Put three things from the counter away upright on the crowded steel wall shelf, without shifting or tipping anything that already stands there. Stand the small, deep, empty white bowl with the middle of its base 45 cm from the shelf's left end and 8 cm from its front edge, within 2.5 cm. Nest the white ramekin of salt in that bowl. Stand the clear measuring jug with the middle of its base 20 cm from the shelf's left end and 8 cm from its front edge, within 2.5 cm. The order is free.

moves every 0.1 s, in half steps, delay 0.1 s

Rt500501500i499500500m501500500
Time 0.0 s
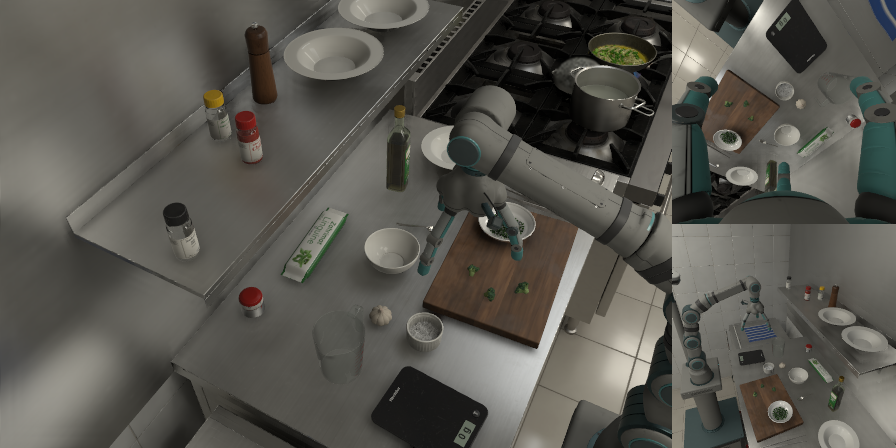C545 R549723455495600497405496531185t500394679i591553679m409553679e629694395

R499504501500502500500t500512500i490494500m510494500
R499512504500506500500
R496528507500514500500t500510499i491495499m509495499
R494544513500522500500t500507499i491495499m509495499
R491558516500528500500t500506500i490494500m510494500
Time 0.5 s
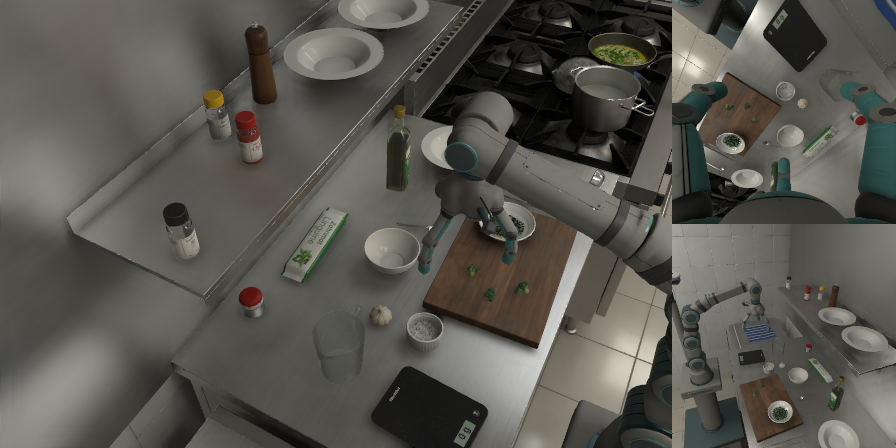C545 R548729457495600498409496541161t500409679i578545679m422545679e630694395

R491568519500530497500t500506500i490494500m510494500
R490570520500532497500t500506500i489494500m511494500
R488570519500534500500t500507500i490494500m510494500
R488570519500534500500t500508500i491495500m509495500
R490572520500532500500t500509500i496497500m504497500
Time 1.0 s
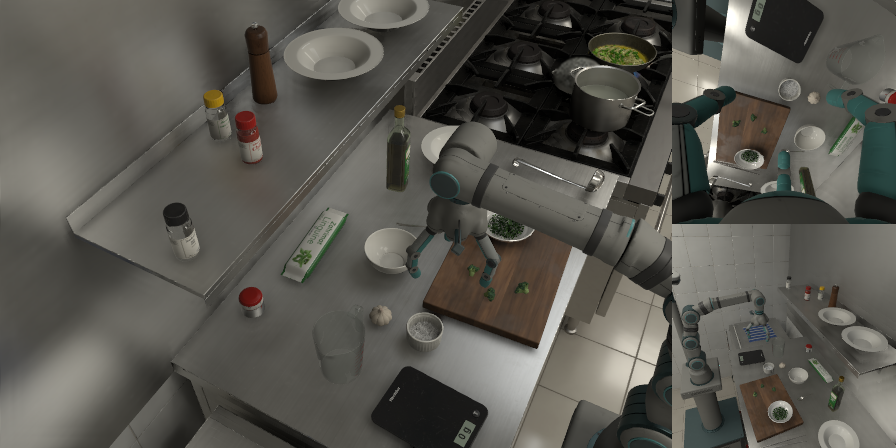C545 R545748463496600499426498567129t500420679i562536679m438536679e629695396

R490572520501532499500t500509500i497498500m503498500
R488570519501534499500t500509500
R488572519500534500500t500504500i488493499m512493499
R490570520500532500500i499500500m501500500
R490570520500532500500t500501500
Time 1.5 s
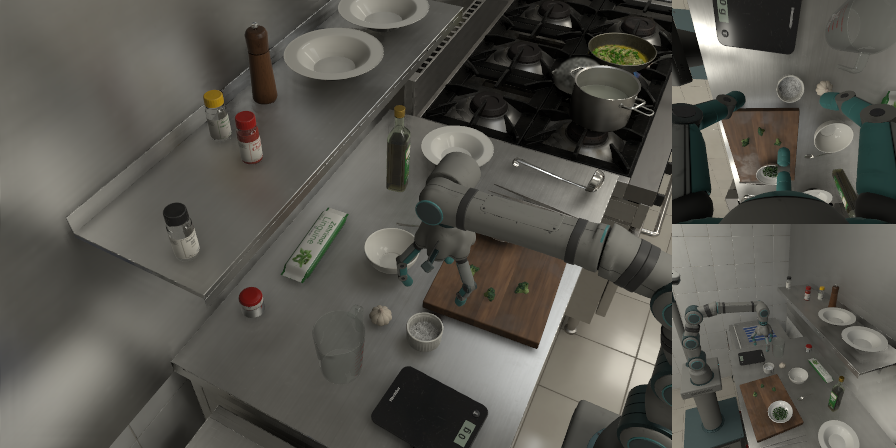C545 R542768468497600499451499587109t500431679i554531678m446531678e625696398

R490572518501532499500
R491574516501532499500
R492574515500534500500
R494574513500534500500
R493576510501532499500
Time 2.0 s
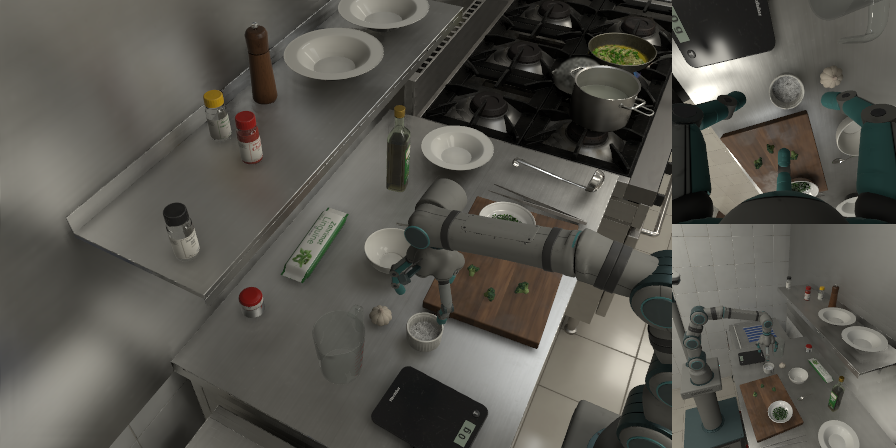C545 R540789473499600500482500598116t500432679i558534679m442534679e619698403

R496572507501530499500
R497564503500526500500
R499550501501520501500
R500532500501514501500
R501514499
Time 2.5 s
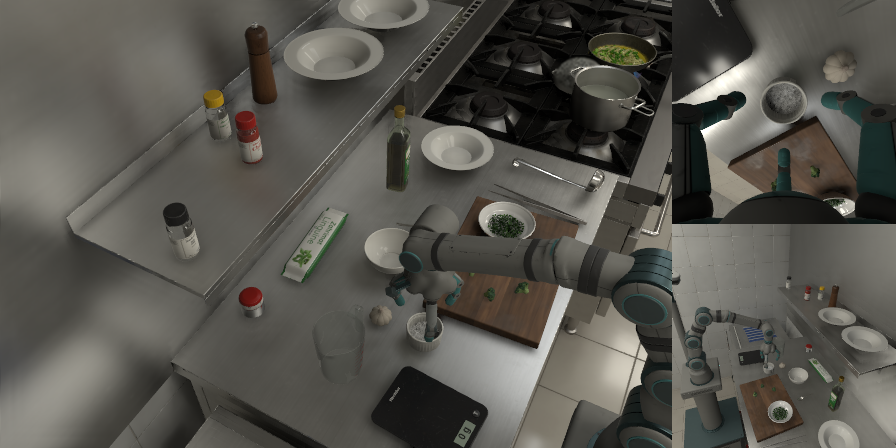C545 R539805474499600501504499600116t500432679i558534679m442534679e614700405

R500504500
R500500500500500500500
hold
hold
R500506500t500505500i496497500m504497500
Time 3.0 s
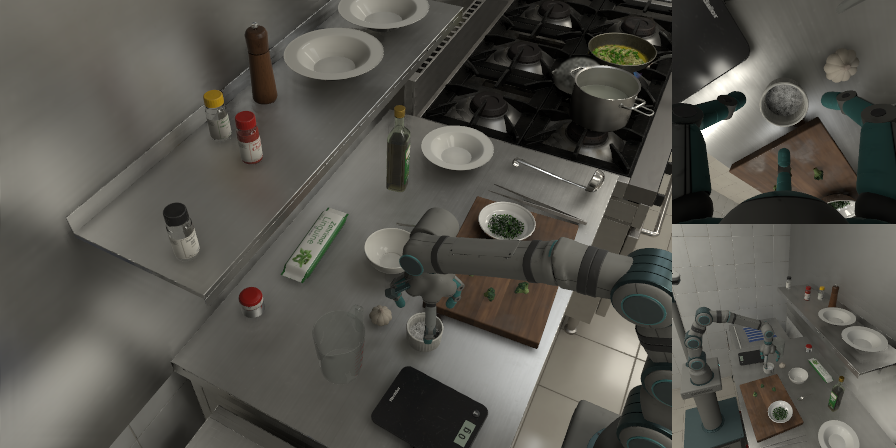C545 R539806474499600501505500600116t500432679i558534679m442534679e614700405

R500514500
R500528500t500505500i496497500m504497500
R500538500t500501500i499500500m501500500
R500542500t500505499i493496499m507496499
R500540500t500503500i497499500m502499500
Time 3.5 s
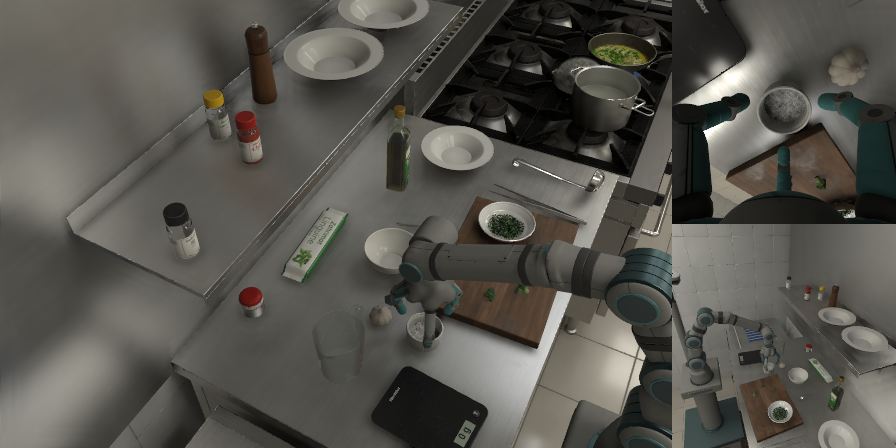C545 R539814474499600500505500600103t500438679i553531679m447531679e612701407

R500530500t500507499i491495499m509495499
R500518500t500500501i501501501m499501501
R500508500
hold
Ri502501500
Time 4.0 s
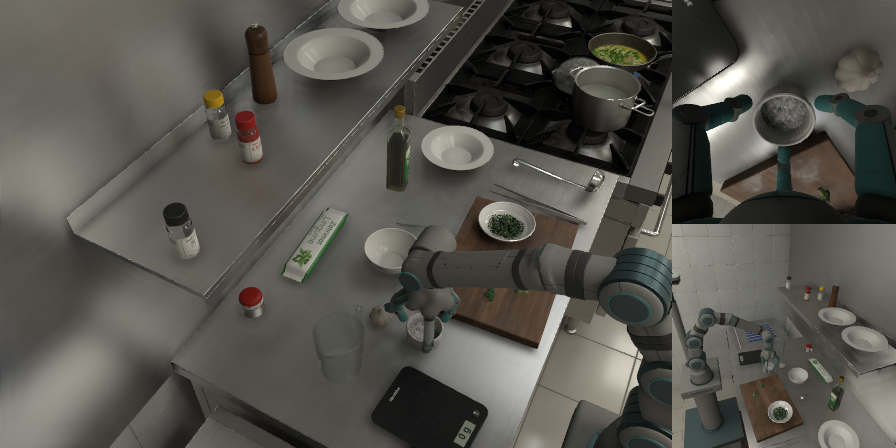C545 R539818474499600501505500600099t500440679i551530679m449530679e610702408

hold
Rt500506500i494497500m506497500
Rt500513500i489494500m511494500
Rt500508500i494496500m506496500
Rt500506498i493496498m507496498
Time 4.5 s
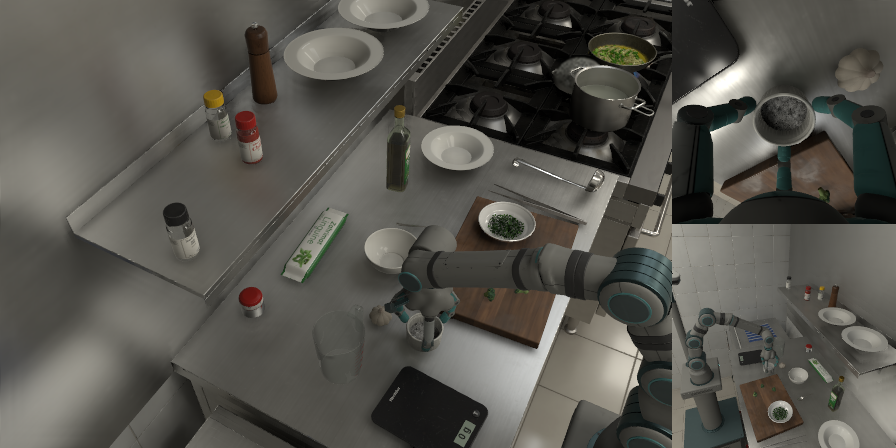C545 R539818474499600501505500600085t500448680i545527680m455527680e611702408

Rt500511496i486491495m514491495
Rt500518495i478487492m522487492
Rt500518495m522487492
hold
Ri479487493
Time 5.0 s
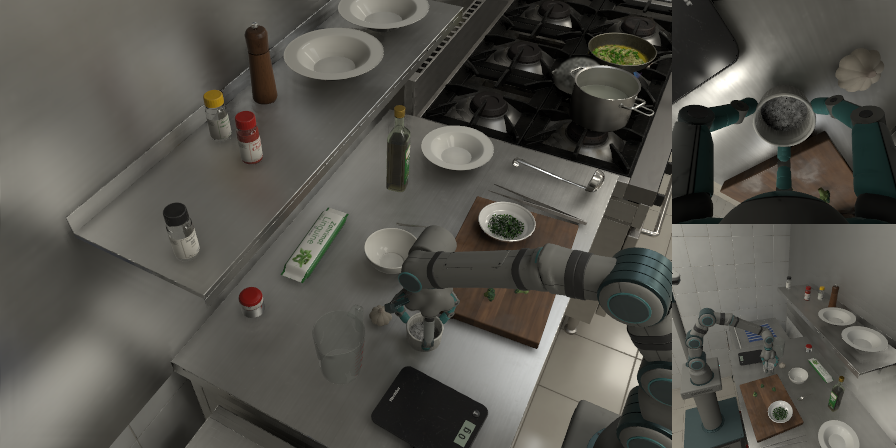C545 R539819474499600500505500600082t500449678i544526678m456525678e610702408

hold
hold
hold
hold
R500496500
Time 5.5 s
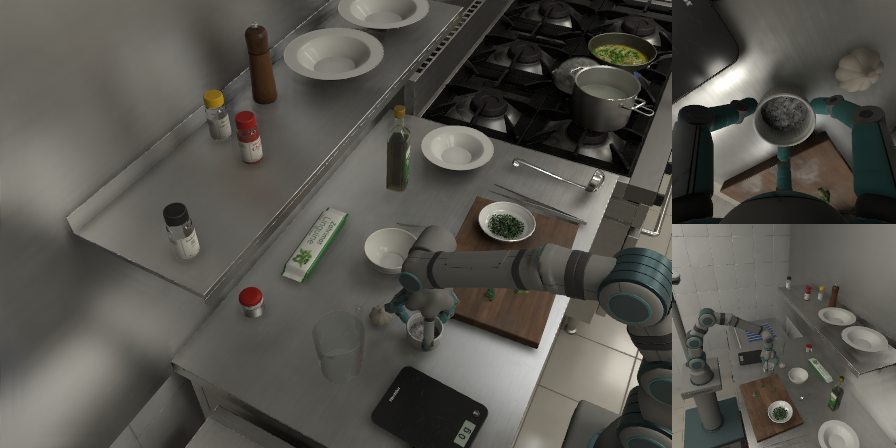C545 R539819474499600501505500600082t500449678i544526678m456525678e610702408

hold
hold
hold
R500488503
R497476506
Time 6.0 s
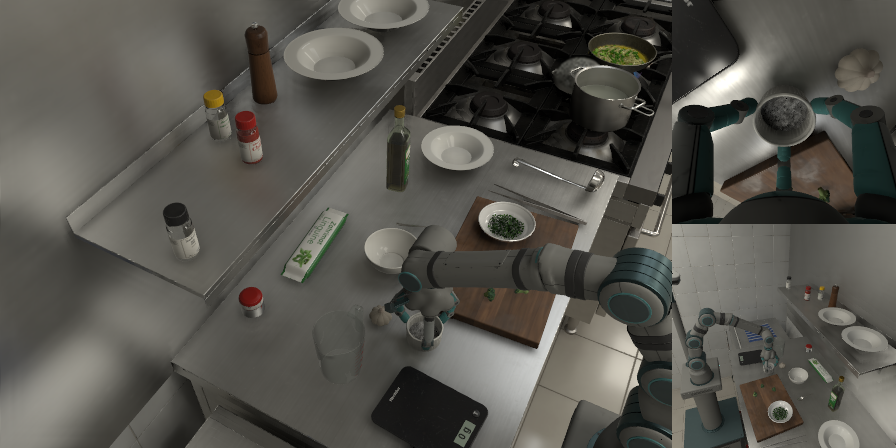C545 R539818474499600501505500600082t500449678i544526678m456525678e611702408

R496456510500502500500
R495438517500504500500
R493422532500504500500
R490422544500506500500
R482438565500510500500
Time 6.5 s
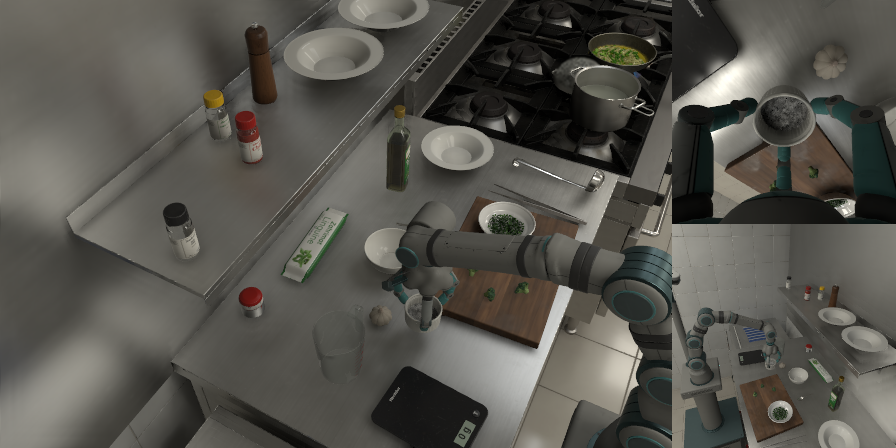C545 R537801481499600501508499600082t500449678i544526678m456525678e612701409

R478462582500512500500
R475486593499512499500
R473498602500512500500
R472504604501512501500
R473504602503510500500
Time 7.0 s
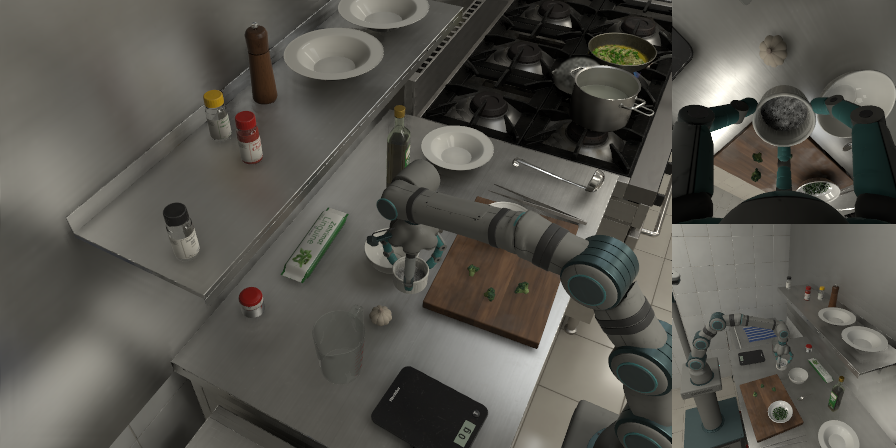C545 R530796507499600500520500598082t500449678i544526678m456525678e598712425

R476504596503508500500
R477504589501508501500
R477502579501508501500
R480502571501506501500
R485500553501504501500
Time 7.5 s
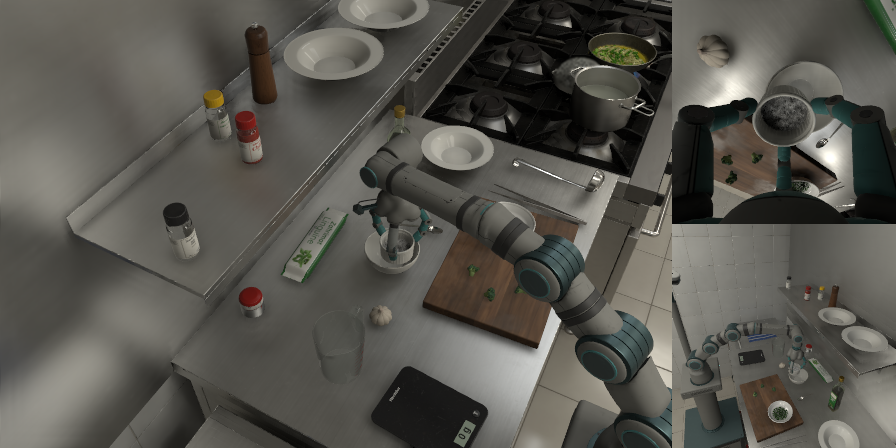C545 R524798531500600500527500596082t500449678i544526678m456525678e586732443

R491500535
R494498519
hold
hold
R500498500
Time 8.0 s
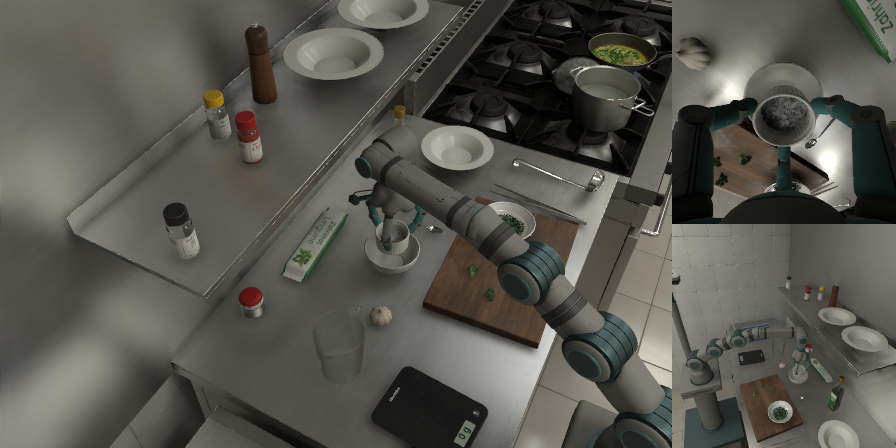C545 R523798536499600500528500596082t500449678i544526678m456525678e583739448

hold
hold
hold
hold
hold
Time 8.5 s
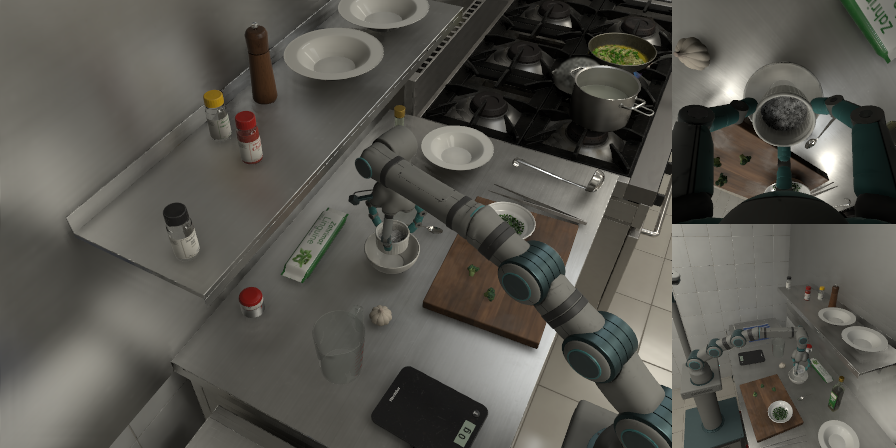C545 R523798536499600500528500596082t500449678i544526678m456525678e583739447

R501500499
hold
R500498500
hold
hold
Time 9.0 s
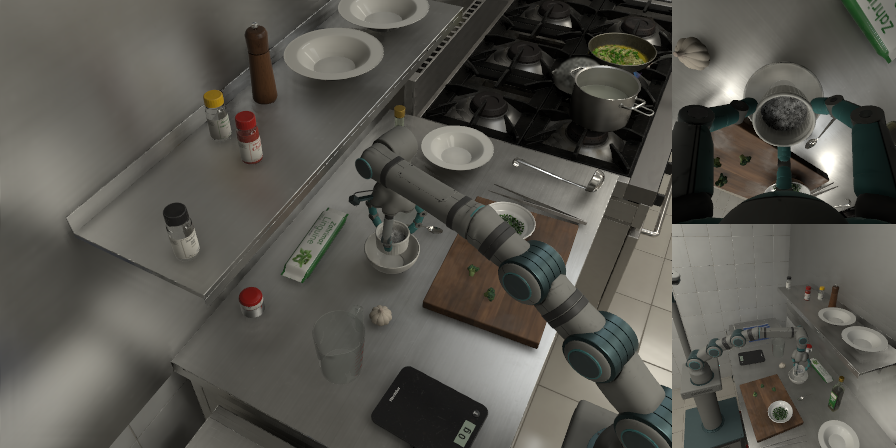C545 R523798536499600500528500596082t500449678i544526678m456525678e584739447

R500502500
R500508500
R500520497
R500532497
R499538499
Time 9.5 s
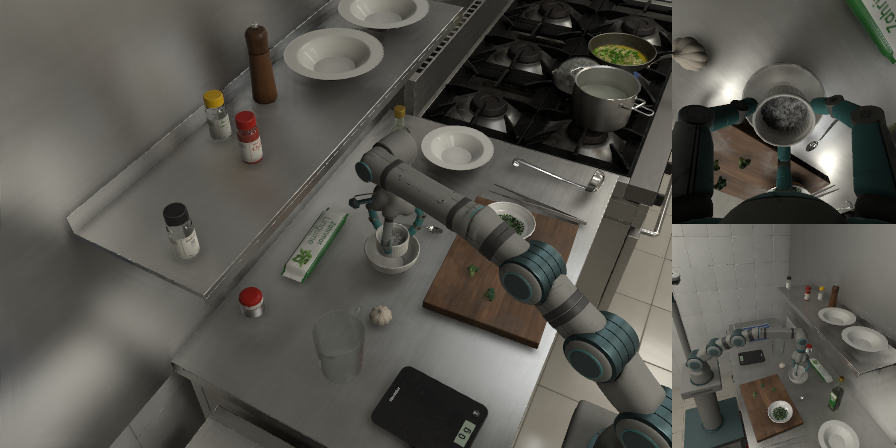C545 R523803535499600500528500596082t500449678i544526678m456525678e584738447

R499536499
R499532499
R500528500
R500522500
R500516500
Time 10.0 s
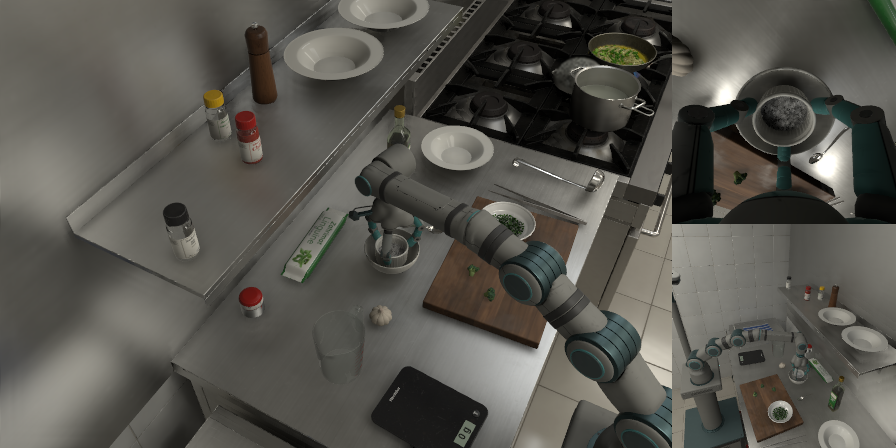C545 R523812535499600500528500596082t500449678i544526678m456525678e584739447

R500508500
hold
R500498500
hold
Rt500516495m520488493
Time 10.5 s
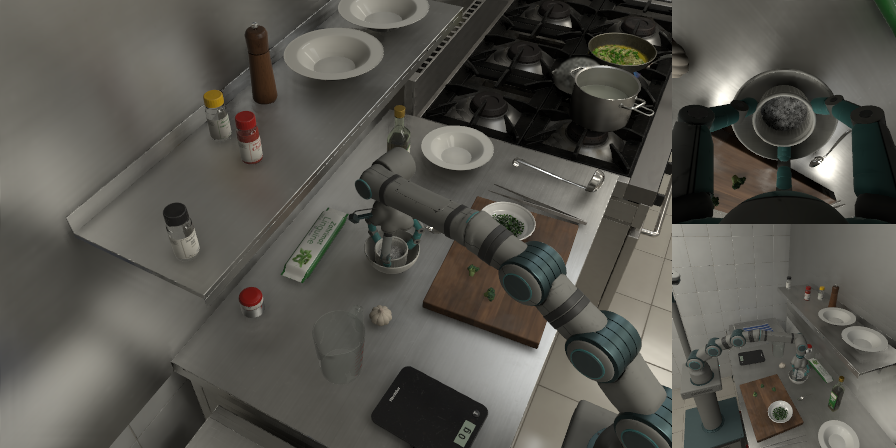C545 R523813535499600500528500596082t500449678i544526678m456525678e584739447

R500500500t500508498i490494497m510494497
Rt500499500i500500501m500500501
Rt500498500i502501500m498501500
Rt500498500i502501500m498501500
hold
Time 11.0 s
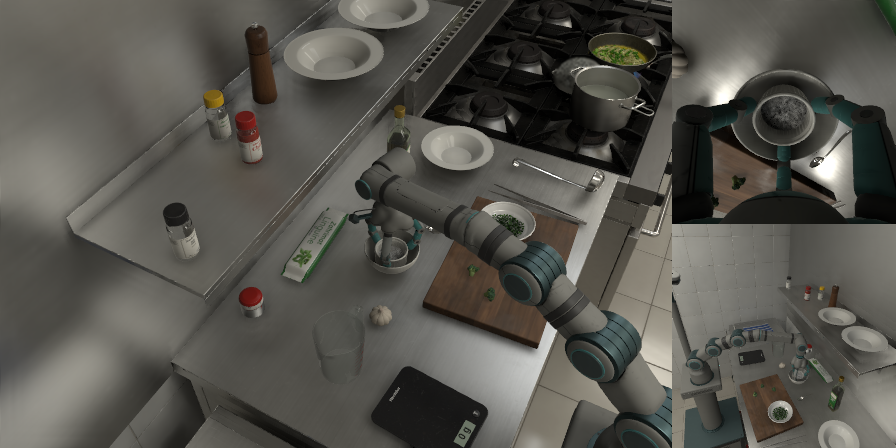C545 R523814535499600501528500596087t500446679i546527679m454527679e584739447

hold
hold
hold
hold
hold
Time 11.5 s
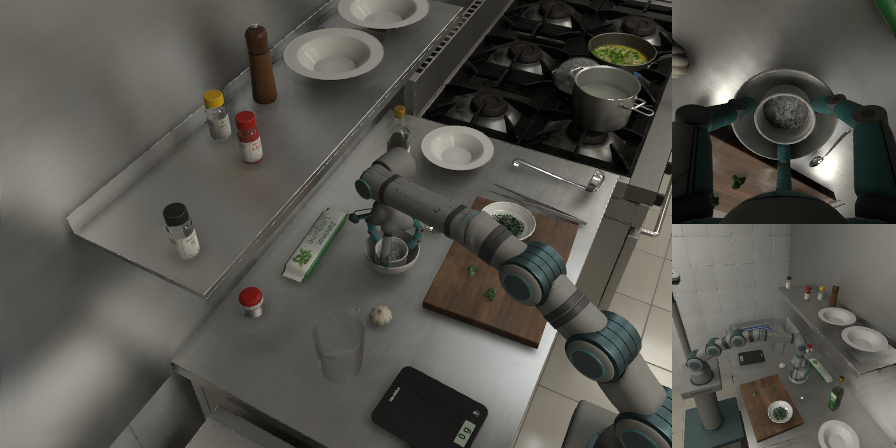C545 R522813535499600501528500596088t500446679i547527679m454527679e584739447

R500496500m500500499
R500488500
R500478500
R501474499m500501500
R500478500m499501501
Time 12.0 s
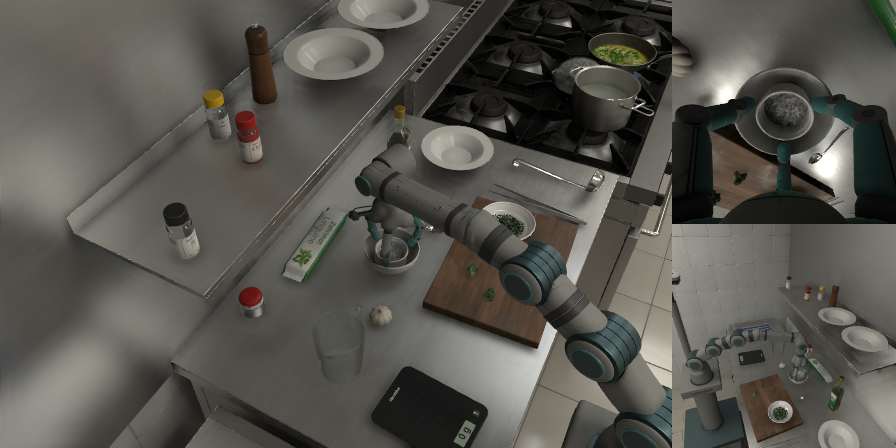C545 R523810535499600500528500596088t500446679i547527679m454527678e584738447

R500484500t500499500
R500492500
R500496500
hold
Ri501501500
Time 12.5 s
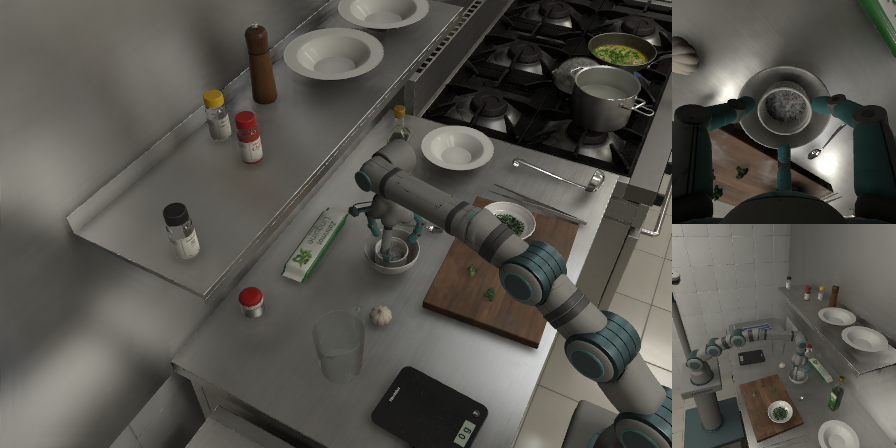C545 R523808535499600500528500596090t500445678i547527679m453528679e584738447

Rt500494500i506504500m495503500
R501494499503500503500t500482500i516509500m484509500
R503488497507500507500t500472500i525514500m475514500
R507480493513500512500t500466500i530517500m470517500
R511476491519500517500t500469501i525514501m476514501
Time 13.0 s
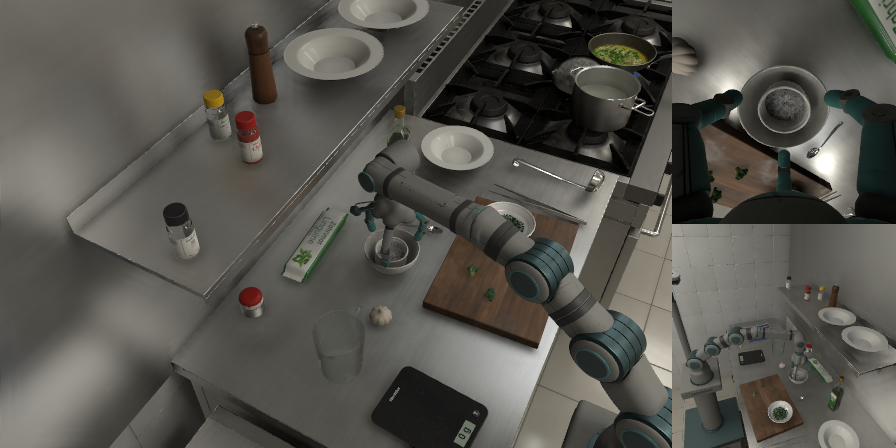C545 R523805535494600506528496596148t500415679i572542680m428542680e588730442

R512468489523500523500t500480500i519511499m481511499
R512472487523500523500i510506499
R511478488523500523500t500496499
R511484488524500524500t500498500
R511490491525500523500e550448448
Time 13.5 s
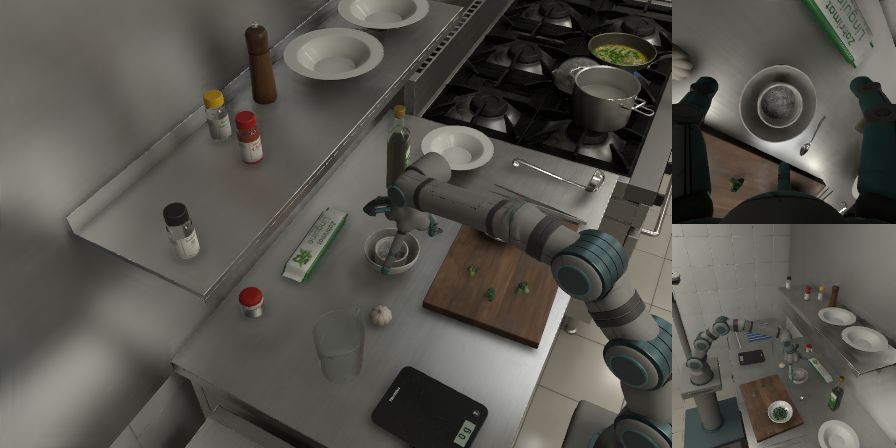C545 R525799532473592528531481593185t500394679i592553679m409553679e603711426

R511494491525500523500t500501500
R509498490524500524500
R508498491524500524500
R508500491524500524500
R509498490525500523500
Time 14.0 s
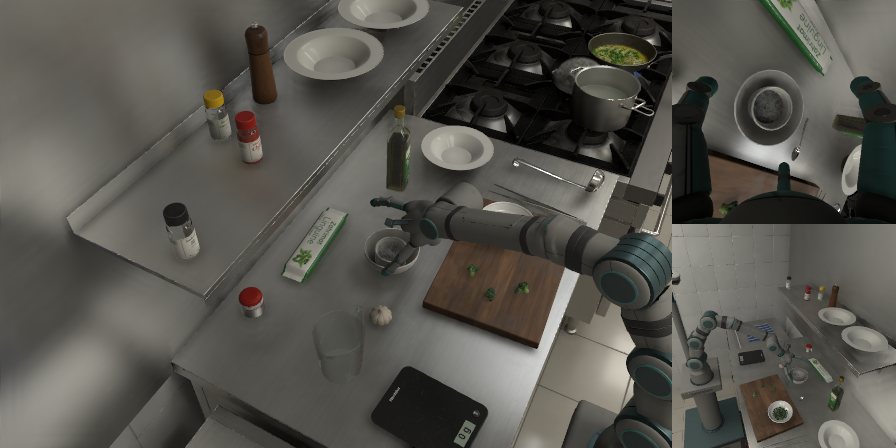C545 R527797531454575548537467587185t500395679i592553679m409553679e614702415

R509498492525500523500
R508500491524500524500
R509500492524500524500
R509500492524500524500
R507500493525500526500
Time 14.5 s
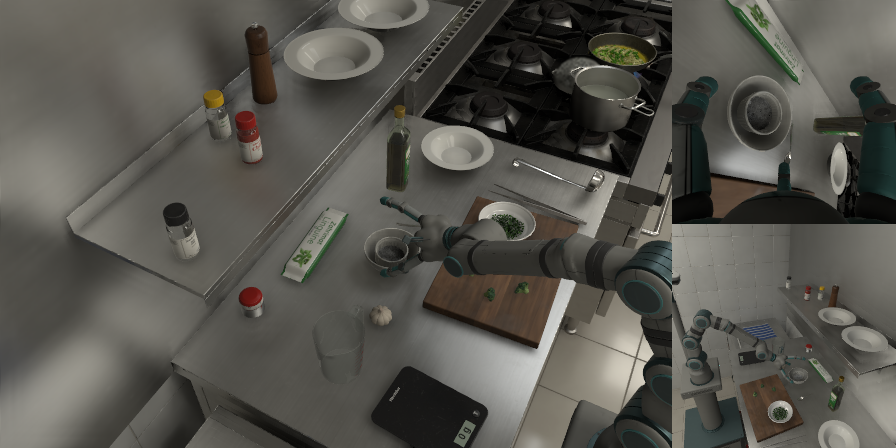C545 R529796529440550562545457578185t500395679i592553679m409553679e619701410

R507498493527500524500
R507498493524500521500
R505498494521500522500
R505500494517500518500
R503500497512500511500
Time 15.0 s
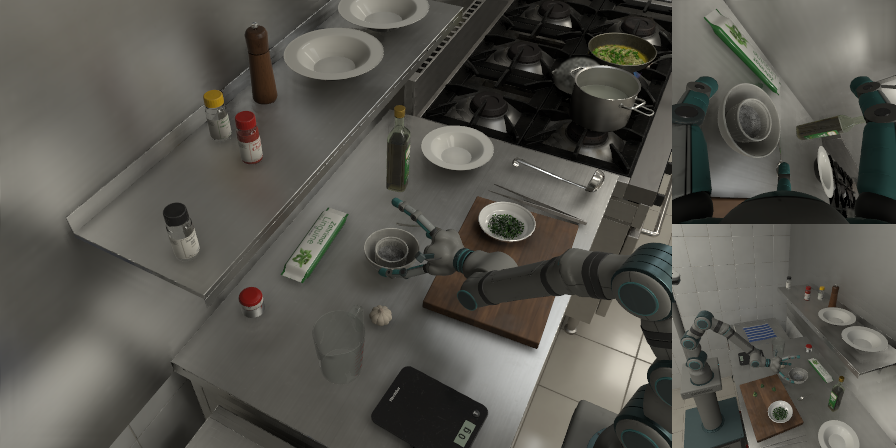C545 R531795527433524570555452569185t500395679i592553679m409553679e617704411

R501500499
hold
hold
hold
hold
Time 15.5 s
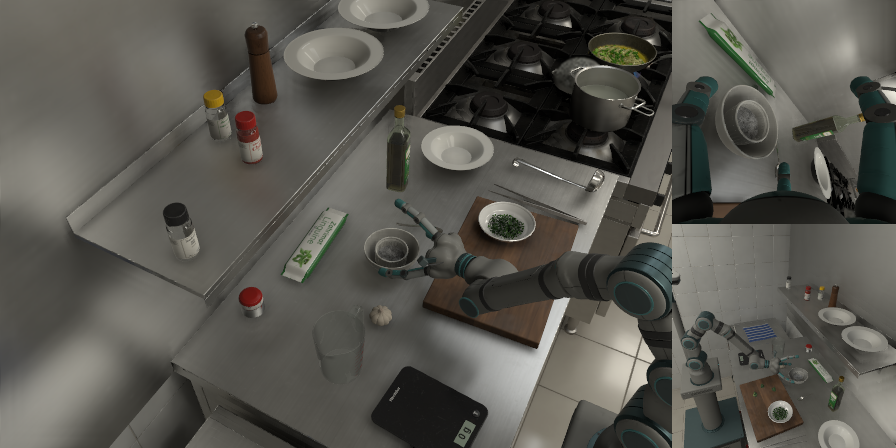C545 R531795527432521571555451567185t500395679i592553679m409553679e617704412

R496506504
R491514510
R484526518
R476536524
R472538528
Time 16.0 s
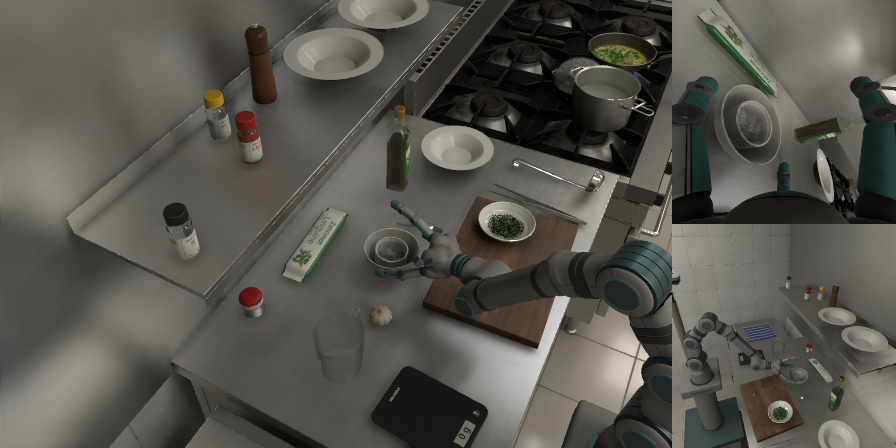C545 R527801531433521571555451567185t500395679i592553679m409553679e612708417

R472530528
R479518524
R487510515
R493504507
hold
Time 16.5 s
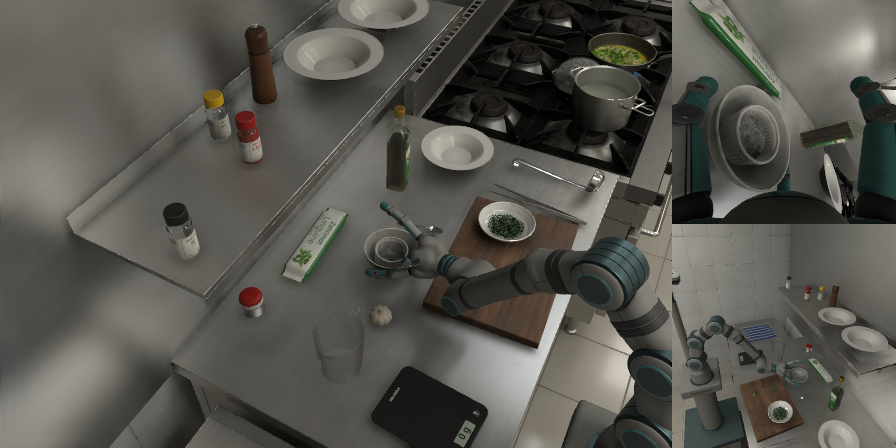C545 R522806536432521571555451567185t500395679i592553679m409553679e606712423

hold
hold
Rt500512500i490494500m510494500
hold
Rt500510499i491495499m509494499
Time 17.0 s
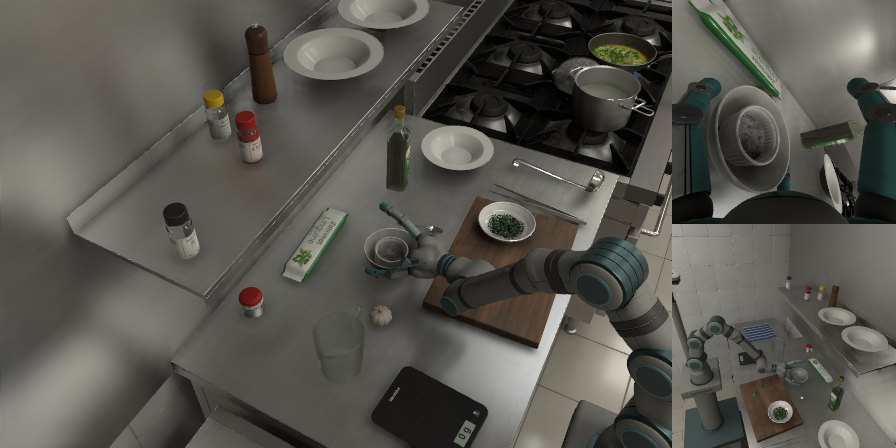C545 R522806536432521571555451567172t500405679i583548679m417548679e606712423

Rt500507499i491495499m509494499
Rt500506500i490494500m510494500
Rt500500501i489494500m500500501
Rt500493500i489494500
Ri490494500m499500501
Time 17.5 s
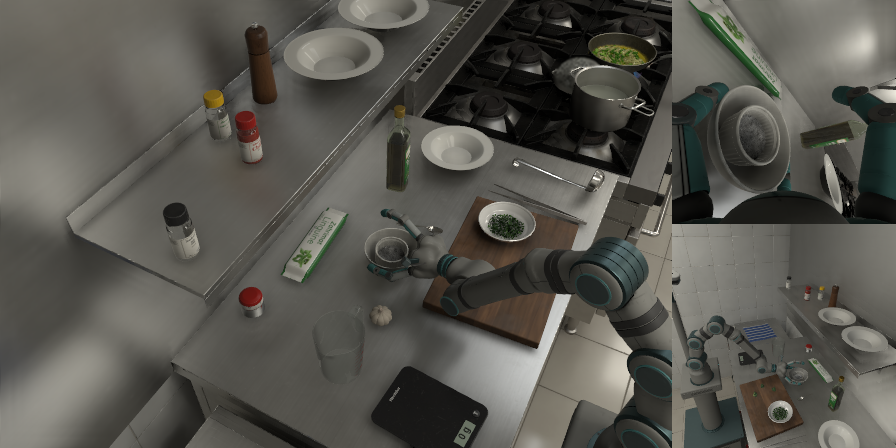C545 R522805536432521571555451567156t500407679i568539679m420546679e606712423

Rt500498500i497498500m501499500
Rt500512502i494497501m510494502
Rt500520502i487492500m519489503
Rt500522501i480489498m525485502
Rt500518501i485491498m524484502
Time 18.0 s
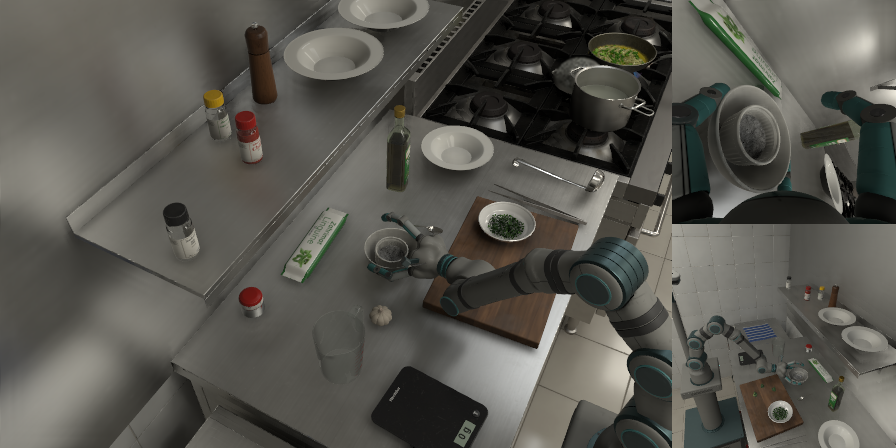C545 R522806536432521571555451568138t500412680i551530679m425547679e606712423

Rt500523500i487493498m527479500
Rt500522500i493496499m525477500
Rm524477500
Rm522475500
hold
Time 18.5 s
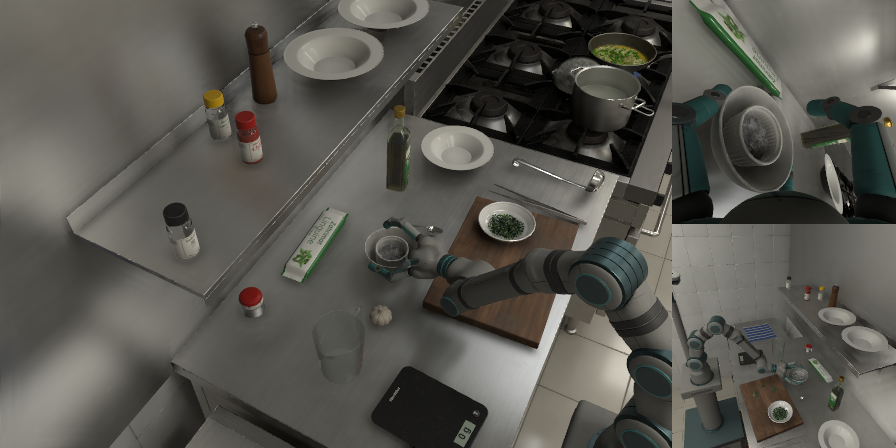C545 R522806536432521571555451567127t500414679i539523677m427549679e606712423

hold
hold
R500496500m522474500
R500494500
hold
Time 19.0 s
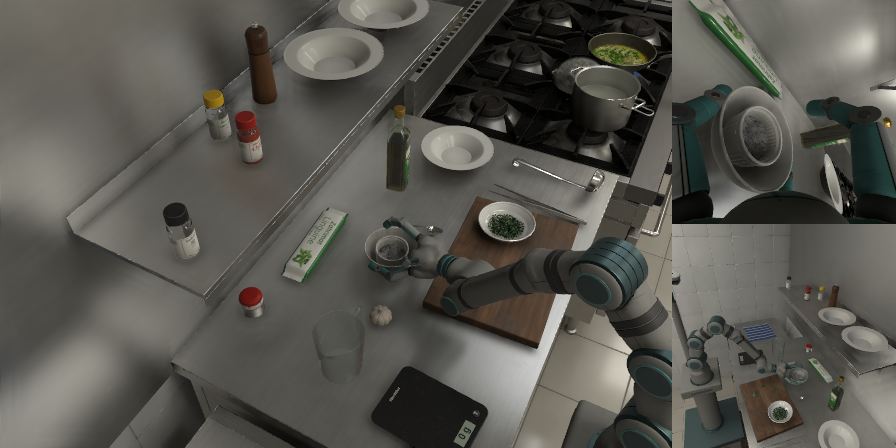C545 R522806536432521571555451567128t500414679i539523677m425549678e606712423

hold
hold
R500488497
R501476496
R502454491
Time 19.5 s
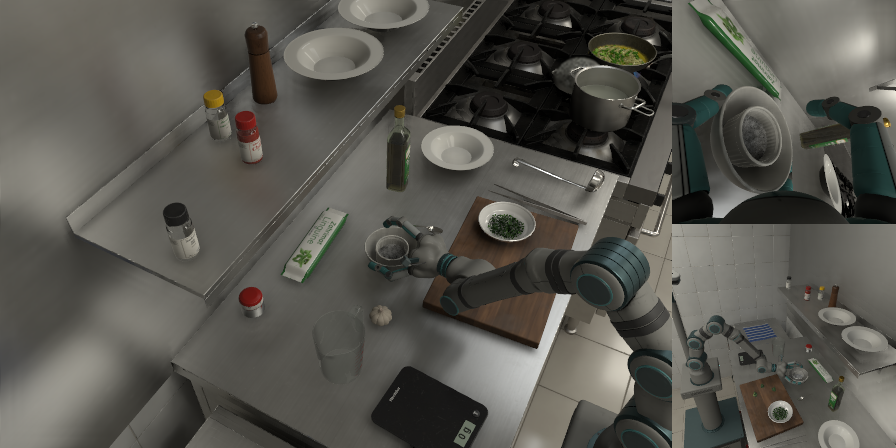C545 R522803536432521571555451567128t500414679i539523677m425548678e607711422

R503436484500498500500m523474501
R504418474
R507408466500498500500
R506402460500496500500
R507404456500494500500
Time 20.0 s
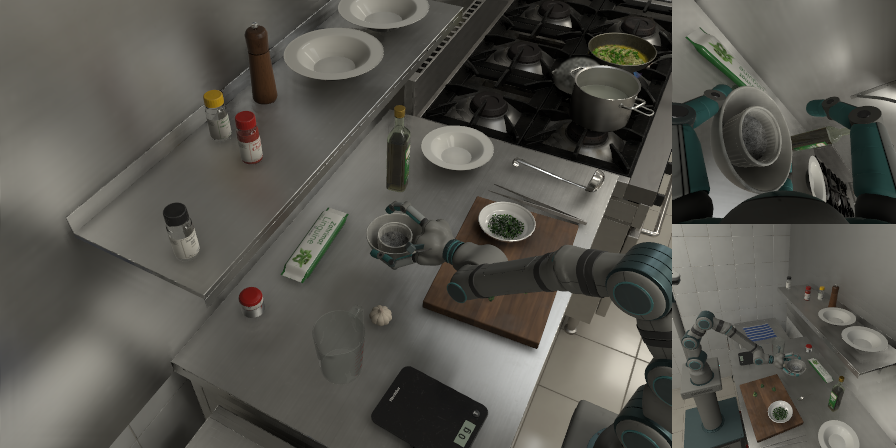C545 R524782528431521569554451568128t500414678i539523677m424548678e620702408

R507402456500494500500
R509402454500496500500
R506400454500496500500
R505402456500494500500
R503400457500494500500
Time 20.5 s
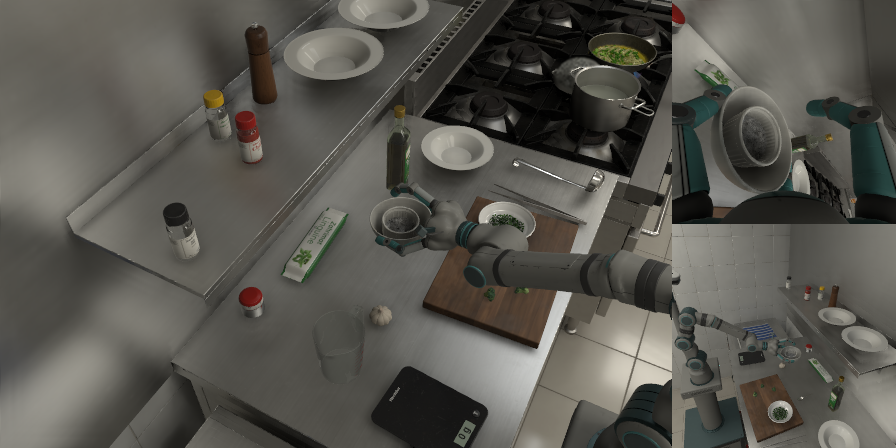C545 R525755515428520566551451571128t500414678i539523677m424548678e636697391

R502400459500494500500
R498398460500494500500
R498398463499494499500
R494396465500494500500
R491396465500494500500t500522501m523473501
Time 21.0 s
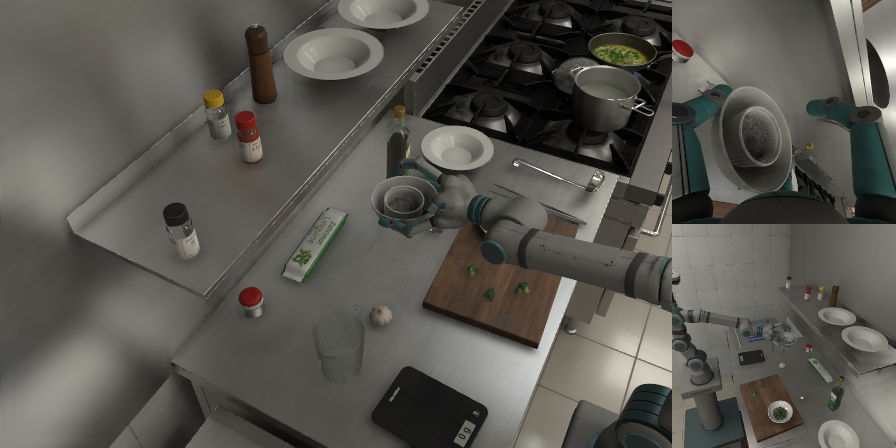C545 R525727504424521562547451573128t500414678i539523677m424548678e648696381

R488398468500494500500
R488394471500494500500
R486396471500494500500
R484396473500494500500
R484394475500494503500
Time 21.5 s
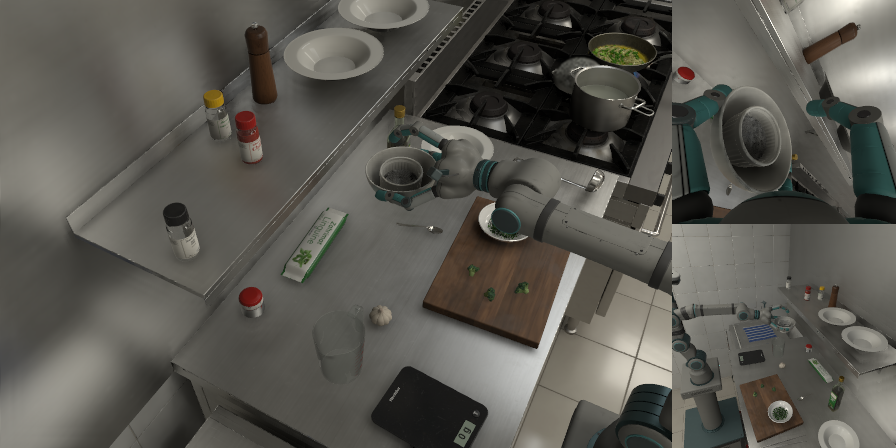C545 R522699496421521558542451576128t500414678i539523677m424547678e652696380

R483394477500494503500
R483398477500494500500
R486402477500494500500
R487416478
R489432485501496501500
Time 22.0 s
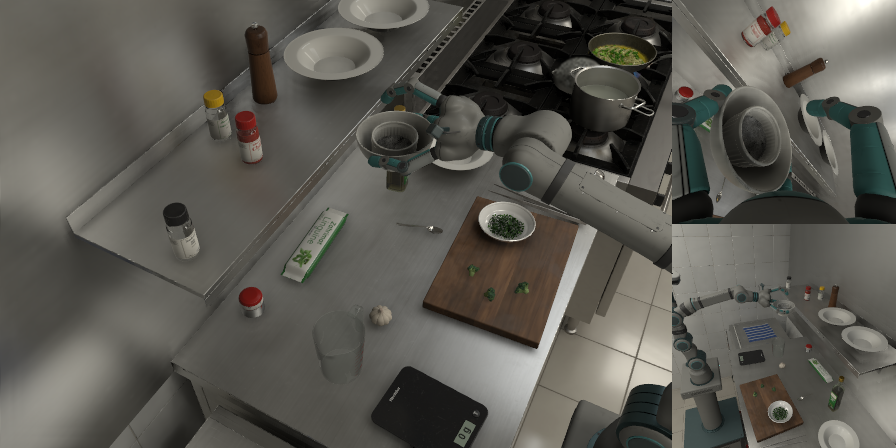C545 R517673490418521554539451578128t500414678i539523677m424547678e648695383

R492452491
R497470495
R498486496
hold
hold
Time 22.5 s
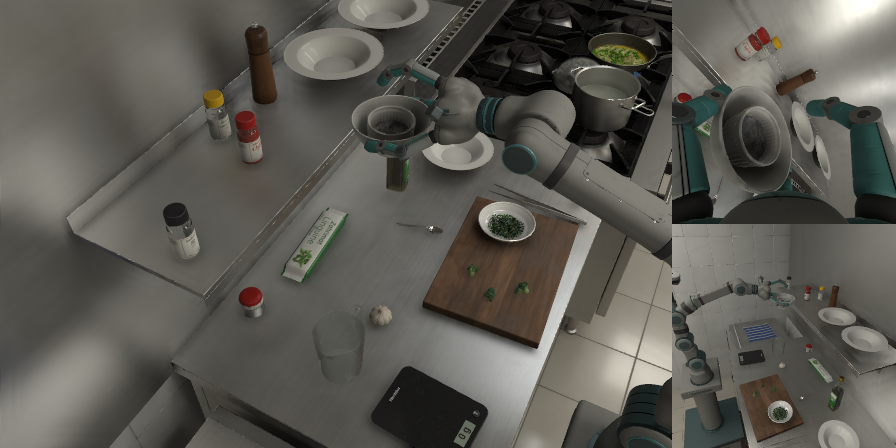C545 R516666488418520553538451578128t500414678i539523677m424547678e646694385

hold
hold
hold
hold
R500500500
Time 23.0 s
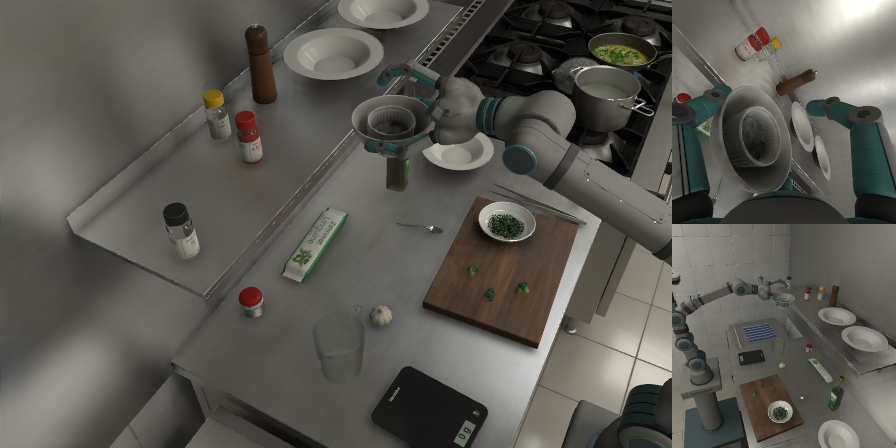C545 R516666488418520553538451578128t500414678i539523677m424547678e646694385

hold
hold
hold
R495498503
R485500511
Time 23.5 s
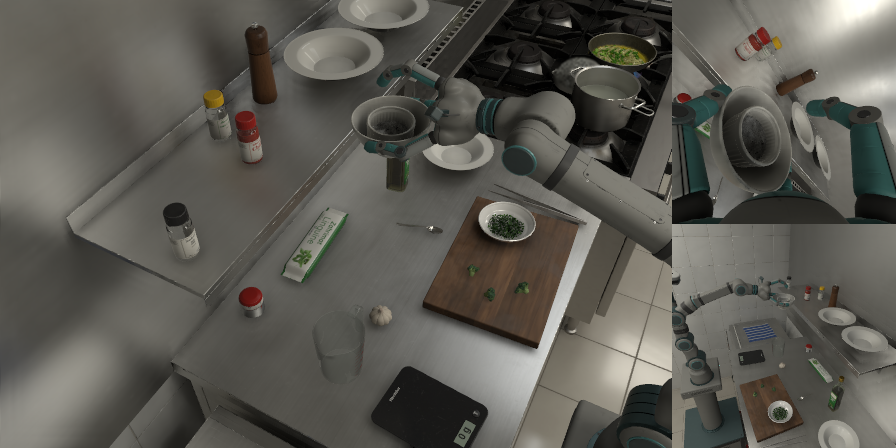C545 R516666489418520553538451578128t500414678i539523677m424547678e646694385

R469502520
R455502529
R440504540
R428504548501500501500
R419506551503500503500
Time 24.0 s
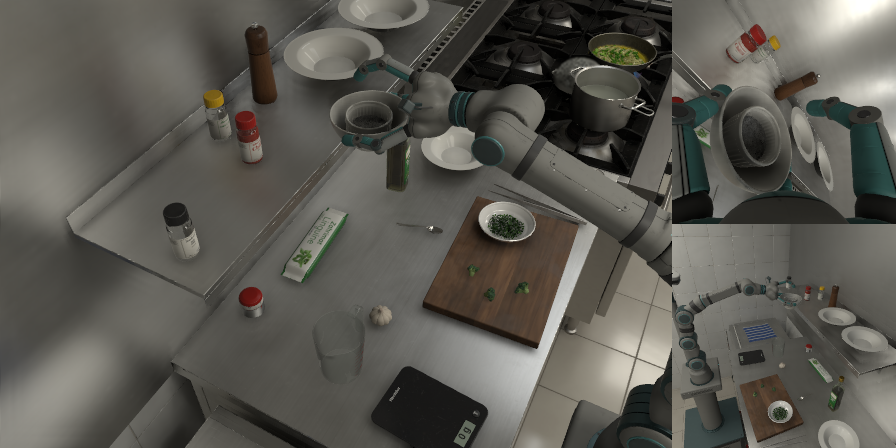C545 R501668498418521553538451578128t500414678i539523677m424547678e632694394

R416506551
R422506548
R430508542502500504500
R444508533
R457510524
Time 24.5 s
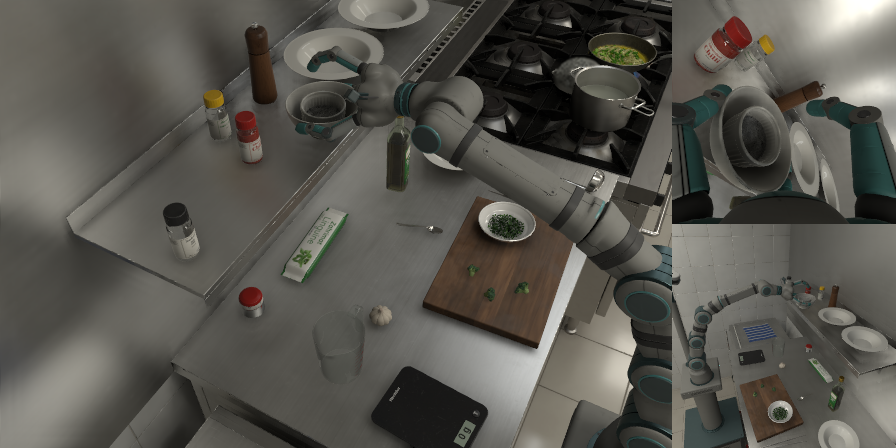C545 R481671511417519553539451578128t500414678i539523677m424547678e612699407

R470512519
R475514516
R481512512
R486508506
R493506505
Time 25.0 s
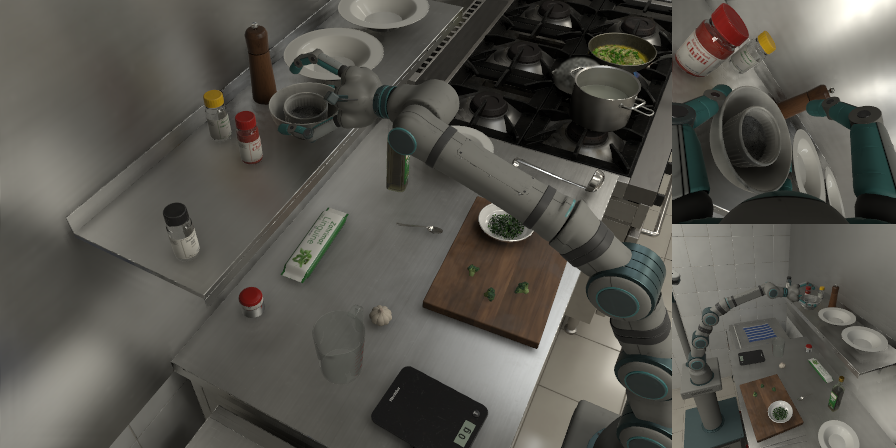C545 R474674515417518553540451578128t500414678i539523677m424547678e606702410

hold
hold
hold
R499506499t500515502m519484502
Rt500505501m505493501
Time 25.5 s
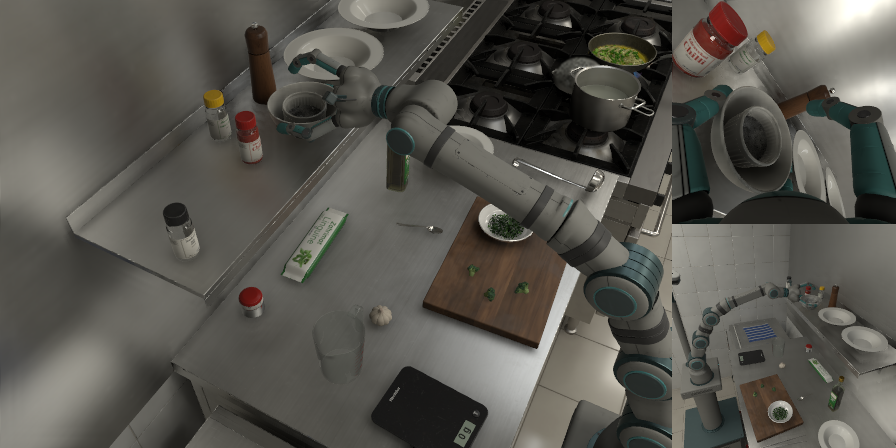C545 R474674515417518553540451578127t500415679i539523677m425549678e606702411

Rt500498500i501501500m498499500
Rt500495499i503502500m496499500
Rt500493499i505503500m496500501
Rt500487499i525514502m485503501
Rt500477498i545526502m483503500
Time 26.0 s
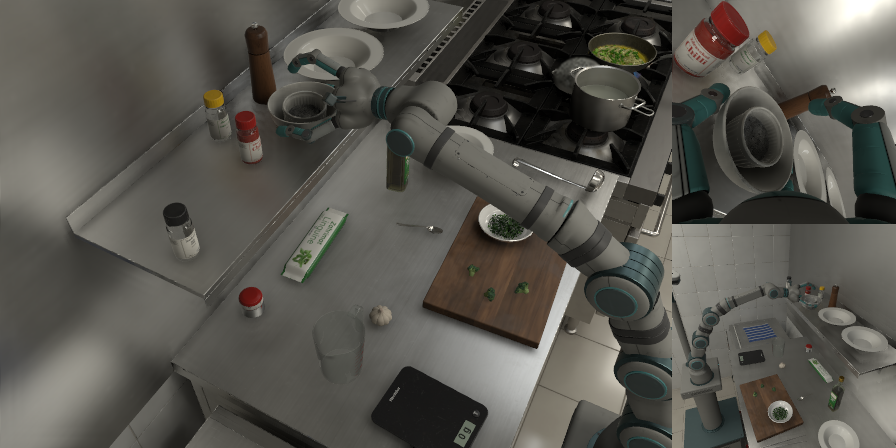C545 R474675515417518553539451578146t500406678i548528678m416553679e606702410

Rt500488501i538522502m488501499
Ri524514499m499499500
Rt500501501i511506498m503498501
hold
Rt500501500
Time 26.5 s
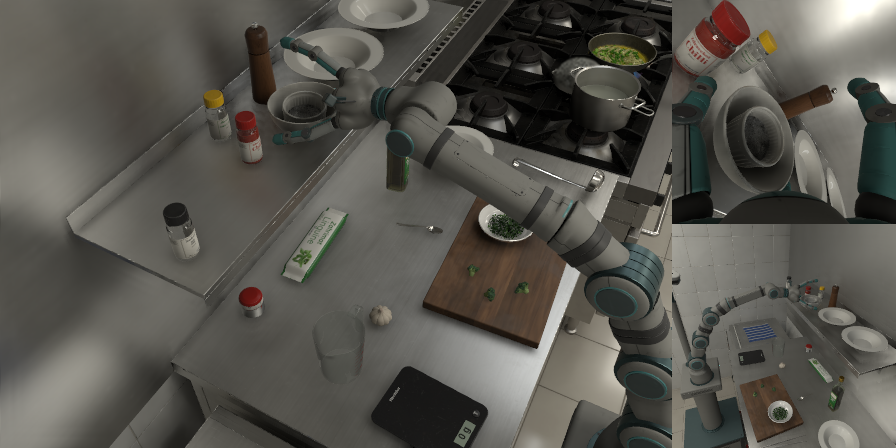C545 R474675515417518553539451578185t500392678i590552679m408553679e606702410

hold
hold
R508500497
R518500489
R536498478
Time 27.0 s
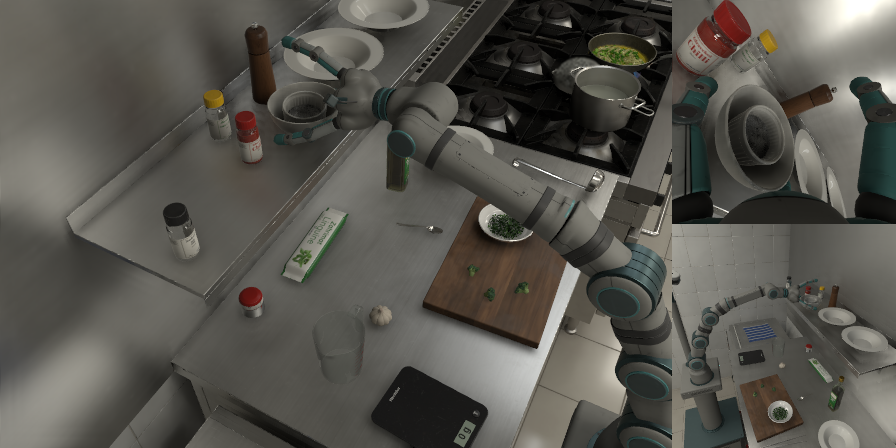C545 R476675514417518553539451578185t500394679i591552679m408553679e608701409

R551498467
R567496458
R579500450
R586500443
R585508442
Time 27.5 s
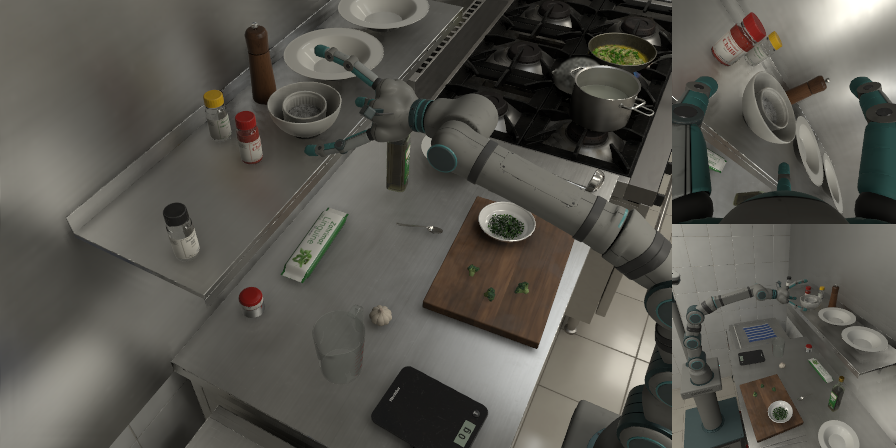C545 R495675501417517553540451577185t500394679i591552679m408553679e629695395

R572524441500498500500
R559542440500496500500
R536564441501494501500
R517578442503492503500
R500590449500490503500
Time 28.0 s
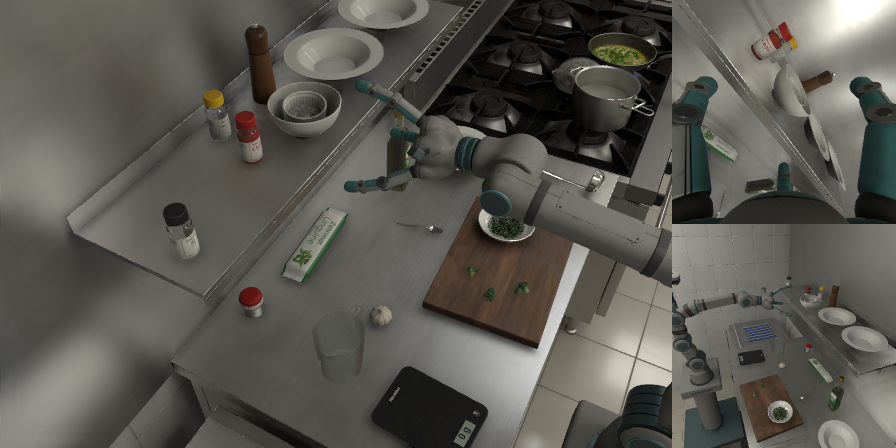C545 R508688485415514550537450578185t500394679i591553679m408553679e651696383

R492592452502490504500
R489594452502492504500
R489594450502490504500
R489592450502490504500
R487592451502490504500
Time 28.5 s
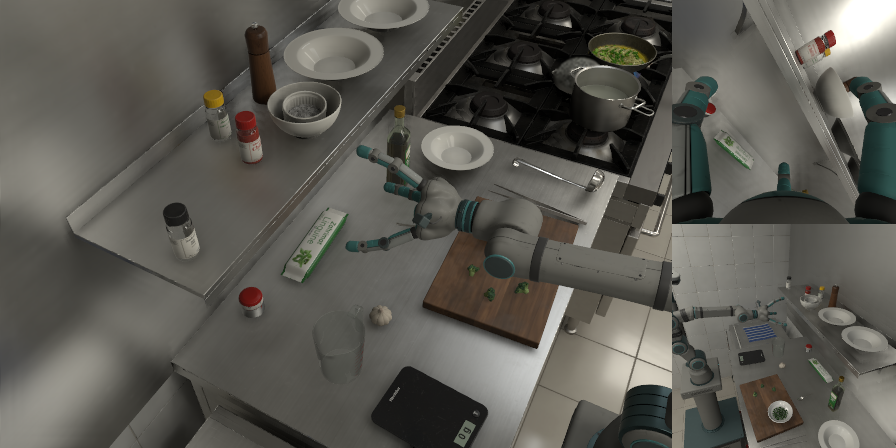C545 R506714472410509543533450580185t500394679i591553679m408553679e657698381

R487592451503490505500
R489594450503490505500
R489594450502490504500
R489594452500490506500e485510514
R489594452502490507500
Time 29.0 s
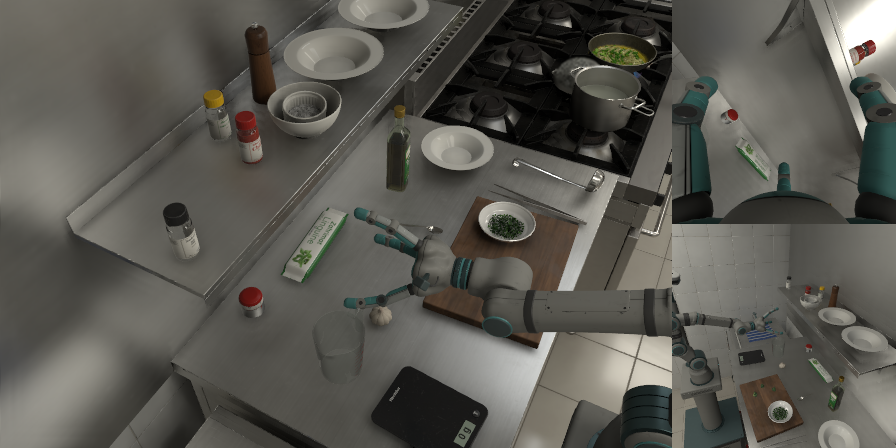C545 R503740458406504535528450582185t500394679i591553679m408553679e656700384

R489590452
R489584455500502503500
R491574459500512503500
R491558468500520500500
R491542474497524497500
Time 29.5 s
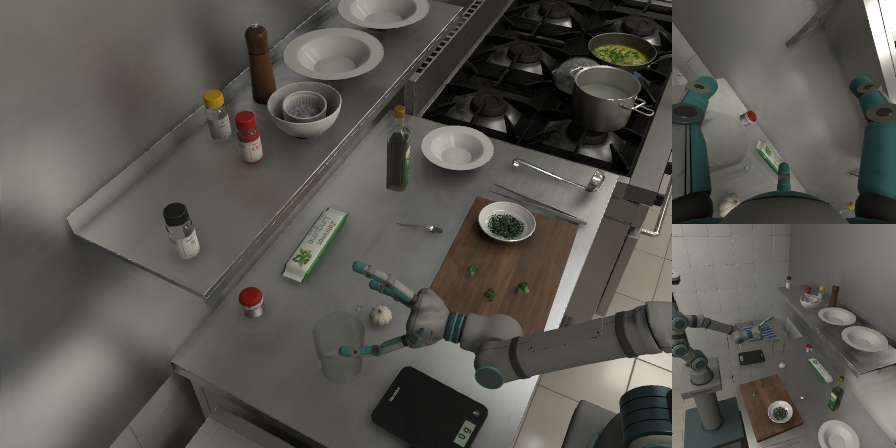C545 R500761447409501541535450579185t500394679i591552679m408553679e647700389

R493538475497528497500
R493538475497532497500
R493542475496534496500
R492542476496536496500
R492542476498536496500
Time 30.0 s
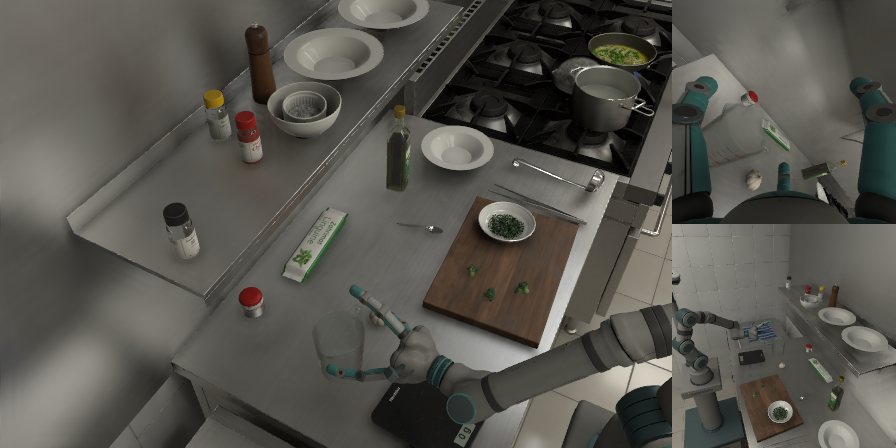C545 R498773441426504567557451566185t500394679i591552679m408553679e630699390

R492542476498534496500
R492540476497534497500
R492540476497534497500
R493540478497532497500
R493536478497530497500
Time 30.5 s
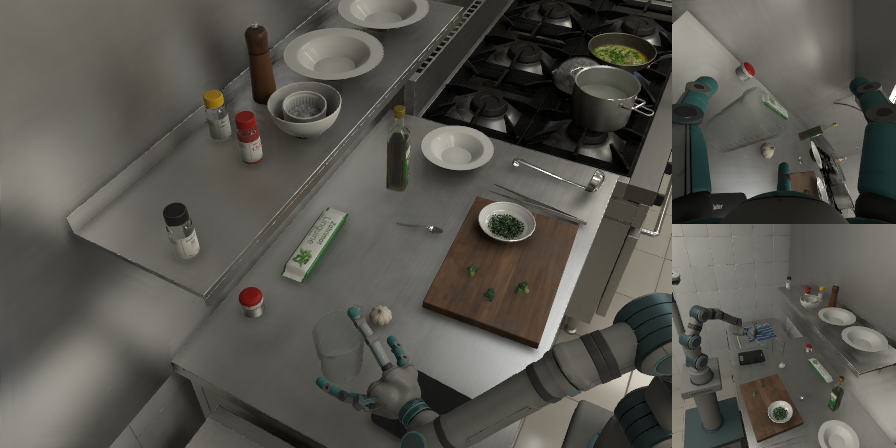C545 R497784435451508587574451546185t500394679i591552679m408553679e607705385

R493528483499524499500
R497518489499516499500
R498508496
R499500499500502500500
R500500500
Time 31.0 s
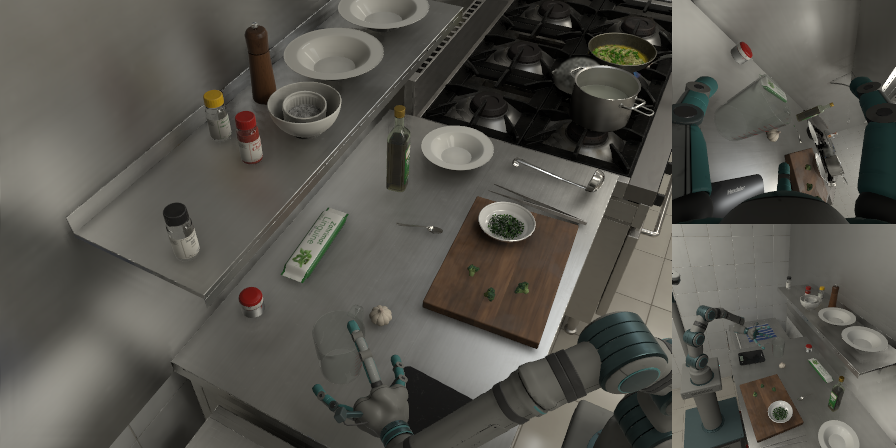C545 R497789432463510593579450536185t500394679i591552679m408553679e598709382

hold
hold
R496502507t500503500i497499500m502499500
R492506517t500513500i489494500m511494500
R488514532i489494500
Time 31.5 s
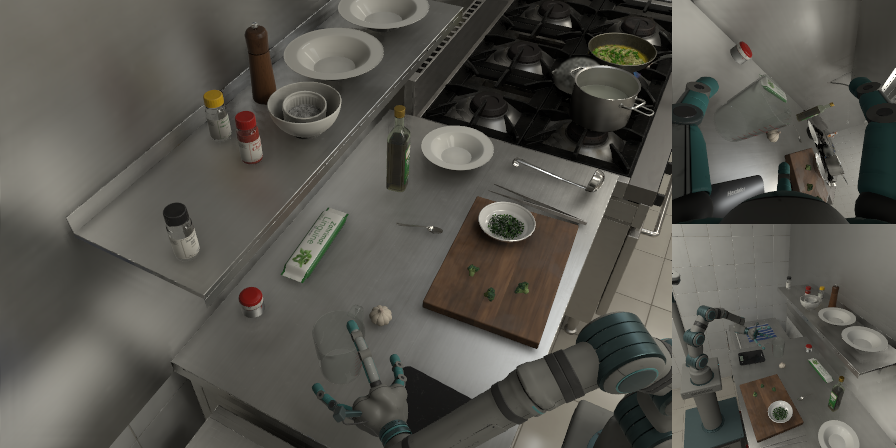C545 R496790434464510593579450536181t500400679i586550679m413550679e597710382

R481518542t500510500i492495500m509495500
R476522554m503498500
R474524560t500496500i498499500
R476518557t500500501i492495501m508495501
R481512548t500499500i499499500m501500500
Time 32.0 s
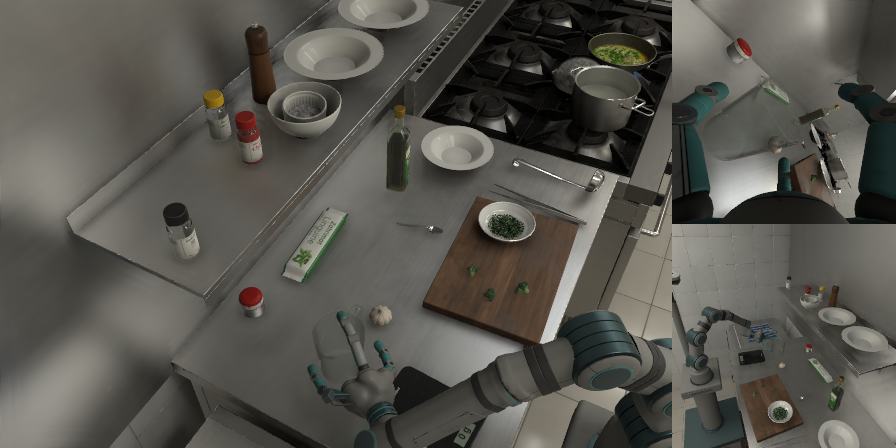C545 R490795448464509593579450536161t500407679i576544679m422545679e590714387

R486506533t500507501i494496501m507496501
R493504520t500502499i504502499m498501499
R496502510t500501499
Rm496502499
hold
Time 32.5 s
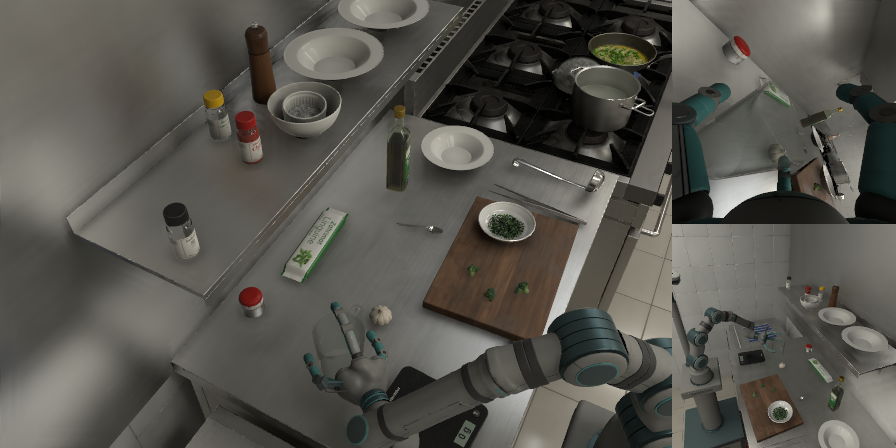C545 R488797454464510593579450536159t500410679i577544679m423544679e588715389

hold
R500498500t500512502m509495501
hold
Rt500512502m508495501
Rt500512501m508495501
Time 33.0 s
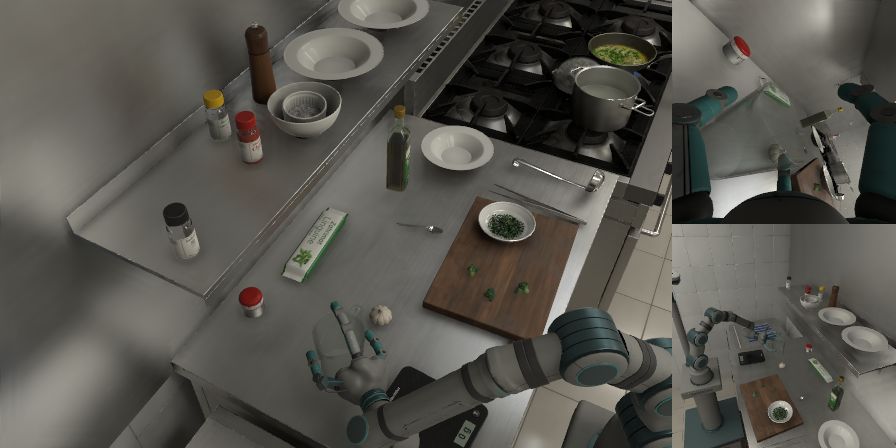C545 R488796454463510593579450536145t500422681i578545679m431540680e588715389

Rt500512501m508495501
Rt500512500m509495500
Rt500512500
Rt500512500
Rt500512500
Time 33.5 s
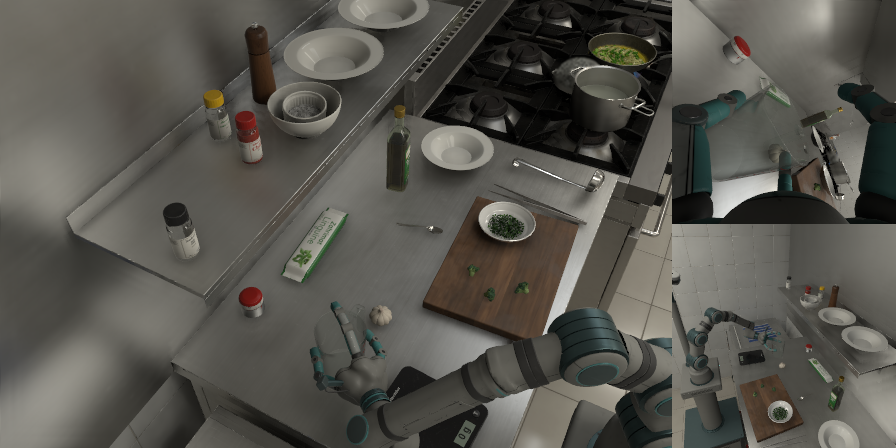C545 R488797454463510593579450536137t500432682i578545679m434541680e588715389

Rt500512500
Rt500512500
Rt500512499
R500498500
R500490500
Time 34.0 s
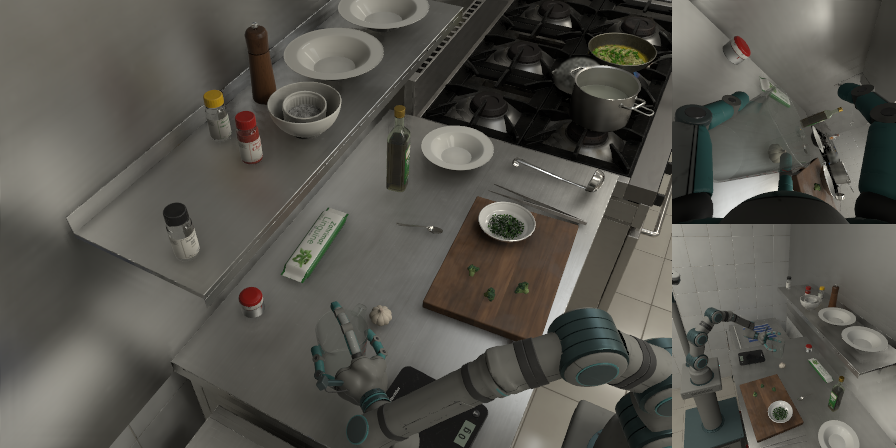C545 R488796454463510593579450536137t500435682i578545679m432543679e588715389

R501478499500498500500
R503460500500492500500
R506448500500486500500
R508444497500478500500
R511448497500470500500
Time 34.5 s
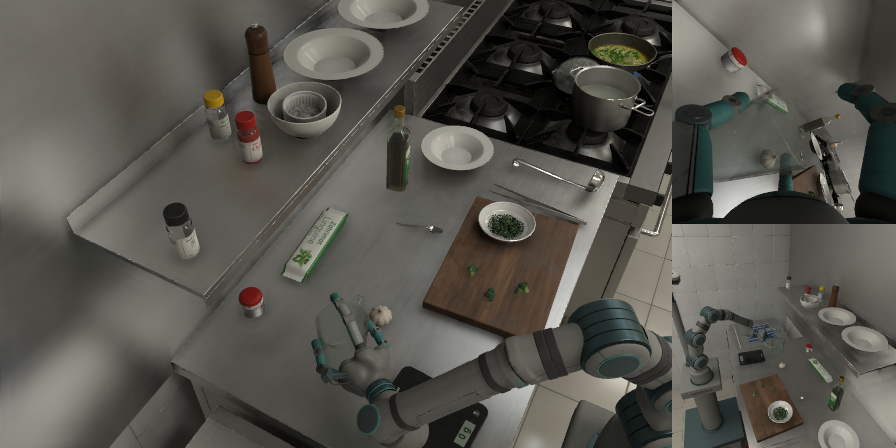C545 R488786453454510588574450545137t500436682i578545679m432543679e599708389

R511448497500464500500
R514448496500464500500
R514448496500464500500
R511448497500464500500
R511448497500464500500
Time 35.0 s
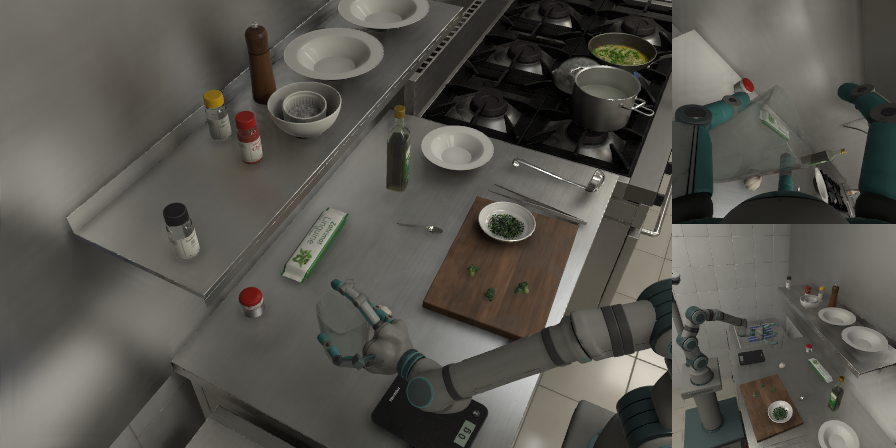C545 R491772451426509567555450567137t500436682i578545679m432543679e625700391

R513448498500464500500
R513448498500464500500
R511448497500466500500
R511452497500472500500
R510456498500476500500
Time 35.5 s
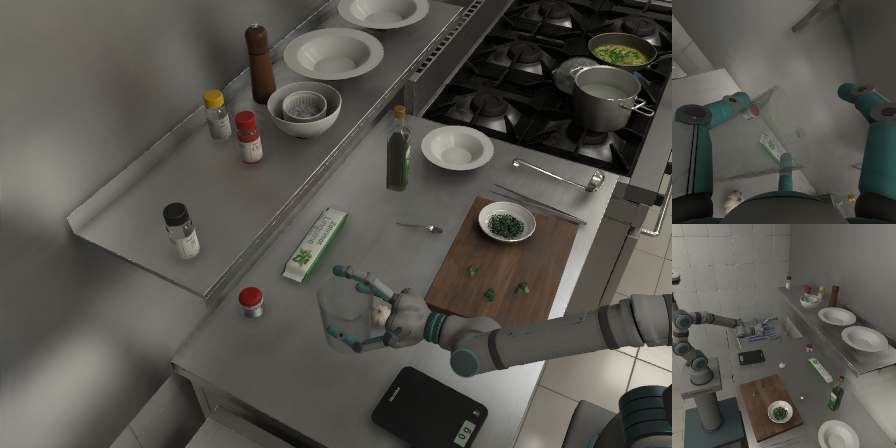C545 R493758449409510540530451581137t500436682i578545679m432543679e645700389

R508454497500478500500
R511434494500484500500
R514408491501488501500
R509392492501492501500
R507390495
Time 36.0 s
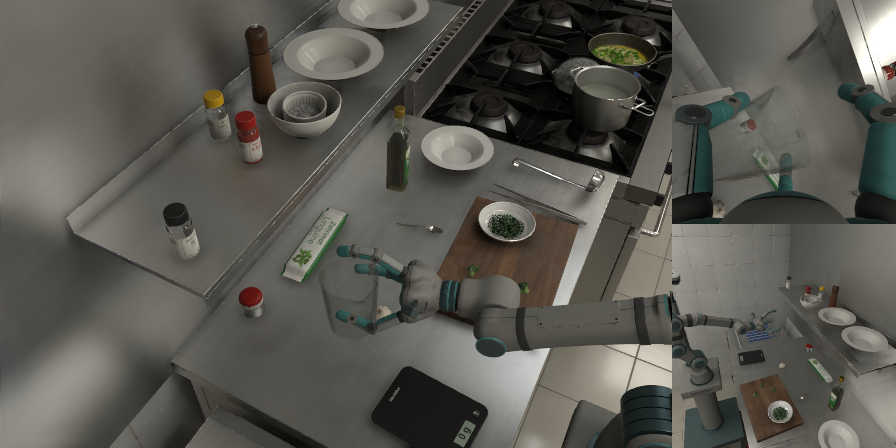C545 R496737447404510527518450585137t500436682i578545679m432543679e657702385

R503388497
R500388497
R499390499
R499390499
R499396501
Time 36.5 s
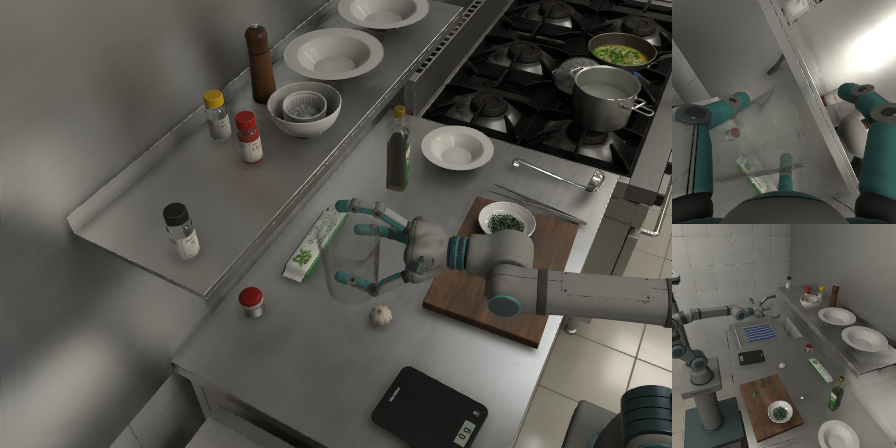C545 R496707447404510526518450585137t500436682i578545679m432543679e661701384

R499406501501500501500
R499408499
R499400499
R497394500
R497392500
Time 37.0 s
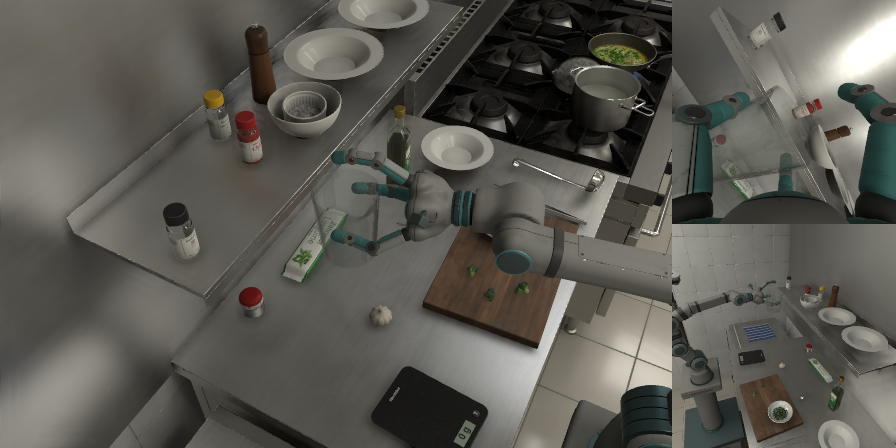C545 R496679447404510526518450585137t500436682i578545679m432543679e658698385

R497398500500500503500
R500414500
R500434500
R500456500
R499476499
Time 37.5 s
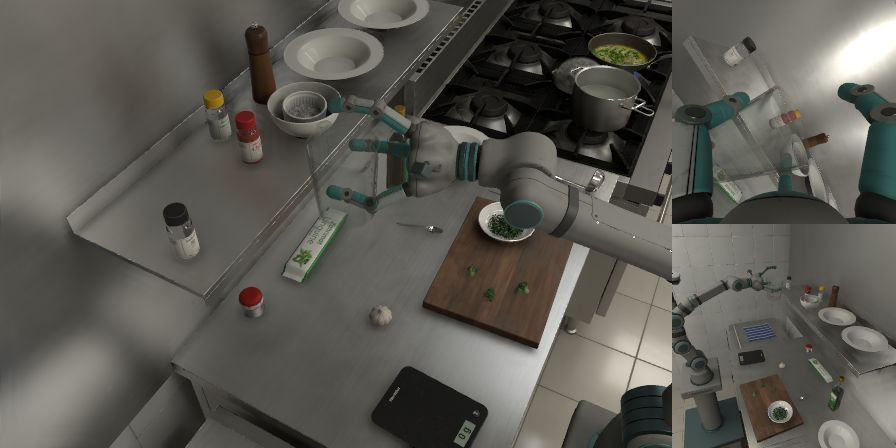C545 R495659447404509526519450585137t500436682i578545679m432543679e651696387

R500488500
hold
hold
hold
hold
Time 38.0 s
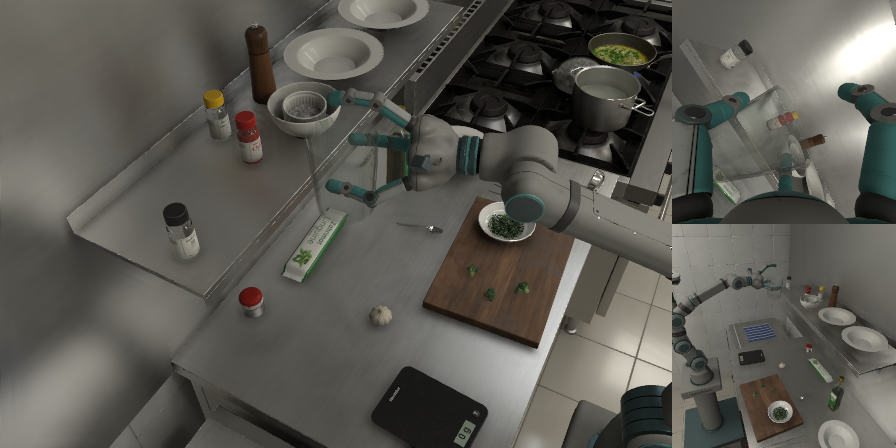C545 R495657447404508526519450585137t500436682i578545679m432543679e651696387

R490500499
R477500501500498500500
R459502504
R444502503500498500500
R422504503500496500500
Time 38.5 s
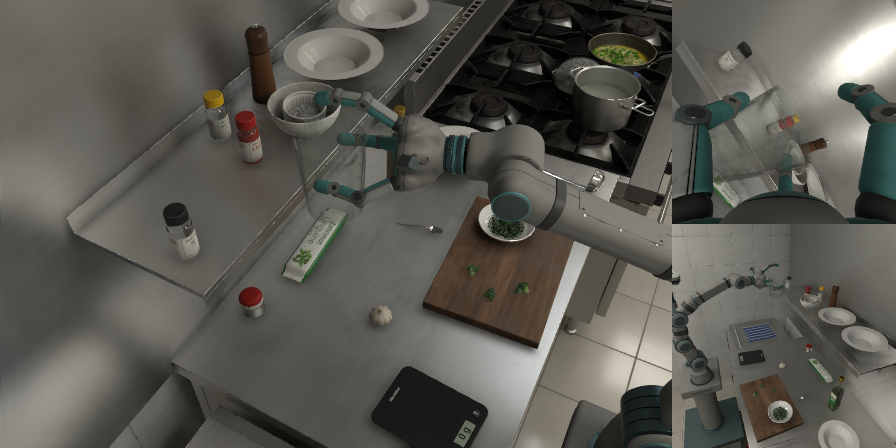C545 R487658447404509525518450585137t500436682i578545679m432543679e643695389

R407502505500496503500
R400506510
R400508515
R406508524
R415510532502500504500
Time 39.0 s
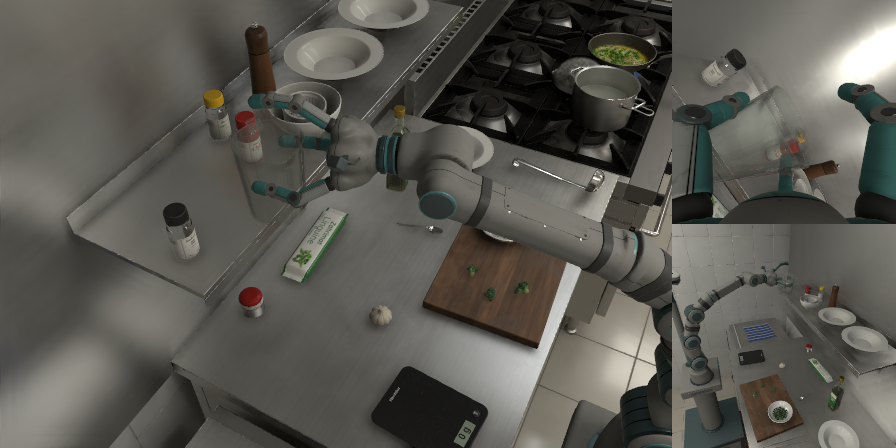C545 R460660451403509524516451585137t500436682i578545679m432543679e618697395

R434510529502502504500
R452512524
R466510517501502501500
R473514516501502501500
R479516511
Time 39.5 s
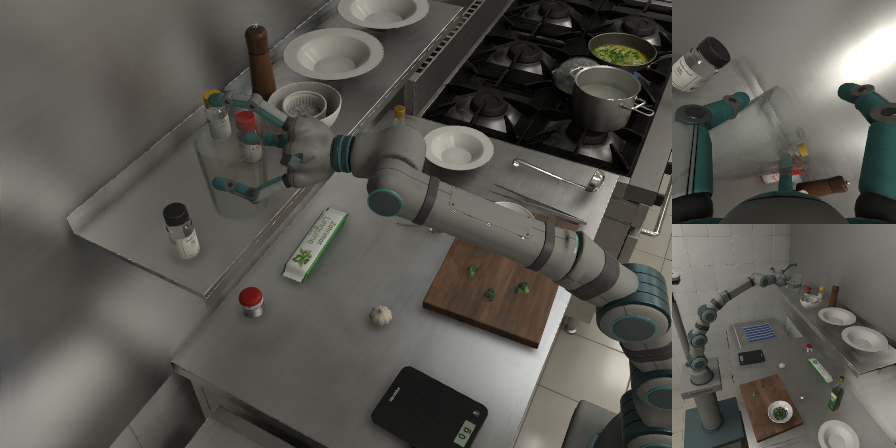C545 R446663458404507525518450585137t500436682i578545679m432543679e604702399

R485512508
R490506505500502500500
hold
hold
hold
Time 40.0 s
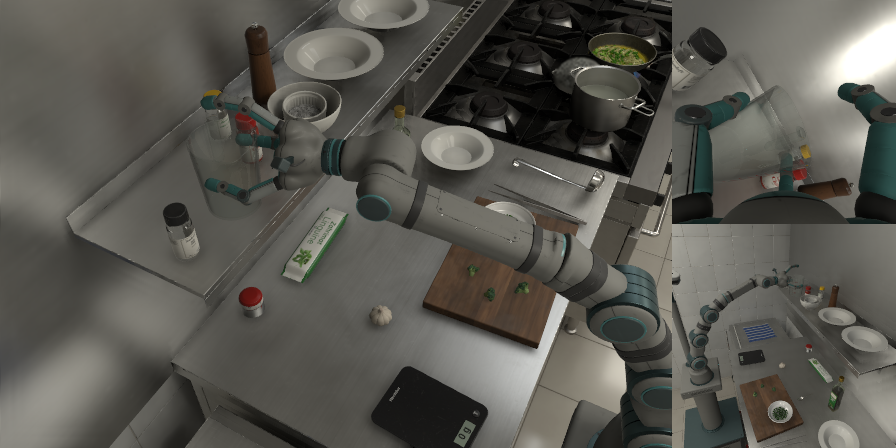C545 R444665459404507526519450584136t500436682i578545679m433544679e602703400

Rt500505500m504495501
R500502500t500499500m499500500
Rt500498500i502501500m498501500
Rt500496500i504502500m496501500
Rt500482500i509505500m489503500
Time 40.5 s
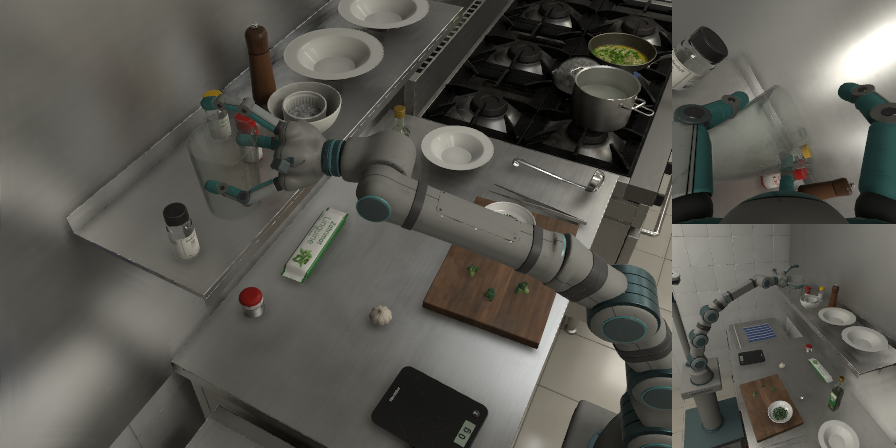C545 R444665459404507526519450584141t500433682i580546679m432546679e602703400

Rt500476498i506504500m488503499
Rt500480497i500501500m491501499
Rt500489497i496498500
Ri496498500m498499500
hold
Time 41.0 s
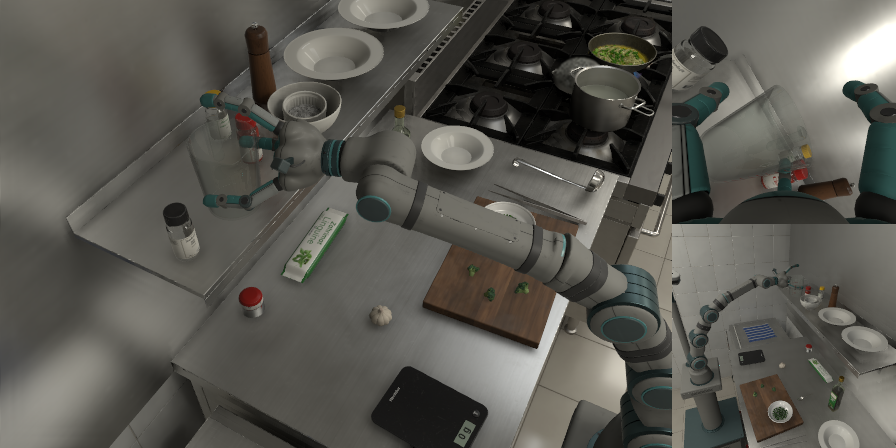C545 R444665459404507526519450584168t500407679i582547679m420548679e602703400

hold
hold
Rt500499500
hold
hold
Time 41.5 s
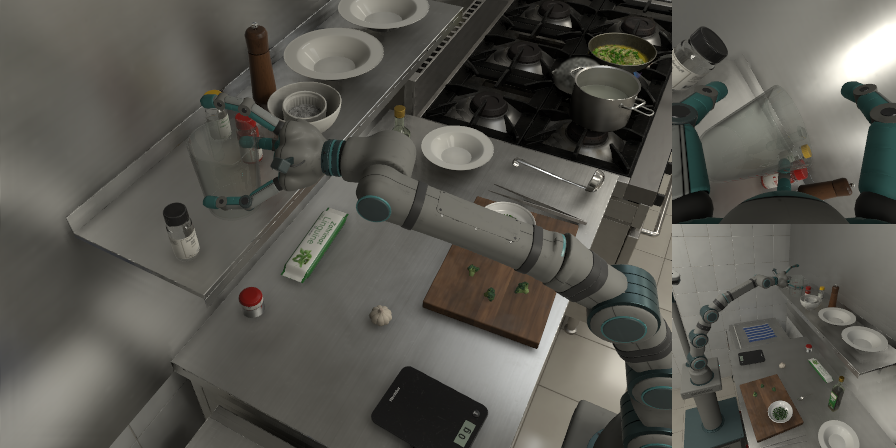C545 R444665459404507526519450584168t500406679i581547679m419547679e602702400

R510500498
R521500495
R541498491
R556500486
R577498480
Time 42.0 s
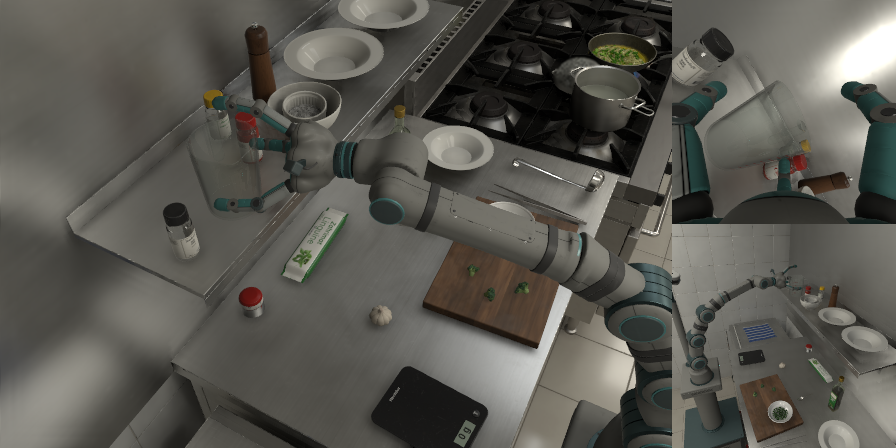C545 R453665457404507526519450584168t500406679i581547679m419547679e612699397

R591500477
R598498475
R595500475
R582500480
R566500484
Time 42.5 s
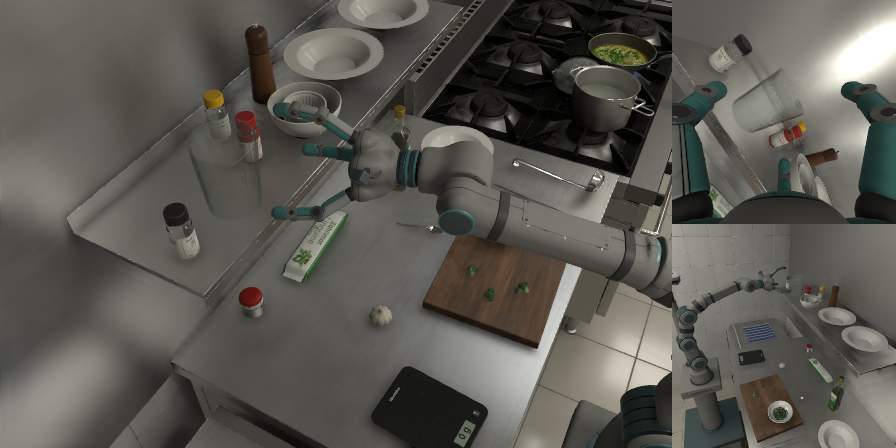C545 R478665450404506526520450584168t500406679i581547679m419547679e638695390

R543500488
R525500493
R510500498
R503498500
hold
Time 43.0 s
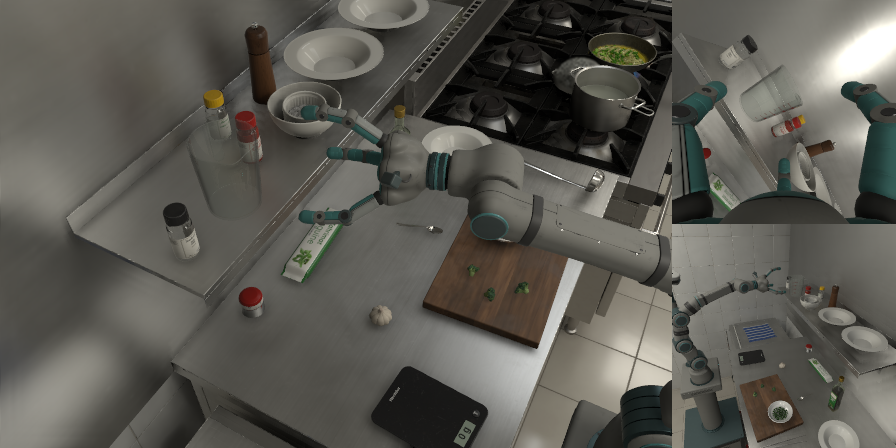C545 R485665448404507526519450584168t500406679i581547679m419547679e645696388

hold
hold
hold
hold
hold
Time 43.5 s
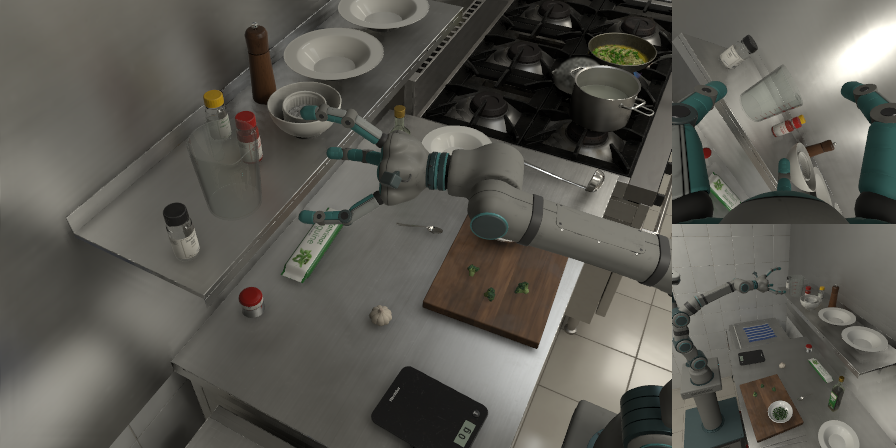C545 R485665448404507526519450584168t500406679i581547679m419547679e645696388

hold
hold
hold
hold
hold
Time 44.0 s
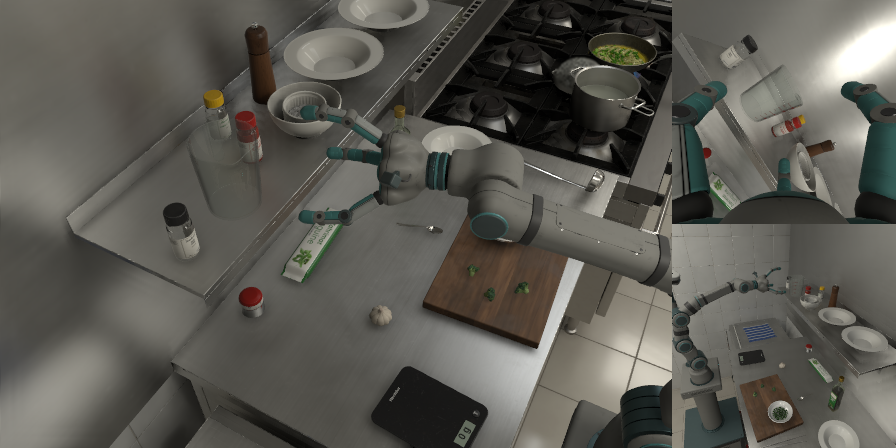C545 R485665448404507526519450584168t500406679i581547679m419547679e645696388

hold
hold
hold
hold
hold
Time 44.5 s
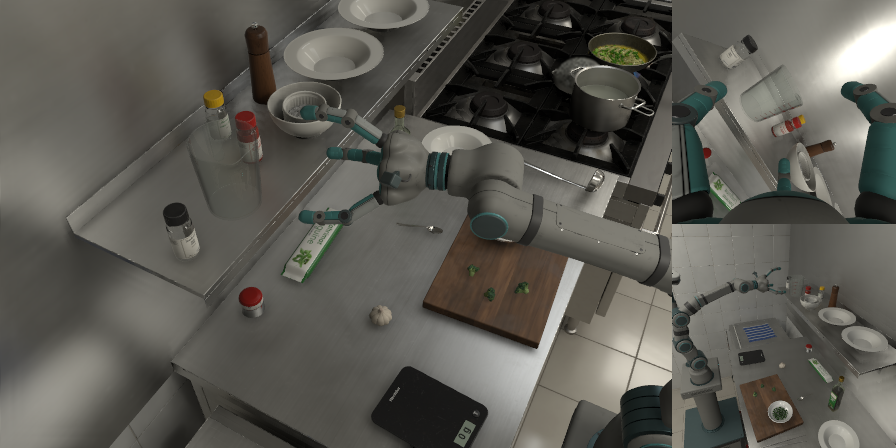C545 R485665448404507526519450584168t500406679i581547679m419547679e645696388

done
